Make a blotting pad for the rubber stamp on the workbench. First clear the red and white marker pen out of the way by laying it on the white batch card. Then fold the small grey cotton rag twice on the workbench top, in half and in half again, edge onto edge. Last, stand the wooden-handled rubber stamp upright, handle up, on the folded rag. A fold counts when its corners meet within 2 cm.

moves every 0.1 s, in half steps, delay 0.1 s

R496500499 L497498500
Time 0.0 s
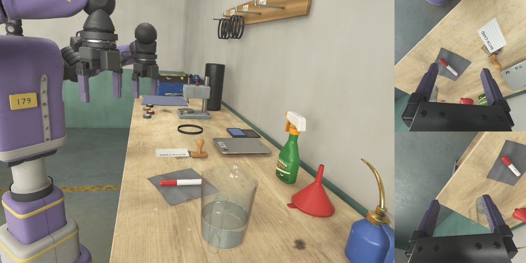C519 R452533383500600500556500583068e400495364 L461544455500600500556500583068e444513506

R497500500
R501504501501498496500
R510510502502496490500
R520516503502494484500
R530522507504490479500
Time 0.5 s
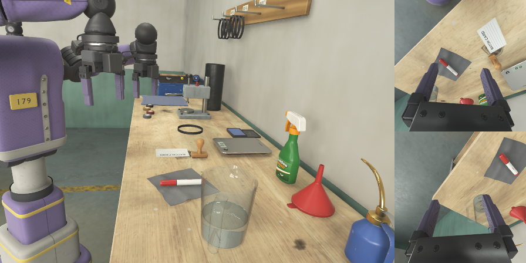C519 R455535384507600501553496585068e400496363 L461544455500600500556500583068e444513506

R538528513507488473500
R545528517509486466500e507536485
R551526523512482458500e509544480
R556520532513476451500e504548479
R556510540515474444500
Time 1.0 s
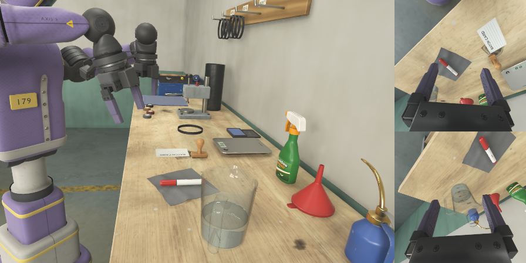C519 R470543389539591513533473590068e401506358 L462544455500600500556500583068e444513506

R553498551518470438500
R545482560520466432500
R533462560520464424500e492564477 Le503498497
R524432538505464411500e485560476
R514410506480470402500e479536476 Le503500497
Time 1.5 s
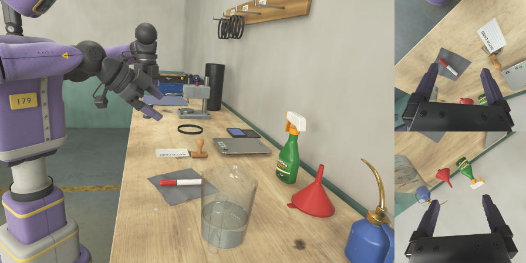C519 R483535403579545541477459588068e398520352 L462545455500600500556500583068e444513505

R499402487458474401500e473514476
R479402490447474401500e476512479
R459412504439472400500e473510479 L494500500
R440428516432470402500e470508479
R422450526427468406500e472506483
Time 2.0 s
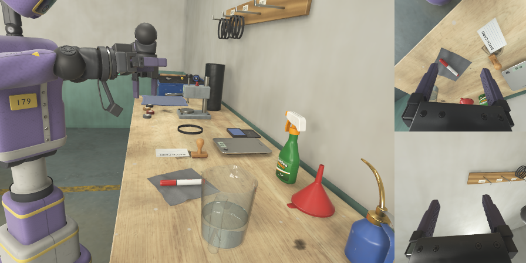C519 R476511403582492557452545575068e390523346 L461544455500600500556500583068e444513506

R412478530423466410500e472508483
R408506532419466417500e473506484
R408536529416466423500e470506484
R414558518413466428500e473508487
R424578502410468437500e470508487
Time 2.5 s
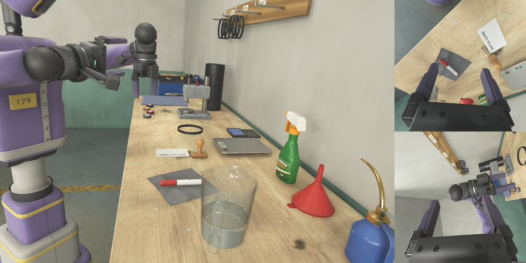C519 R452516411551499586498600502068e381524341 L461544455500600500556500583068e444513506

R436590487410470445500e470506487
R448594470411474453500e473502490
R461594454414478458500e475504491
R471586442418480465500e480504494
R479576433422484472500e480502494
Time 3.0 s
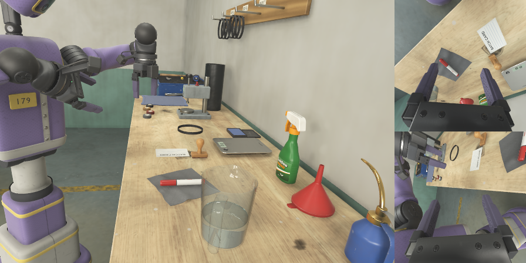C519 R440541402541551575543562435068e372525338 L461545455500600500556500583068e444513506

R485562428428488478500e480500494
R489550426435492482500e486500497
R492538429441496485500e486500497
R494528436449496488500e490500498
R493518445460498491500e490502498
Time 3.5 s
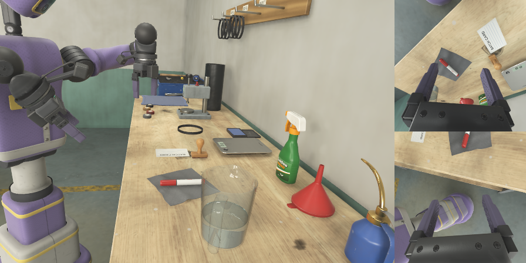C519 R437554383547579539555509417068e367525337 L461544455500600500556500583068e444513506

R495512458469500494500
R497506469479500496500
R496502482487500498500
R496500493
hold
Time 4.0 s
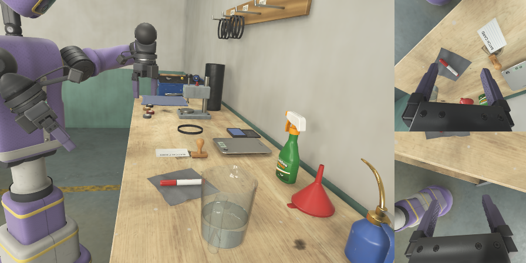C519 R437556376549584525555493417068e365525336 L461544455500600500556500583068e444513506

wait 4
R494498500
hold
hold
hold
L499498499
L504498496499498496500
L516500490496494490500
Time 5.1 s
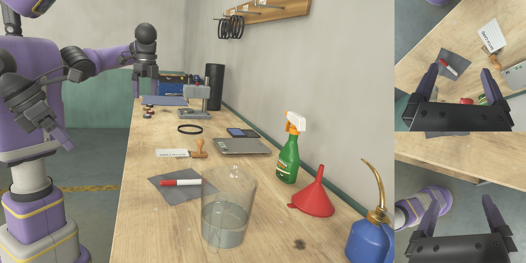C519 R436556376549584525555493417068e365525336 L462544454500600500556500583068e444513505

L528500483492492483500
L543498475486488474500
L555494468483486466500
L568488461481486460500
L581480454475488455500
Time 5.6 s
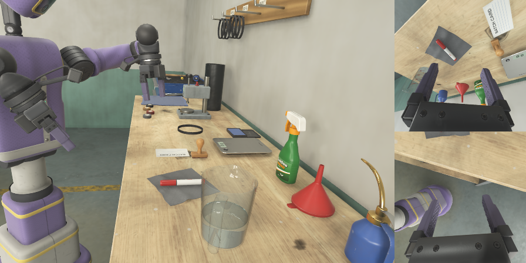C519 R436556376549584525555493417068e365525336 L474544447523597489547499588068e445512504

L588468447469492446500
L590452440467496440500
L584438431464504437500
L571426421461514435500
L553416411462526433500
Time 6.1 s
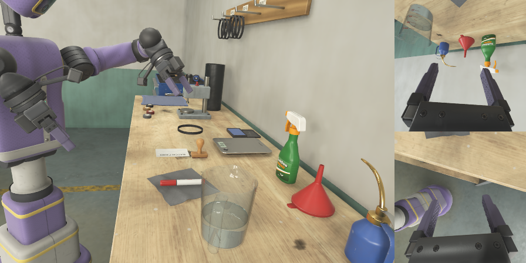C519 R436556376549584525555493417068e365525336 L498532430566565464545504589068e448510499

L528414403465538433500
L495418395469552435500
L461434392478564440500e519500473
L429458393488574445500e519502473
L399488400499582450500e520510472
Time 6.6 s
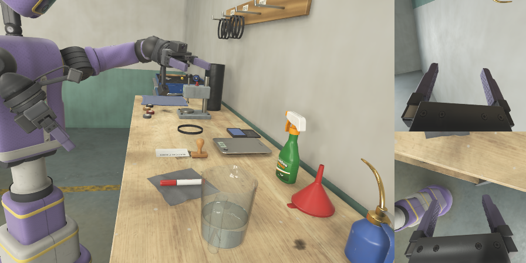C519 R436556376549584525555493417068e365525336 L498512402560509420580491559068e453510493

L381522415515586455500e521518470
L373554439529586455500e520516469
L379576465537584452500e519516468
L393606488553580448500e519516465
L421612511557568447500e517518466
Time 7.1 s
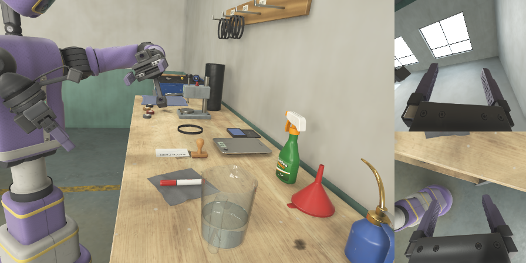C519 R436556376549584525555493417068e365525336 L467525385490519402584448481068e457514485

L454612531560558444500e516520468
L490608547564548443500e514518466
L521594555564534443500e513516468
L545578560563524444500e512514469
L559560563558514448500e510512470
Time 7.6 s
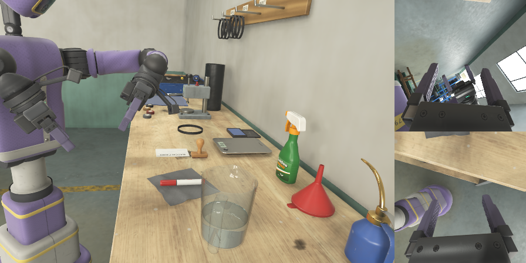C519 R436556376549584525555493417068e365525336 L463554396479578441530448420068e460519478

Re503504500 L566544564554506452500e507516473
L567526560550500457500e506516475
L562512557546494461500e504514476
L555504553540490466500e504512479
L545496546534488472500e503510483
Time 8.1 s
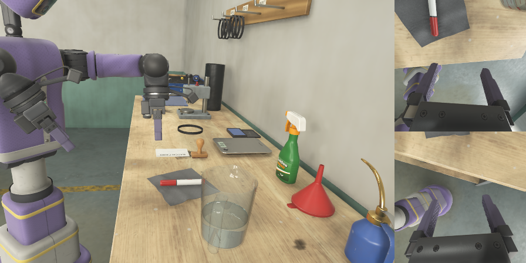C519 R436556376549584525555493417068e365525336 L482563412515598484513482402068e461522474

L535492539527488476500e503510483
L527492530521490482500e503508483
L515494521514494489500e502506490
L507494513507496493500
hold
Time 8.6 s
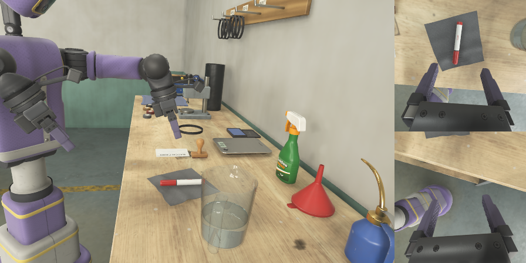C519 R436556376549584525555493417068e365525336 L491562420533594506520499402068e462524472

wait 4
L496498501
hold
L496498501
hold
hold
hold
R497506503e506520500 L496506501e501516493
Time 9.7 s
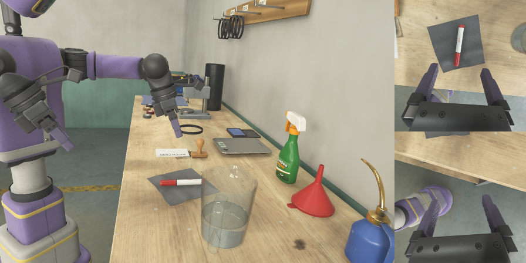C519 R436556376549584525555493417068e365525336 L491561421533594507521500402068e462524472

R497520503e507544501 L496520501e503536492
R499536501e507560501 L499536501e503548492
R499546499e507564501 L499546501e503554492
R497546500e507562501 L497546500e503554492
R497536503e508550500 L497536500500500500500e503546492
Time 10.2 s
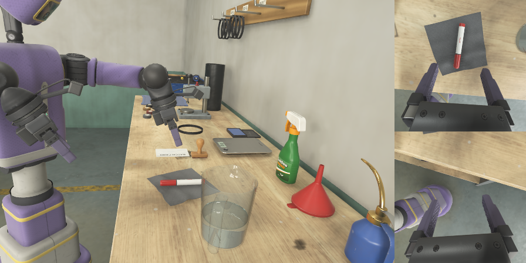C519 R436565376549584525555493417068e366540336 L491571421533594507521500402068e462537472

R497532503e508546500 L497532503e504542493
R497536500e508552500 L497536503e504546493
R497540500e508554500 L497538500e504550493
R499540501e508556500 L497540500e503552492
R499536501e510554502 L497536503e504548493
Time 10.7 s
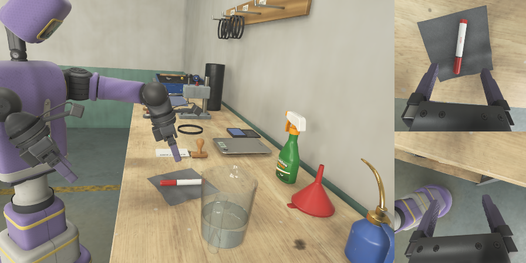C519 R436576376549584525555493417068e367554336 L491581421533594507521500402068e463550471

R497530503e511550500 L497530503e506546492
R497520503e511544500 L497518500e504540490
Re508526503 Le504522490
R497498500
R496498501
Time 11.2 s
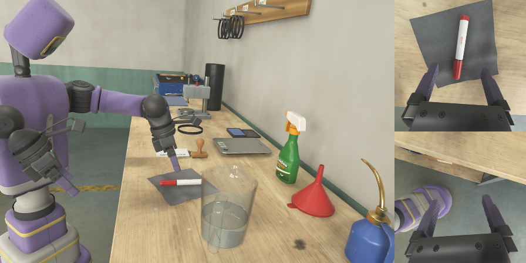C519 R436582376549584525555493417068e369563336 L491587421533594507520500402068e464558470

L497500503
hold
L501506501500500500483
L516524504501502499500e500498500
L525542506501502499473e499502504
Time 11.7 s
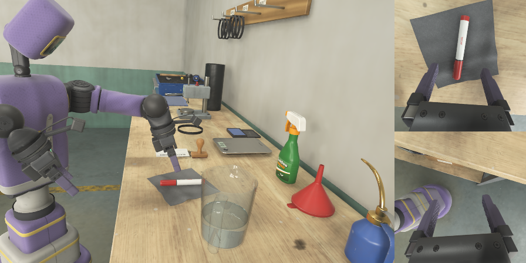C519 R436582376549584525555493417068e369563336 L491588421533594507520500402068e464557471

L524546507500502500500
L516546504500502500490
L506540503499502499500
L500530503
L499516501
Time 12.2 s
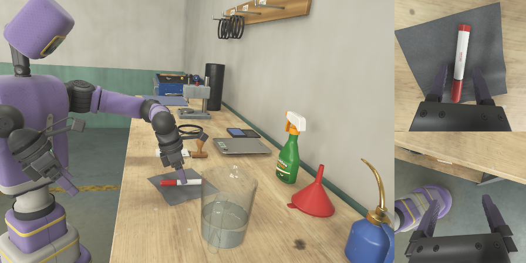C519 R436582376549584525555493417068e369563336 L497601422534594506518500402040e463561472

hold
hold
L497498500500500500460
hold
hold
hold
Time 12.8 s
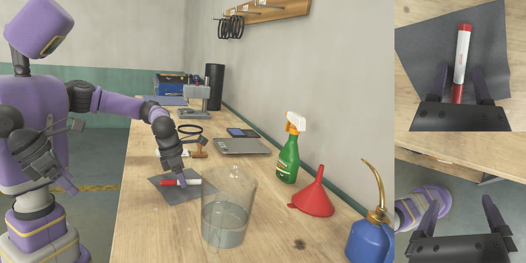C519 R436582376549584525555493417068e369563336 L497602422534594506518500402029e463561472

hold
hold
hold
hold
L494468517
L488440534
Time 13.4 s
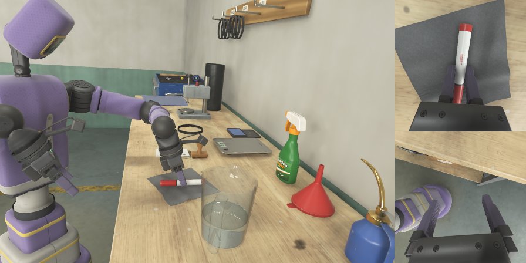C519 R436582376549584525555493417068e369563336 L497599423534594506518500402016e463560474

L483444556
L480462576
L477480587
L475494592501498501500
L475498595
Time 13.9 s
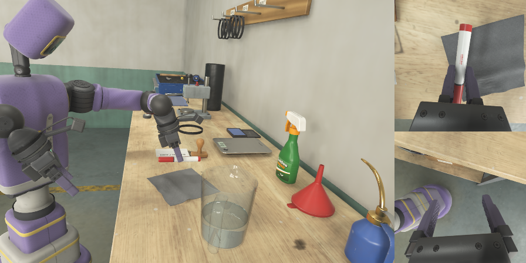C519 R436582376549584525555493417068e369563336 L492591443534594506519500402016e456555493

L475498595
L474498593
L474498593
L475502589
L477506585
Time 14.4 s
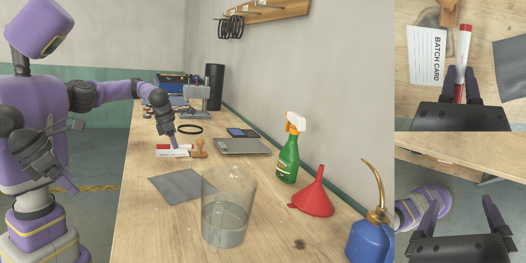C519 R436582376549584525555493417068e369563336 L486591469533594506519500402016e437545512

L478516572e445482526
L483524554
L491516528
L494504508
L497500500
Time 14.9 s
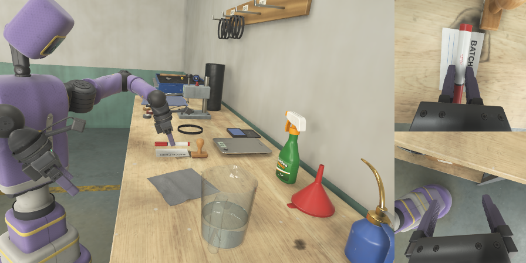C519 R436582376549584525555493417068e369563336 L483595482533594506519500402016e427542517

hold
L497500500
L497510500
L496522499
L497526497
L497524500500498500518
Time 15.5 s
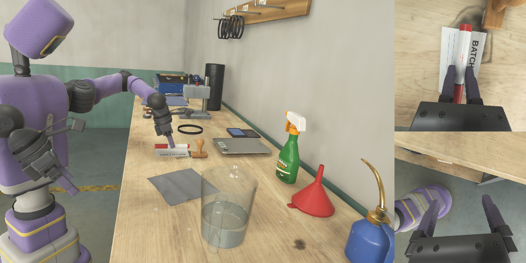C519 R436582376549584525555493417068e369563336 L483599482533594507519500402016e428542517

L497514500
hold
L497498500
hold
hold
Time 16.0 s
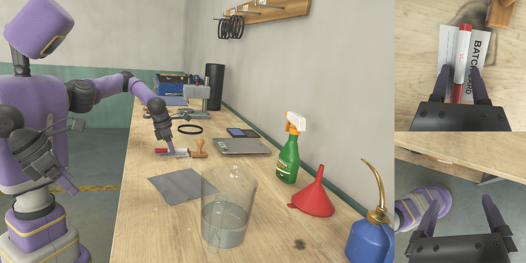C519 R436582376549584525555493417068e369563336 L483602482533594507520500402034e428542516

R511504523 L500462494499506499500
R528508548499500499485 L504430487499514496500
R539510563 L517438472497530494500
R543512570500500500473 L529462455493548493497
R545514574 L533476445492558491500
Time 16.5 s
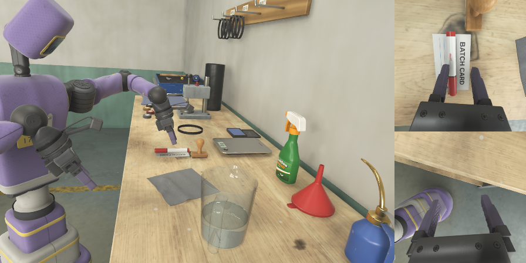C519 R445585389548584524555492417050e384565342 L487590475537593496497497400033e429542516

R545514574501500499483 L533484442492560489500
R545512577 L532492441492560489500
R545514580 L532498441490558490500
R547514580 L532504444492554491500
R550514582 L529510447492552491500
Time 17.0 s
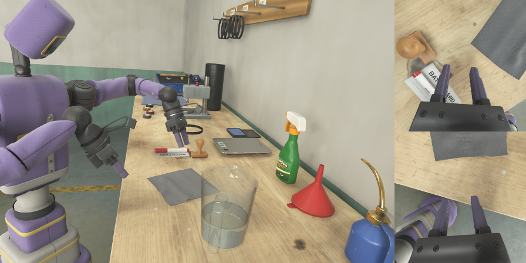C519 R459589410548584525555492417033e403567357 L497589459534588468444492417031e438546512

R549514581 L526516446492548491500
R546512578500502497497 L525516448493546490500
R538510564500500497497 L520512458494538491500
R526508547 L514508469496526496500
R513502524 L504504482497514497500
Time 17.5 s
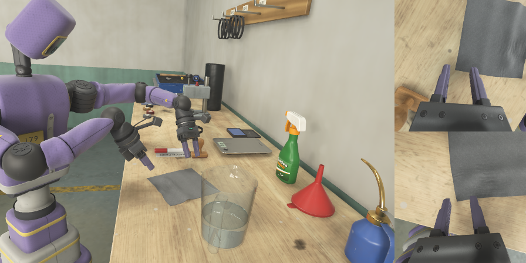C519 R472593429549584524555492417030e414566375 L504593447524584451417492445031e447551504

R501498507
hold
hold
hold
hold
R497520500500502500500 L500520500500502500500
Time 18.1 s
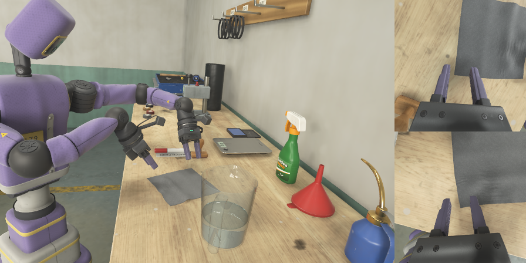C519 R472593430549584525555492417030e414566376 L504593446524583450416492447031e447552504

R497540500 L500540500
R499542499 L499540499
R497532497 L497532500
R496520499 L497520500
R496510499 L496508499
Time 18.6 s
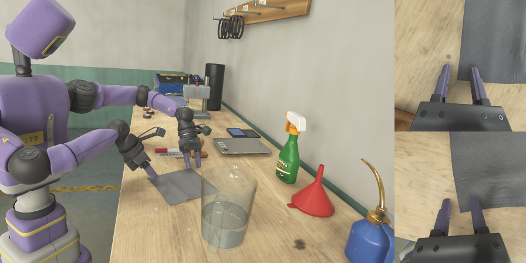C519 R473603430549584524555492417029e413571376 L505603446523583450415492447031e448554503

hold
hold
R496504499499500501497 L496502499501500501496
hold
R496504499499500501489 L496502499501500501488
R500504494 L492502497
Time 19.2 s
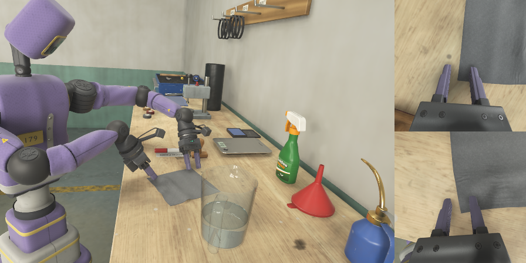C519 R472603431549584525555493417019e413571376 L505603447524583450415493447020e448554503

R504502487499502499491 L489502491500502503491
R506502486499502499500 L489502491
R504502490500500500494 L489502494500500500494
R503502492500500500494 L487502496500500500494
R503502492 L489502494
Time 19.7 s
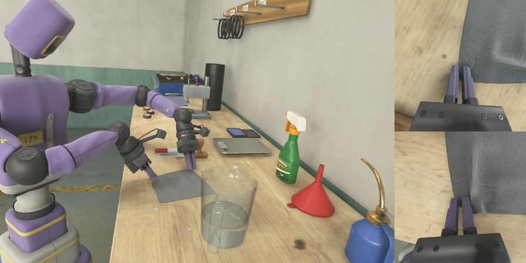C519 R474603428549583525554493416006e412571376 L503603445523583450415492448006e448554503

R503502492 L489502494
R501504493 L489502494
R499504496499500501490 L493502496500500500490
R497500497 L496498499
R497482500 L497482500
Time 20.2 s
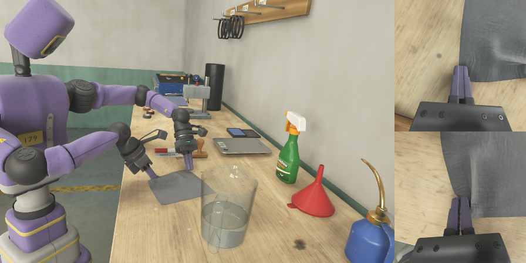C519 R475603427549584524554492416002e413570375 L501603444523583450415492448000e448553504

R497464500 L497464500
R494470500 L494468500
hold
hold
hold
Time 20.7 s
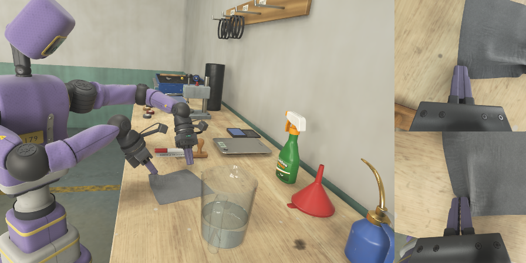C519 R475598427549584524554492416002e413568375 L501598444523583450415492448000e447552504

hold
L493500499500500500516
L489502497500500500531
L489502497
L490504498
L493516499
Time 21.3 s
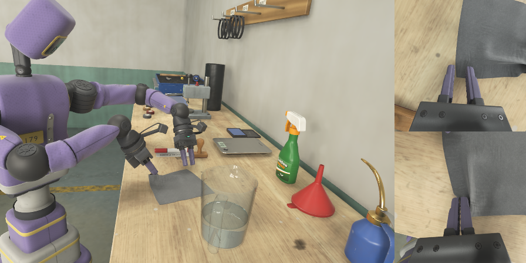C519 R475598427549584524554492416002e413568375 L500598444523583450415492448031e446552505

L496526499
L497520500501500499500
L497510500
L496504499
hold
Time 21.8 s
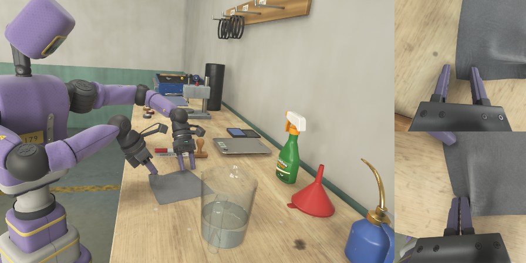C519 R474598427549584524554492416002e413568375 L500603444524583450415493448031e447553504

hold
L496504499500500503496
hold
L494504497501500501488
L489504494
L483504491499500501490
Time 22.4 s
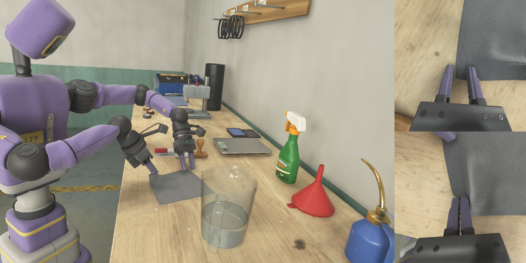C519 R475598427549584524554492416002e413568375 L500603444524584451415493447021e447553505

L482504490
L485502490500500503493
R497498500 L489502491501500501494
L492504494500500500495
L490504496
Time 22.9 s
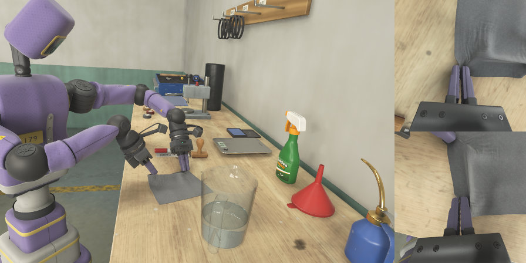C519 R474598427549584524554492416002e413568375 L497603442524584450415493447004e446553505

hold
hold
L493492499
L493472499
L496466499
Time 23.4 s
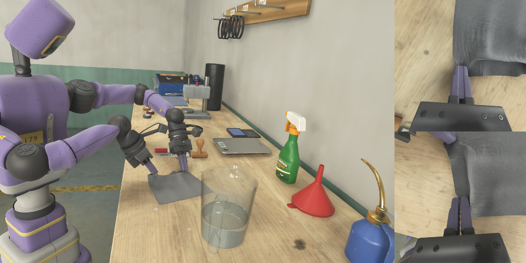C519 R475598427549584524554492416002e413568375 L497601442524584450415492447000e446552505

L496480499
hold
hold
L500500503500500500517
L504500507500500500535
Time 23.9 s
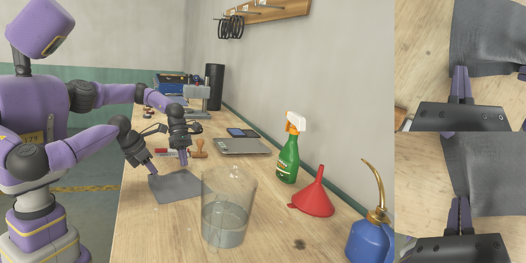C519 R475598427549584524554492416002e413568375 L497598442523584450415492447000e446552506

L507500507501500499500
L504502504
L500516503
L499526501
L497520500
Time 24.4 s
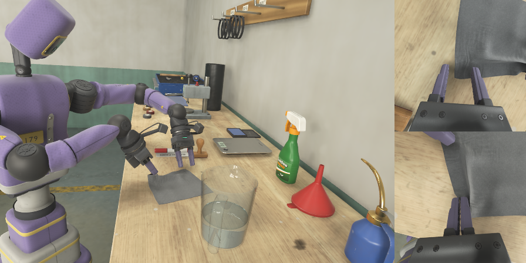C519 R475598427549584524554492416002e413568375 L498601444524584451415493447035e446552505

L496510499
hold
hold
L497502500501500501496
hold
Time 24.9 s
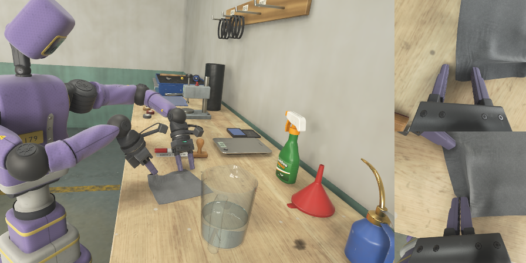C519 R474598427549584524554492416002e413568375 L499603444524584451415493447035e446553505

L494502500499500501489
L492502497
L487502493501500501490
L486502491
L487502493
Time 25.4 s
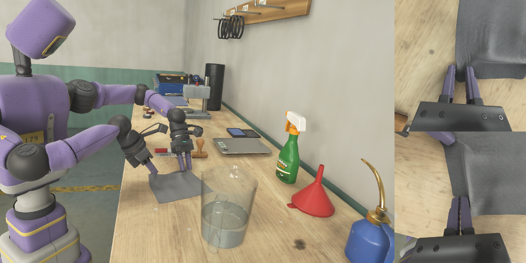C519 R474598427549584524554492416002e413568375 L498603443524584451415494447015e446553505

L490502496
L492502497
L493502496
hold
L494502497500500500500
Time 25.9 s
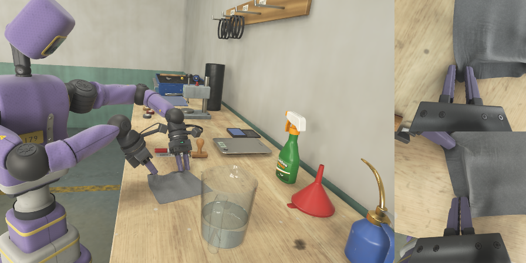C519 R474598427549584524554492416002e413568375 L496603442524584451415493447015e446552505

L496502499
L496502499500500500493
hold
hold
L496502499
L496502499500500500495
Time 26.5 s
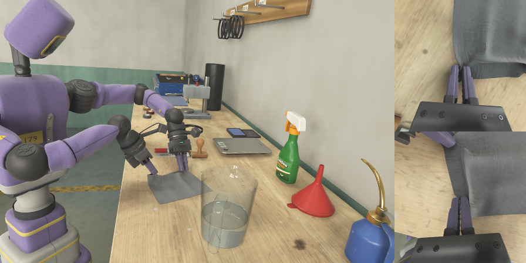C519 R474598427549584524554492416002e413568375 L496603442524583450415493447006e446552505

L494502497
L492502497
L492502497
L492502497
L493502496
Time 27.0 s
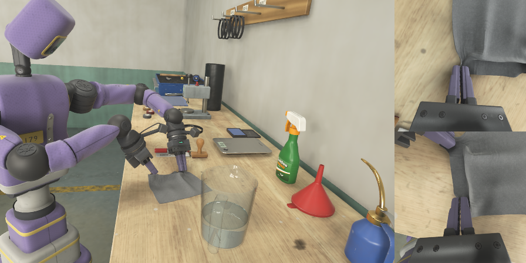C519 R475598427549584524554492416002e413568375 L495603442524583450415493447002e445552506

hold
hold
R497476497 L500476497
R500454494 L506446497
R501436493 L510420499
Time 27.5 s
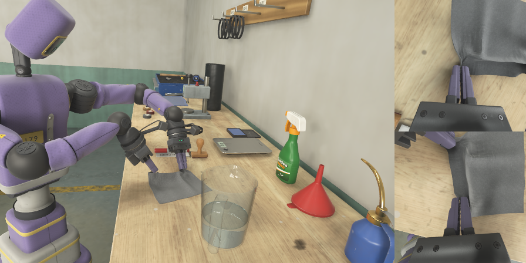C519 R475593426549584524554493416002e414565375 L496597441524584450415493447002e446552505

R501424493 L511404497
R500420492 L514400497
R500420492 L514398497
R501420493 L514398497
R503426489 L517406494
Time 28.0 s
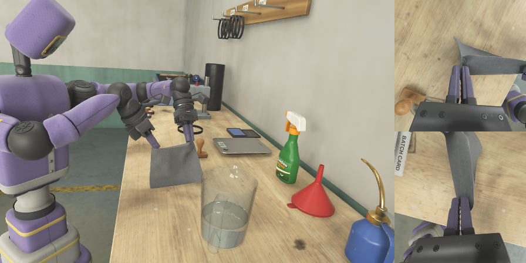C519 R476571425549584524554493416002e417553375 L501570441523584450415493448003e451550500

R512456475 L521442479
R522490459 L526484461
R532522441 L534522444
R539544431 L540544432
R542550428 L543550430e532512432
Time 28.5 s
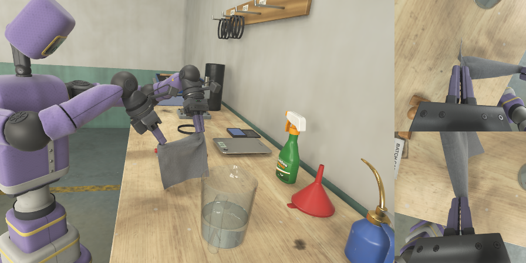C519 R484571412549584525555493416002e416551373 L510568429523584450415492448002e460551486

R537548432 L539548434e526510432
R524552454 L526554455e516518451
R510552476 L510560479e507522476
R500534492 L500540494
L497512500
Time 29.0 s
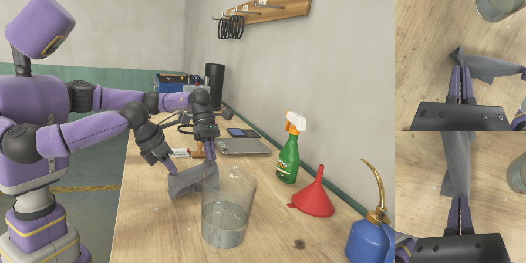C519 R491583401549584524554493416002e415556372 L517582418524584450415493447002e463555477

hold
hold
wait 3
R493498499
hold
hold
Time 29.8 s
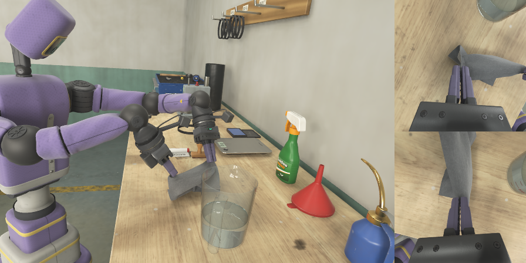C519 R491584401549584524554492416002e415557372 L517582418524583450415493447002e463555477

hold
hold
R480482520 L483482520507500504500
R467464541 L469464539514500509500
R461458549 L461456549517500511500
R461458552 L463456551517500511500
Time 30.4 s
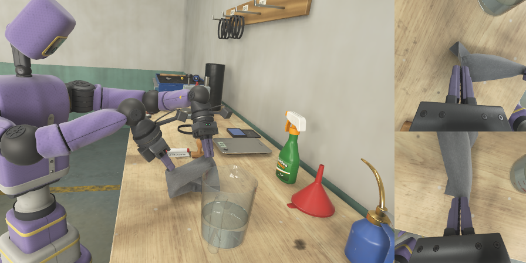C519 R487579407549584524554492416002e415555371 L513577424520588456416493447002e462551481

R463458551 L464456549517500511500
R463458548 L464456549517500511500
R463458548 L464454549517500511500
R466458548 L463456548517500511500
R470464541e507484524 L467462541515500510500
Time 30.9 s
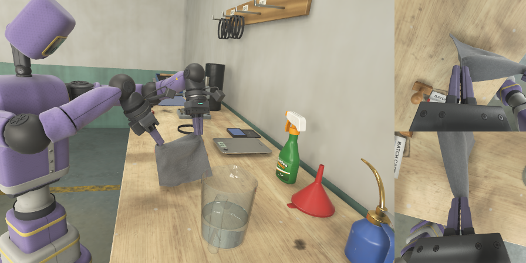C519 R478567421549584524554492416002e417549375 L504565438511595471416493446002e460545485

R474472531e507492524 L474470534511500509500
R483484517e504498516 L484482518
R493496504e500496503
Re501498504
hold
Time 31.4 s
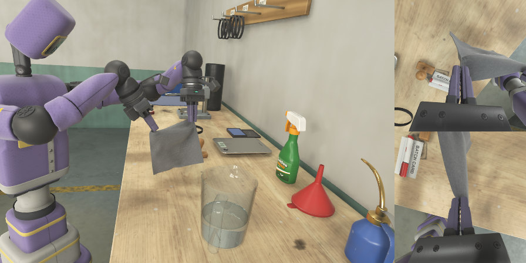C519 R474563427549584524554492416002e417548378 L501560444506597477417492445002e460543485

hold
hold
hold
hold
hold
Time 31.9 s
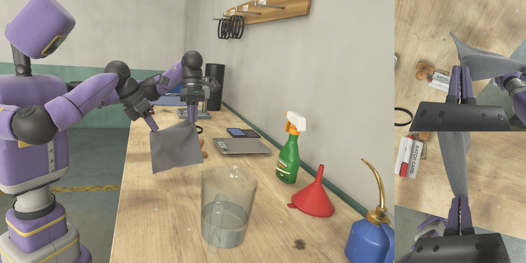C519 R474563427549584524554492416002e417548378 L501560444506597477417492445002e460543485

hold
hold
hold
hold
hold
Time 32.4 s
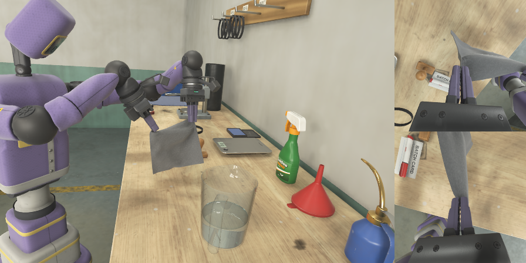C519 R474563427549584524554492416002e417548378 L501560444506597477417492445002e460543485

hold
hold
hold
R500510494 L499522493511500506500
R506522486 L504548484518500510500
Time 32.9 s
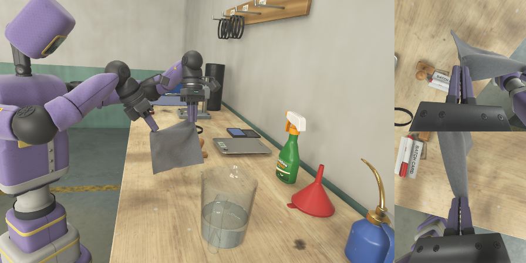C519 R475563427549584524554492416002e417548378 L501561444506597478417492445002e460543484

R516530468 L516556468517500511500
R526532452 L526554455511500509500
R536530440e500510492 L534540441496500496500e513496445
R542526428e496508487 L540524430479500481500
R542528425e496512493 L543516427466500474500
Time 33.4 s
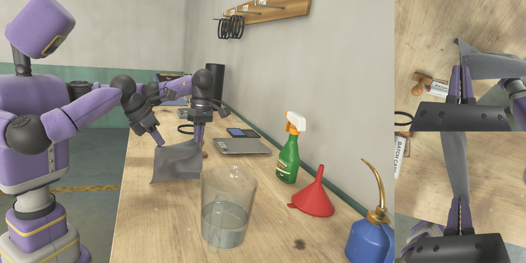C519 R483571415548584524555493416002e416552373 L508575431502599484417493445002e464545471

R542532428e500508503 L542520428461500474500
R532544444 L532526444459500473500
R520550461 L522528462461500471500
R507532482 L507516482473500481500
R497508494
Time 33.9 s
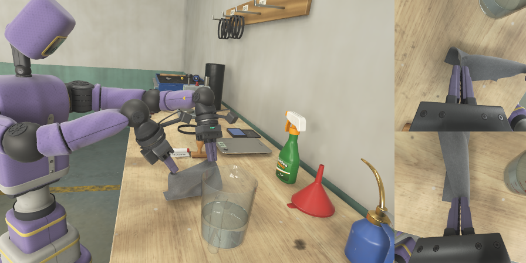C519 R492583399549584524554493416002e415556373 L518582416523585452415493447002e463553475

hold
hold
hold
hold
hold
hold
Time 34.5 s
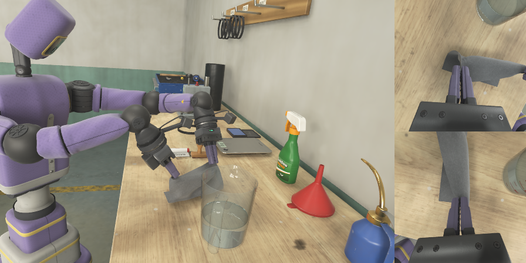C519 R492583399549584524554492416002e415556373 L518582416523584450415493447002e463553475

hold
R496500499500514500500 L504498484497510497500
R497500497500528500500 L514498469493518496500
R497500494500532497500 L517500463493520496500
R499502493500530497500 L514502466493520496500
R497512491500520500500 L507512470496512496500
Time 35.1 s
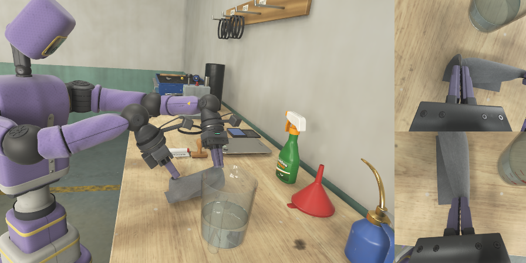C519 R493584398554583513534492406002e415557373 L522582408517580443408492461002e465553463

R496520496 L500524480
R490522513 L491528506
R484520532 L483524531499500499500
R483522539 L478526541
R484526535 L480530537
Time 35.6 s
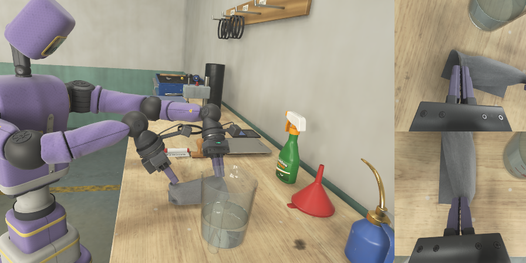C519 R492590403554584511531492405002e415560374 L521590411518579442408493462002e464557468

R486534525 L484536527
R489540517 L487540518
R490538513 L490536513
R490530507 L493530510
R493516504 L493516504
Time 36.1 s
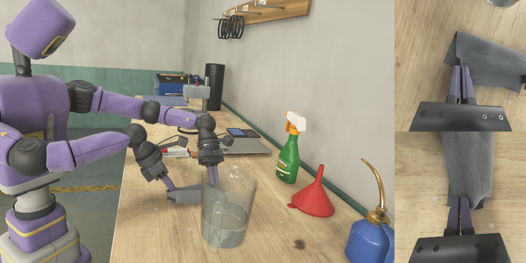C519 R490600408554584511531492405002e414566376 L520601417517579442408493463002e462562473

hold
L494498500
hold
R494494500 L493492501501500501500
R486468506500496500500 L484466510507498504500
R476440510500490500500 L472436520511494506500
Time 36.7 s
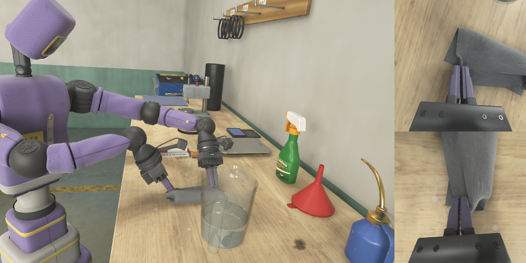C519 R489600408554584511532492406002e414565375 L519600417517580443408492462002e462561475

R469426514500488500500 L463422525515492507500
R466426517500486500500 L457422528518490510500
R462430518500486500500 L453424532517490511500
R457434522500486500500 L449428536517490511500
R455438525500484500500 L442434540518490513500
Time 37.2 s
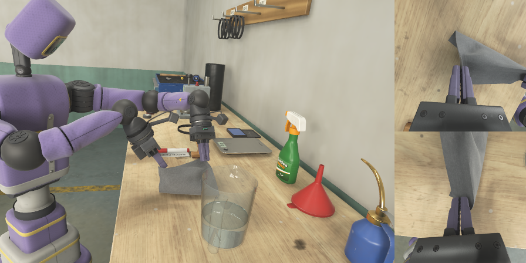C519 R481581413552583517543492410002e414557371 L509580425515589457412492453002e461551483

R450442526501484501500 L439438543520490514500
R447446526501484501500 L437442545521488513500
R450450526500484500500 L439444543520488511500
R456456524500486500500 L446452536517492511500
R464466518501490501500e503490506 L457462528513494510500
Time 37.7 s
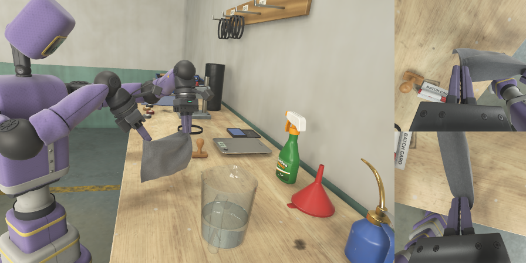C519 R468566421549583525556492418002e414551369 L494564438509597476419493442002e459545488

R480480508501494501500e504500510 L474478517508496506500
Re501504504
R497500500
hold
hold
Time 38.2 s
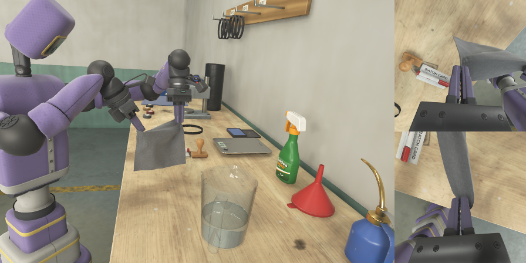C519 R465563423547584527559493420002e415551370 L490560441506598481420493440002e458543488

hold
hold
hold
hold
hold
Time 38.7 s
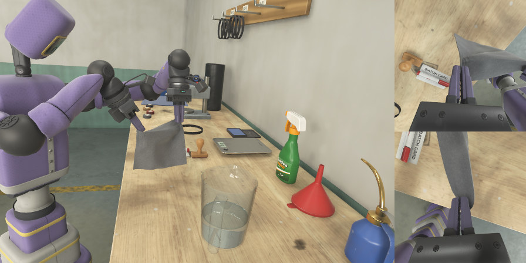C519 R465563423548584527559493420002e415551370 L490560441506598481420493440002e458543488

hold
hold
hold
hold
hold
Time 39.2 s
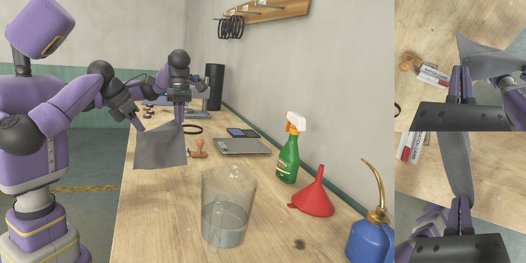C519 R465563423548584527559493420002e415551370 L490560441506598481420493440002e458543488

hold
hold
hold
hold
hold
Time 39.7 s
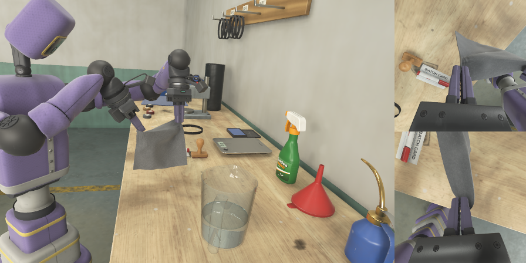C519 R465563423548584527559493420002e415551370 L490560441506598481420493440002e458543488

hold
hold
hold
hold
hold
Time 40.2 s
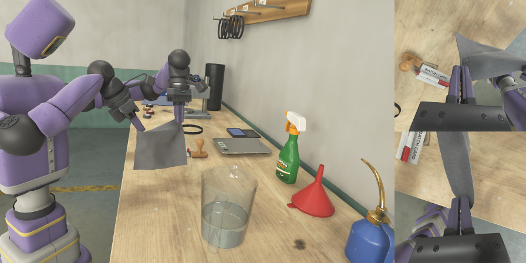C519 R465563423548584527559493420002e415551370 L490560441506598481420493440002e458543488

hold
hold
hold
hold
hold
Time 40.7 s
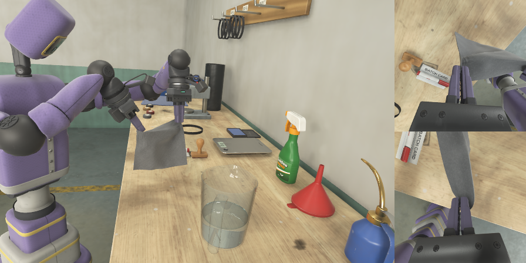C519 R465563423548584527559493420002e415551370 L490560441506598481420493440002e458543488

hold
R496502499 L496502499
R500518494 L499522493506500506500e504496487
R506536486 L506544486514500511500e513496473
R517546469 L519552470515500510500e522502454
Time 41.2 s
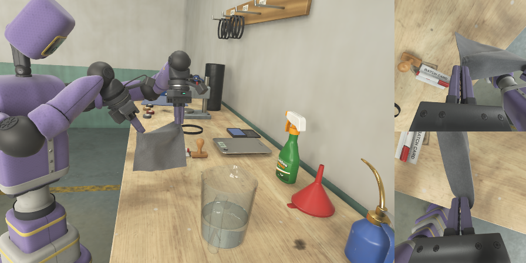C519 R466566422548584527559492420002e414554369 L491564440502599484420492440002e459543486

R530548454 L530554454511500506500
R540540441 L539542440
R546528433 L546528433497500497500
R546522430499500499500 L547522431492500494500
R543524433 L544522434487500490500
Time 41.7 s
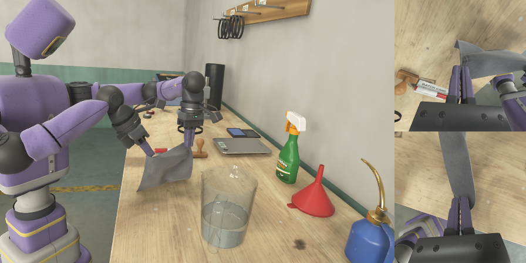C519 R477577406547584527559493420002e411558364 L502576425498599490421492440002e465544467

R533530448 L533528448489500489500
R520532466 L522530465490500490500
R509520483 L509518483493498493500
hold
L494498500499500499500
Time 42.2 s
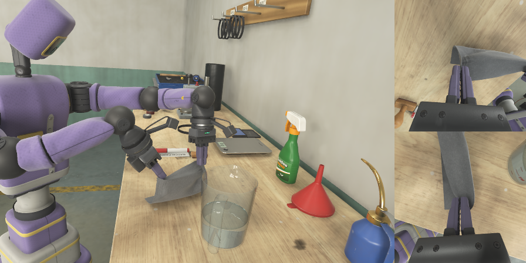C519 R484584396548584527559492420002e411560364 L509583414505598482420493440002e465547460

hold
hold
R497508491 L496508496500484500500
R499516484 L496520490501470501500
R500520483 L496524490501464501500
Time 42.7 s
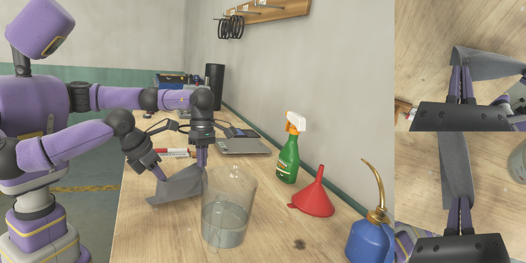C519 R484586394548584527559492420002e410561364 L509585413506598483428493431002e465548459

R497520486 L494526491501464501500
R493520493 L493528499501464501500
R492518500 L490524501501468501500
R491510503 L491514503500480500500
hold
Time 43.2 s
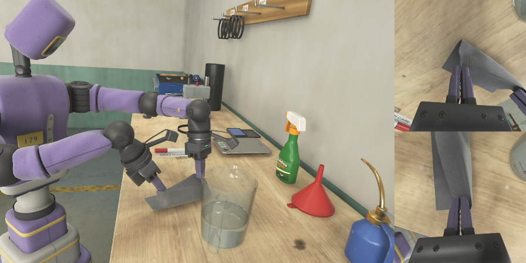C519 R484591393548584527559492420002e409564363 L509592412510599486451493413002e465551460

hold
hold
R487510507 L490512504
R480522517 L486526508
R479528524 L484530513499500496500
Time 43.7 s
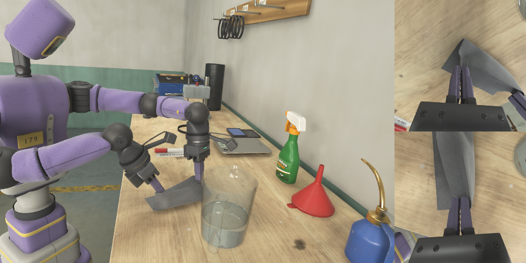C519 R482594395548584527559492420002e408566362 L508595413510599486451493413002e465553462

R477530525 L486528514496500493500
R480528522 L487526510496500493500
R483526517 L491524506496500493500
R489514508 L494514503
hold
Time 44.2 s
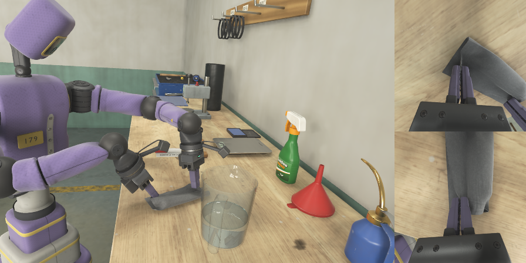C519 R479601400548584527559492420002e406571362 L506602416516597482451492413002e464556469

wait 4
R497500500
hold
R497498500
hold
hold
hold
R497504500 L496504499
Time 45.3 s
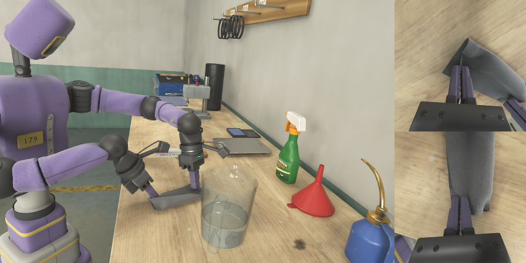C519 R479601400548584527559492420002e406571363 L506602416516597483451492413002e464556469

R497506500500500500513 L497508500500500500513
R493504504 L500506506
R487504510500500500528 L503502511501500499526
R487502513 L504500516
R489500511 L503500514
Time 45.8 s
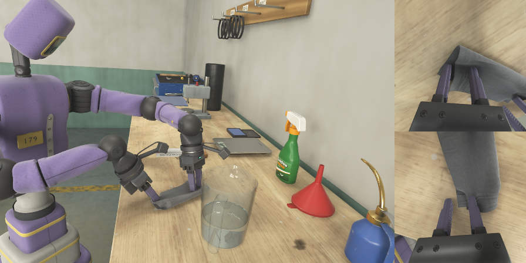C519 R478602402548584527559492420030e406572363 L507603417516597483451493413030e464557470

R490500507 L501500510
hold
hold
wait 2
R497484497 L490482507499498499500
R497468497500498500503 L483466511497494494503
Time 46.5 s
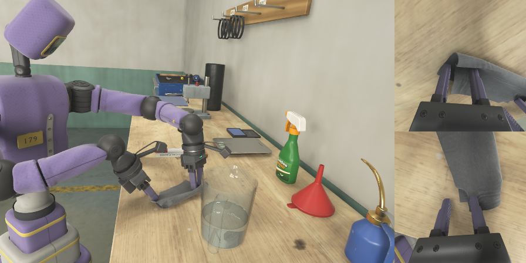C519 R477602403548584527559492420030e406572363 L508603419516597483451493413030e464556472

R496466496500492500500 L479464513494488489500
R496474490500490500500 L477470511493482484503
R497480489501490499500 L480478508492480480500
R499482487501488499500 L482482507493480479500
R499484487501488501500 L482484507493480482500
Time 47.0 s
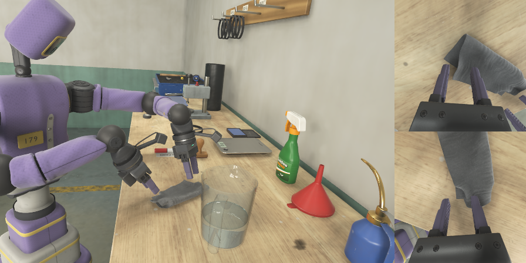C519 R477595400545584531565492425033e406568361 L503595422532593481463494407033e461555482

R497486489501490501500 L483486508493482484500
R494492494500494500503 L489492506496490490503
R496496499 L496496501499496496500
hold
hold
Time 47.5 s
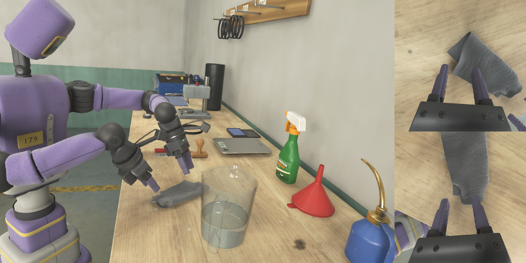C519 R477593398543584534570493429036e406567360 L501593423544588481473493404036e460554485

hold
hold
R494522506500496500500 L492522500500514500497
R493542510500494500497 L487546501500526500500
R493540507500496500500 L491544503500518500500
R494530503 L496532501
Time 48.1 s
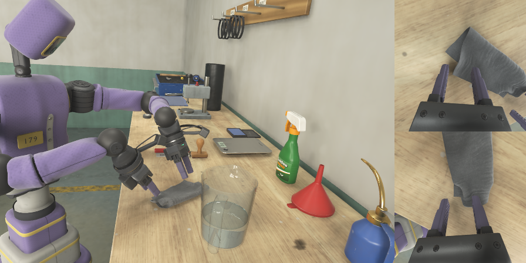C519 R477599400542584535572493431036e406570361 L500599424541588476462493408033e459557487

R496520499500500500497 L496518499
R496510499 L496508499
hold
hold
hold
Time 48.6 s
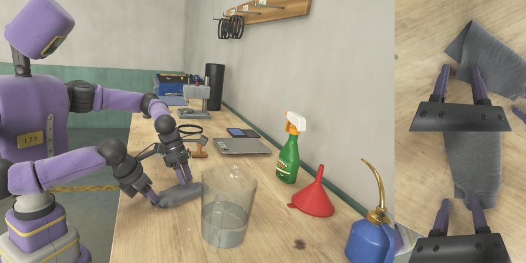C519 R477603400542584535572493431032e405571362 L500603424541588476462493408033e459558487

L496502501500500500497
R496502501500500500497
R497502500500500500490 L496502499501500501490
R500502497 L494502494
R504502493499500499493 L493502490499500501490
R504502493 L494502489499500501490
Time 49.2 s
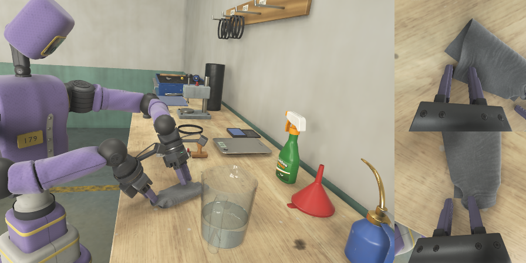C519 R477603400542584536572493431017e405571362 L499603423541588476461493408014e459558486

R504500493500500500492 L496502493500500500495
R504502493 L496502493
R503502494500500500495 L494502491501500501494
R503502494 L494502491
R503502494 L493502493
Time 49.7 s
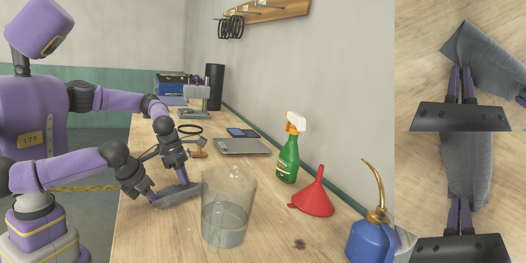C519 R479603398542583536572493431002e406570362 L499603421541588476461493408004e460558485

R501502493 L494502494
L496502496
R499502499499500499490
hold
hold
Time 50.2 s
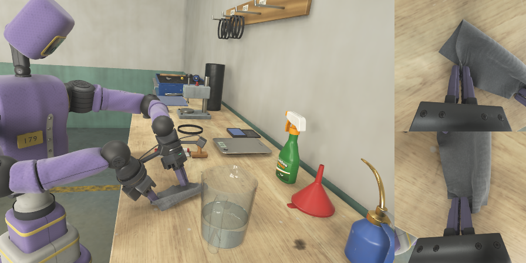C519 R479603397542583536572493431002e406570363 L498603420541588476461493408004e460558484

R497490500 L500488500
R496480499 L501476501
R496474499 L501470501
R494474500 L500470503e503484497
R496482501 L500480503
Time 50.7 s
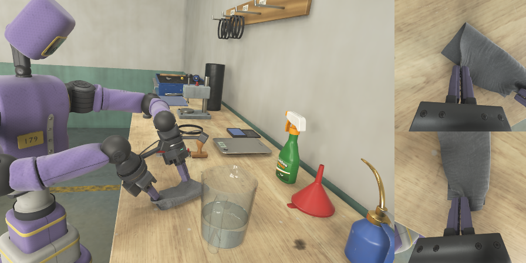C519 R480598397542584535572493431002e407568362 L499597420540588476461493408002e460556485

L499492501
hold
hold
R503484500500510500500 L510476496503504506500
R510470499500520500500 L527456490507506513500
R514468494500522500500 L536456482508508517500
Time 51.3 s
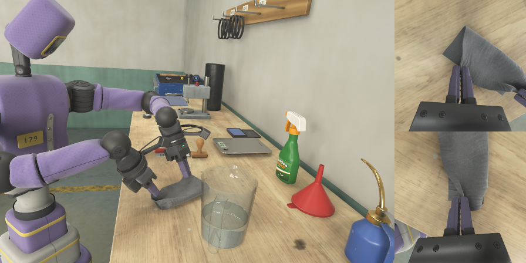C519 R481595397544584533568493427002e408566363 L502593420537590477460493409002e462553481

R518472490500522500500 L537464475508510517500
R517482489500520500500 L533482473507508516500
R510494493500518500500 L526502478507506513500
R503506497 L510516490504504507500
R494512503 L494524503
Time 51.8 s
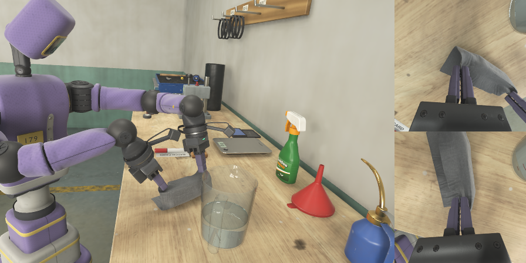C519 R486591395549584525554493416002e410563365 L511589414521596481454493411002e465551466

R491508503 L493516507
hold
hold
R496500499500502500500
hold
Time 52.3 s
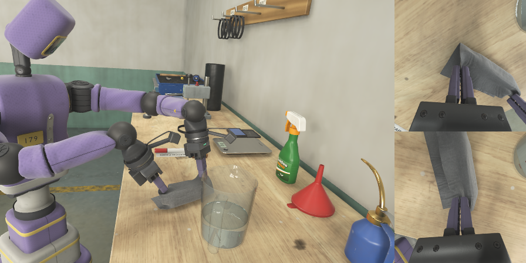C519 R485593395549584524554493416002e410564365 L511592415521596482454493412002e465552467

R496498501
R494498503 L494500503
R490506510500496500500 L490512510500498500500
R486516517500494500500 L484522518499494499500
R483522520501496499500 L483528520499496496500
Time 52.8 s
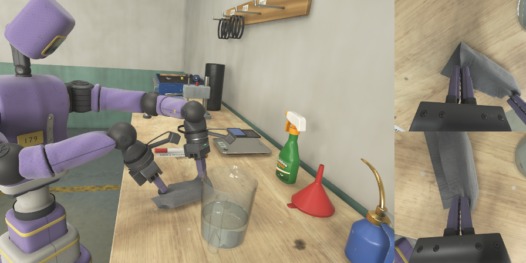C519 R485594397548584525555493417002e410565365 L510594416521596482455493411002e464553470

R480524520 L483530517497498494500
R481526515 L486528511496500493500
R486524511 L487522507497500491500
R491514506 L491512503499500496500
hold
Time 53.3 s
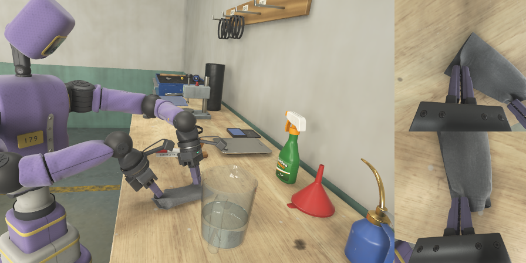C519 R481601401549584526556493417002e408569365 L507601420528594479456493410002e463557477

L497500500
hold
R496498501
hold
R494498503500500500512 L497498503499500499511
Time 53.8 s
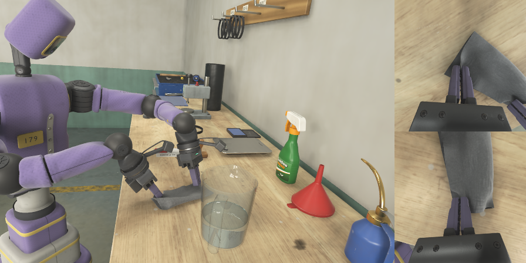C519 R481601402549584526556493417002e408569365 L507602420527594479456493411002e463557477

R490498507 L500498508
R487500510500500500525 L501498513501500499525
R487500510 L501498513
R491498508 L504500513500500500500
R493498504 L503500514
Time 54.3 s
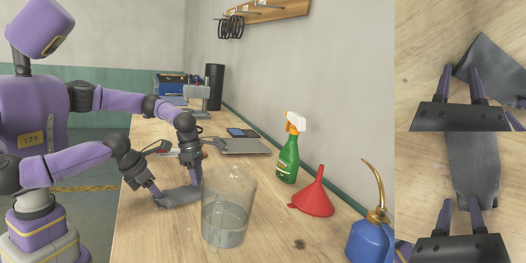C519 R480601404548584526556493417027e408570365 L509602423528594479456493411027e462557478

L504500516
L504502516
L501500513
L499498504
hold
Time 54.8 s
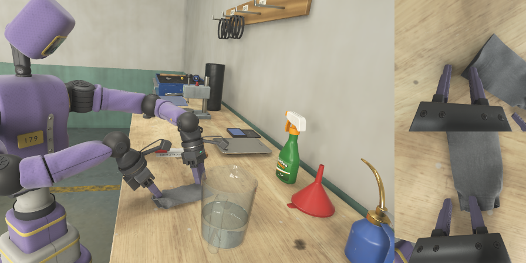C519 R479601404548584526556493417027e408570365 L511603426528594479456493411027e461557480

L496498499
hold
R494486503 L496488499
R489464506 L497468497499502496500
R473460518e503494500 L496462493494504491508
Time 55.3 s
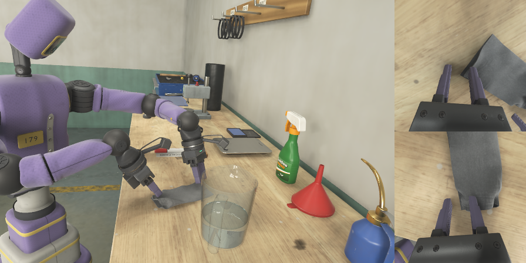C519 R479598405548584526556493417027e408569364 L511600426529593478455493411027e462556480

R454476534 L494470486490506484500
R447492541 L496480484489508480510
R452498536 L497484486490508482500
R464500524 L497490489493506487500
R483500511
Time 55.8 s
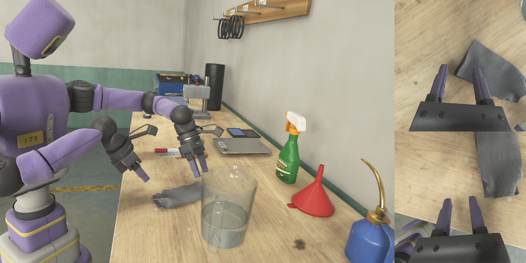C519 R468595414549584526556493417027e407571363 L510594422540586468448492415039e460556484

L497498497499500499500
L497498500
hold
hold
R489494474 L496514499500502500500
R482488445 L496532499500504500500
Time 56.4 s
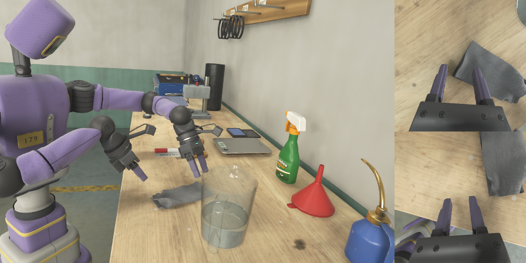C519 R467595414548584526556493417027e405571362 L510595422540585467448492415039e460556484

R477482422 L496534499
R473480406 L496528499
R471478399 L494520500
R471478396 L496510501500500500496
R471478396
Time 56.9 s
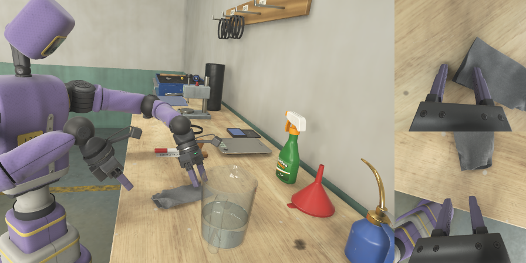C519 R460590390549583526556493417027e391568347 L510603421540585467447492416039e460559484

R471478396 L497502500500500500489
R473478398 L494502497
R474478399 L493500493500500500493
R478482415 L492500491
R481486435 L493500493500500500490
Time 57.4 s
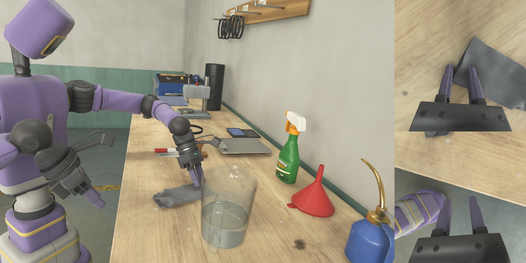C519 R453584362548583526556493417027e377564339 L510603421540585467447492416021e460559484

R485490456 L493500493500500500490
R490494473 L492502494501500501496
R494496489 L492502494
L494502494500500500500
L493502493
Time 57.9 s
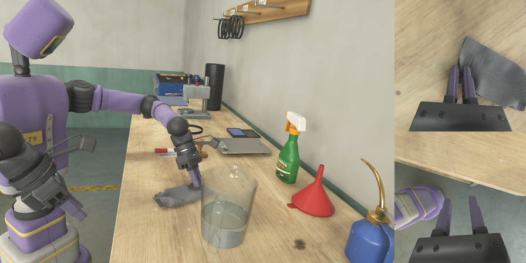C519 R450582353548584526556493417027e375563338 L509603419540585467447492416006e460559483

L493502493
L494502494
L493502496
L494502497
hold
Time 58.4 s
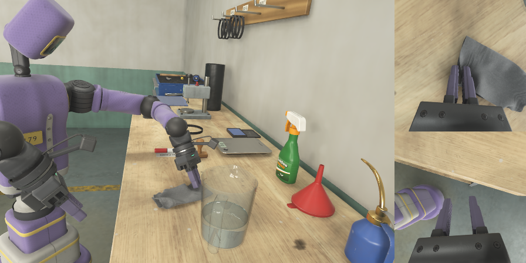C519 R450582353548584526556493417027e375563338 L508603418540585467447492416006e460559483

hold
L494490497503502500500
L492480497504504499500
L490474496503504497495
L492474497503502497500
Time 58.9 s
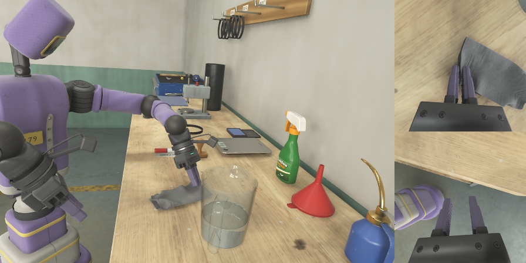C519 R451582353548584526556493417027e375563337 L507599417540586467445494417005e461558482

L494482497
hold
L497498500
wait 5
L499498501
hold
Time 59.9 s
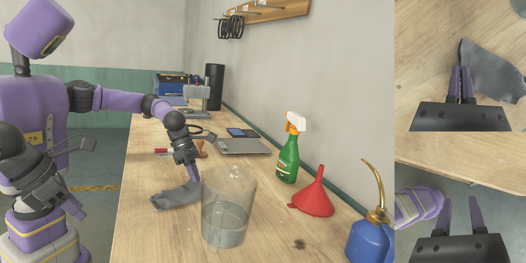C519 R450582353548584526556493417027e375563337 L507597417541586468445495417002e461557482

hold
L497498500
hold
L494494497503502497500
L479478487511506492500e507488485
L463464477521508485500e513478470
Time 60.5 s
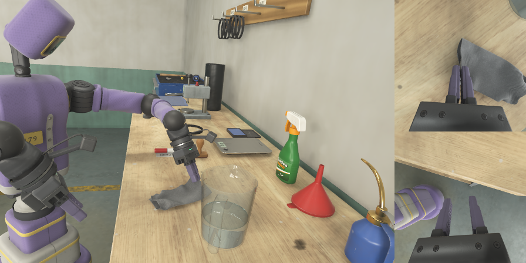C519 R451582353548584526556493417027e375563337 L505595416543586470443500418002e461556481

L456462470528516478500e515482461
L455468466533522473500
L459478467531526472500
L462486470530530471500
L463494471529530469500
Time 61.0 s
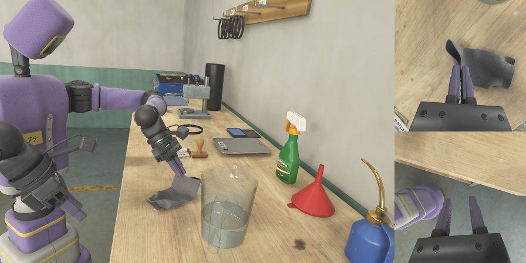C519 R450582353548584526556493417027e375563337 L494588407560578483432538437003e464552472

L463500471527528468500
L465508473526528466500
L465512473523530466500
L468512476522528468500
L472510480517522472500
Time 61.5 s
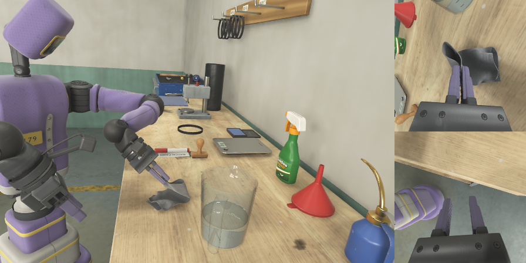C519 R450582353548584526556493417027e375563337 L485590399578560480437571469003e465555462

L483506489510514485500
hold
hold
hold
hold
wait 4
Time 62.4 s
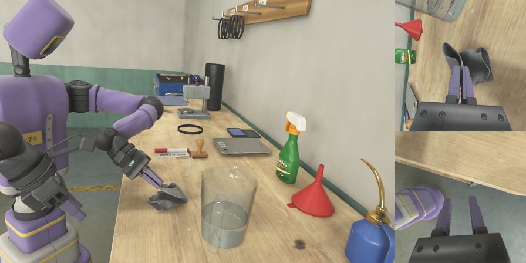C519 R450582353548584526556493417027e375563337 L483591398580555478441577475003e465555460

hold
hold
hold
L499502501500498500500
L490512490500490500500e499498467
L483522480500484500500e496496442
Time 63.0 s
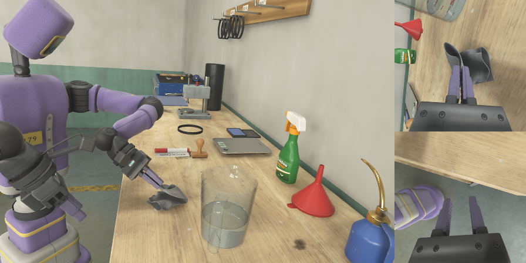C519 R450582353548584526556493417027e375563337 L482592397581555479441576474003e464555457

L486530483501488499500e495500452
L492532494e496502473
L496520501e499500490
hold
hold
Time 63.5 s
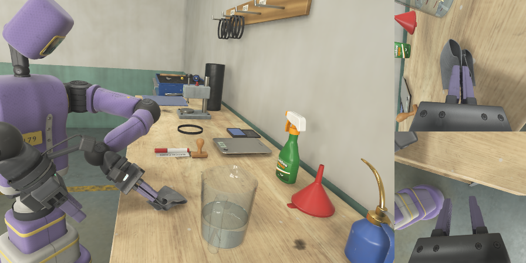C519 R450582353548584526556493417027e375563337 L480599394582555485443577471003e463555450

hold
L501496504499500499512
L503492506e501488501
L501494504
L496496501
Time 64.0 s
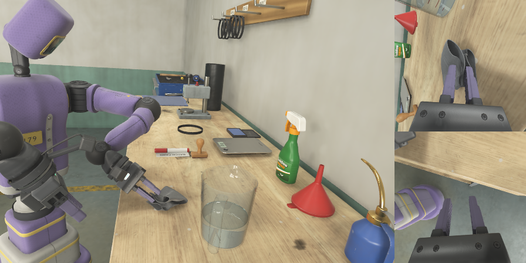C519 R450582353548584526556493417027e375563337 L481598395583554485444577470015e464553450

L480488500e499488487
L465478501499500504512e499472484
L466470503491500517500e500458500
L475466503483500531518e503458525
L486466506478498541500
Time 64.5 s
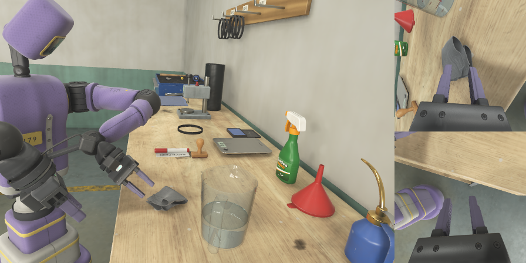C519 R450582353548584526556493417027e375562338 L474592395575563481434567466040e464545451

L496468507474500545516
L500472506476500541500
L499476504480500534500
L499484501489500520500
hold
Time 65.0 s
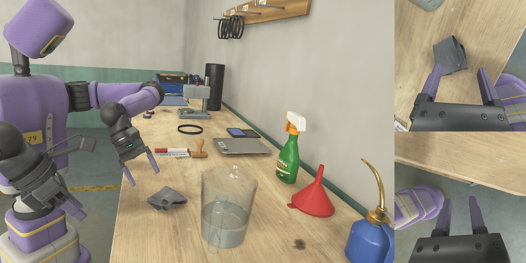C519 R450582353548584526556493417027e375562338 L474585395550580468417534456056e464543465

hold
hold
L520506511518500504500
L545514520535498510500
L552514522540496509500
L549514522540496509500
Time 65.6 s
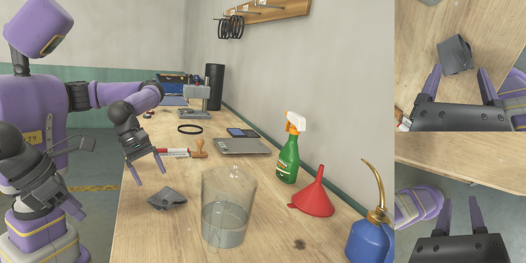C519 R450582353548584526556493417027e375562338 L480587398547587483416538462056e464542461

L542516520535498507500
L534520517528498506500
L515522510517498503500
L497524503506500500500
L487516498
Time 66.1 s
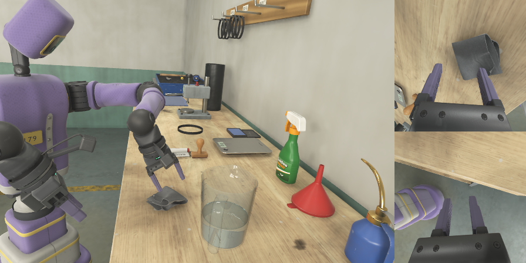C519 R450582353548584526556493417027e374562338 L489593401542591507414542470056e464543454

L482508496
L480508497
L484510498
L490512498
L494510500
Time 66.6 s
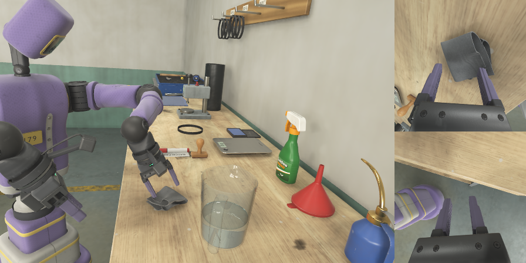C519 R450582353548584526556493417027e375562338 L485597400542590506414542470056e464545452

L496488501
L497464503494500500500
L504454501482500504500
L510454502470500507500
L514460503466500508500
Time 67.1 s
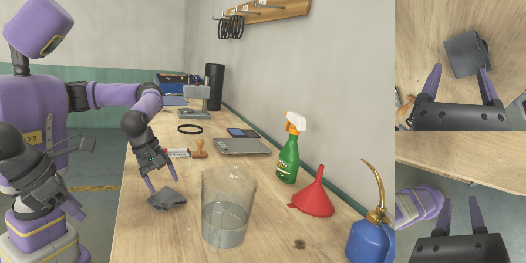C519 R450582353548584526556493417027e374562338 L486590399540592498413537466056e464542458

L513470502470500507500
L507482501483500503500
hold
hold
hold
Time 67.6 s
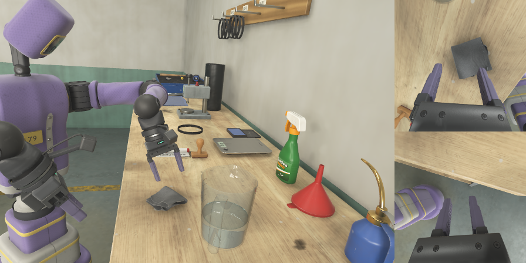C519 R450582353548584526556493417027e375562338 L488585399536591482412527461056e464542464

hold
hold
L507496535494500503500
L515492572489500503500
R499498504 L519490591486502503500
L520490595487502504500
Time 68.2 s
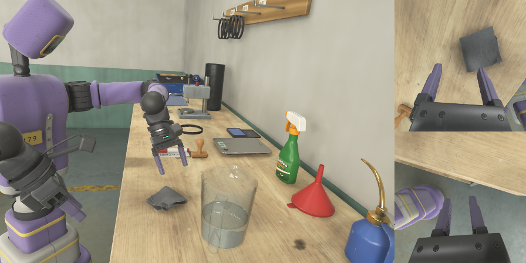C519 R450582353548584526556493417027e375562338 L492583412534590475411522460056e462544479

L522490596487500504500
L522490594486500503500
L522490594487500504500
L520488595487500504500
L519488594486500503500
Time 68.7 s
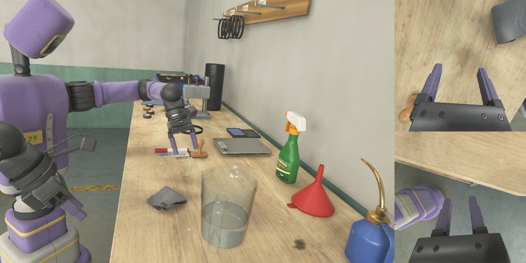C519 R450582353548584526556493417027e375562338 L499581438530588463410513458056e450547501

L522488594486498503500
L522490594487498504500
L519490594489500503500
L518490592489500503500
L519488588487500504500
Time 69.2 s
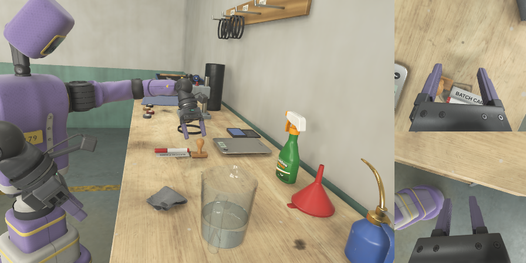C519 R451582353548584526556493417027e375562338 L506578465528583451410504456056e441548510

L515490572489500503500
L511494551493500501500
L504496527
hold
hold
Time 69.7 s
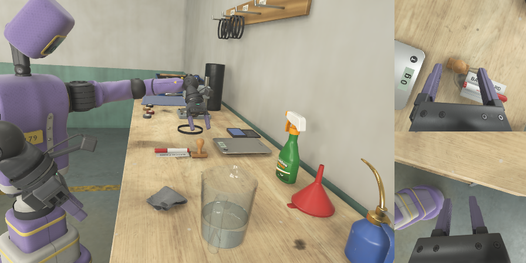C519 R451582353548584526556493417027e375562338 L509577477526580446410500456056e441548510

hold
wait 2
L497498497
L496498496
hold
hold
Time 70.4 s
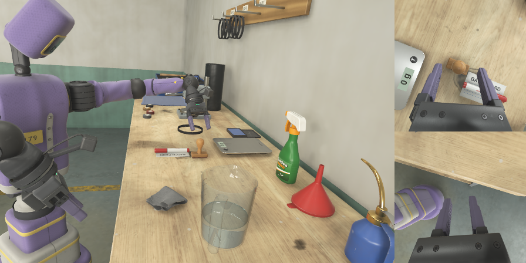C519 R451582353548584526556493417027e375562338 L509577476527580446410500456056e441548510

hold
L499522499
L500548497
L501552496
L501544493
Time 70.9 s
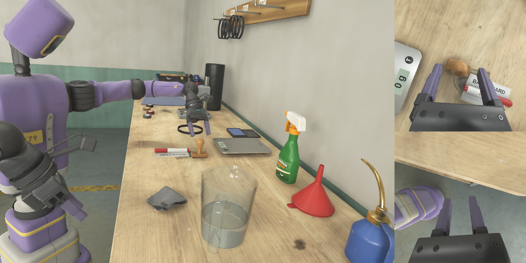C519 R451582353548584526556493417027e375562338 L510585476526580446410500456056e441549509

L502536490
L502528487
L500514492
hold
hold
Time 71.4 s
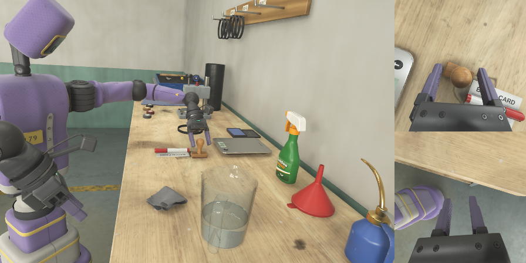C519 R451582353548584526556493417027e375562338 L511592474526580446410500456056e442549509

L497498500500500500460
L496498499500500500460
L496498499500500500460
L497496500500500500460
hold
hold
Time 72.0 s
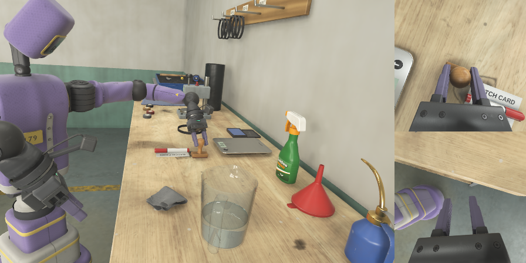C519 R451582353548584526556493417027e375562338 L511592474526580446410499456030e442549508

L496498499
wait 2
L493466487
L489436474
L483436455500494500500
L478448435499488499500
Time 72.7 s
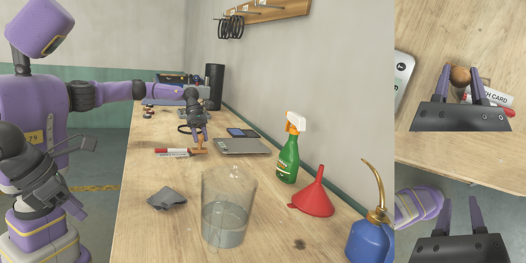C519 R451582353548584526556493417027e375562338 L510583470527580447411500455030e442548509

L472466421499482499500
L470484412500478500500
L470494409499476499500
L470496406497476500500
L468498408499476501500
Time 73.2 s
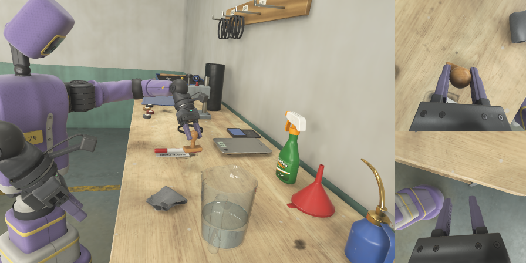C519 R451582353548584526556493417027e375562338 L502577447538580453421501438030e444548507

L468498408499474501500
L468496408497474500500e553494445
L470496409499474499500e554490433
L468496411500474500500
L468496411499476501500
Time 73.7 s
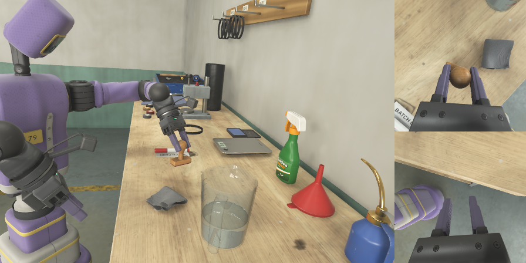C519 R451582353548584526556493417027e375562338 L494577422548580463439501421030e457546490

L470502412499478501500
L474508419500482500500
L478518435499488499500
L485522453
L492514477
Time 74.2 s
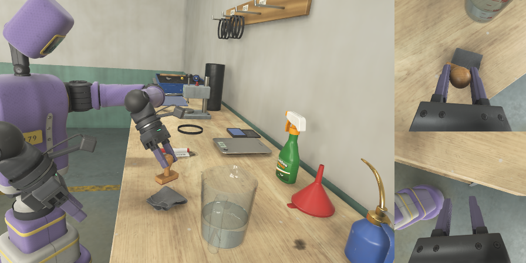C519 R450582353548584526556493417027e375562338 L487580400553580472453500412030e464547469

L496504496
hold
hold
hold
hold
hold
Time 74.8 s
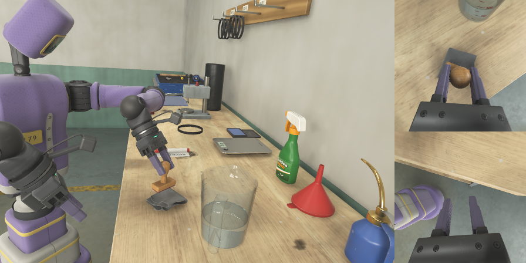C519 R450582353548584526556493417027e375562338 L487581398553580471453500412030e465547468

L500498503
hold
hold
hold
L497512503
L497526503e500506494
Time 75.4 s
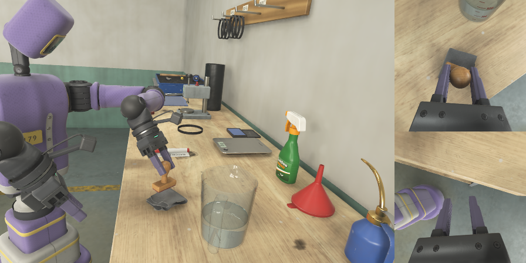C519 R450582353548584526556493417027e375562338 L487582398553580471453500412030e464548468

L496528501
L494524500
L492522500
L492518500500500500522
L494512500
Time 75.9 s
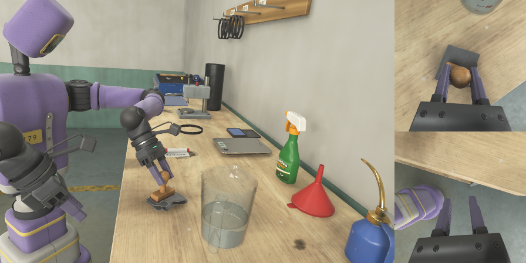C519 R450582353548584526556493417027e374562338 L486589398553580471453500412035e464550468

hold
hold
hold
hold
hold
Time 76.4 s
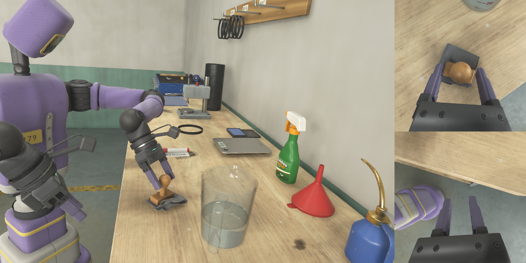C519 R450582353548584526556493417027e374562338 L486590398553580471453500412052e464551468

hold
L486476508
L470452515
L463442519
L460438519
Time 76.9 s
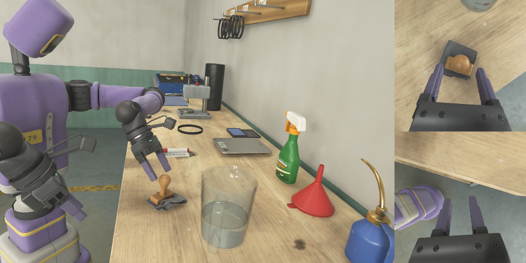C519 R450582353548584526556493417027e374562338 L481582401553580471453500412052e464547470

L456434521
L455434522
L463442519
L470456515e496472501
L482476510
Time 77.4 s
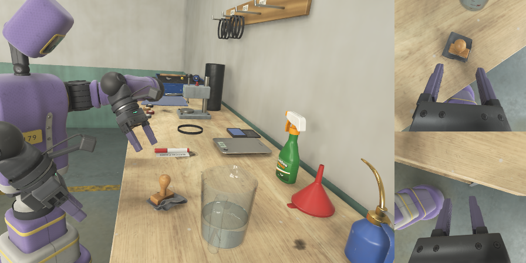C519 R450582353548584526556493417027e375562338 L471566406553579471453500412052e463539472

hold
L499496501
hold
hold
hold
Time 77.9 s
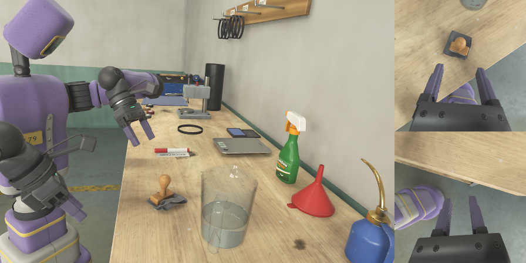C519 R450582353548584526556493417027e375563338 L470565407553580471453500412052e463538472

hold
hold
hold
hold
hold
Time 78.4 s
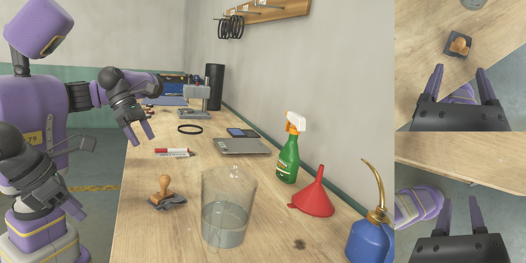C519 R450582353548584526556493417027e375563338 L470565406553580471453500412052e463538472

done
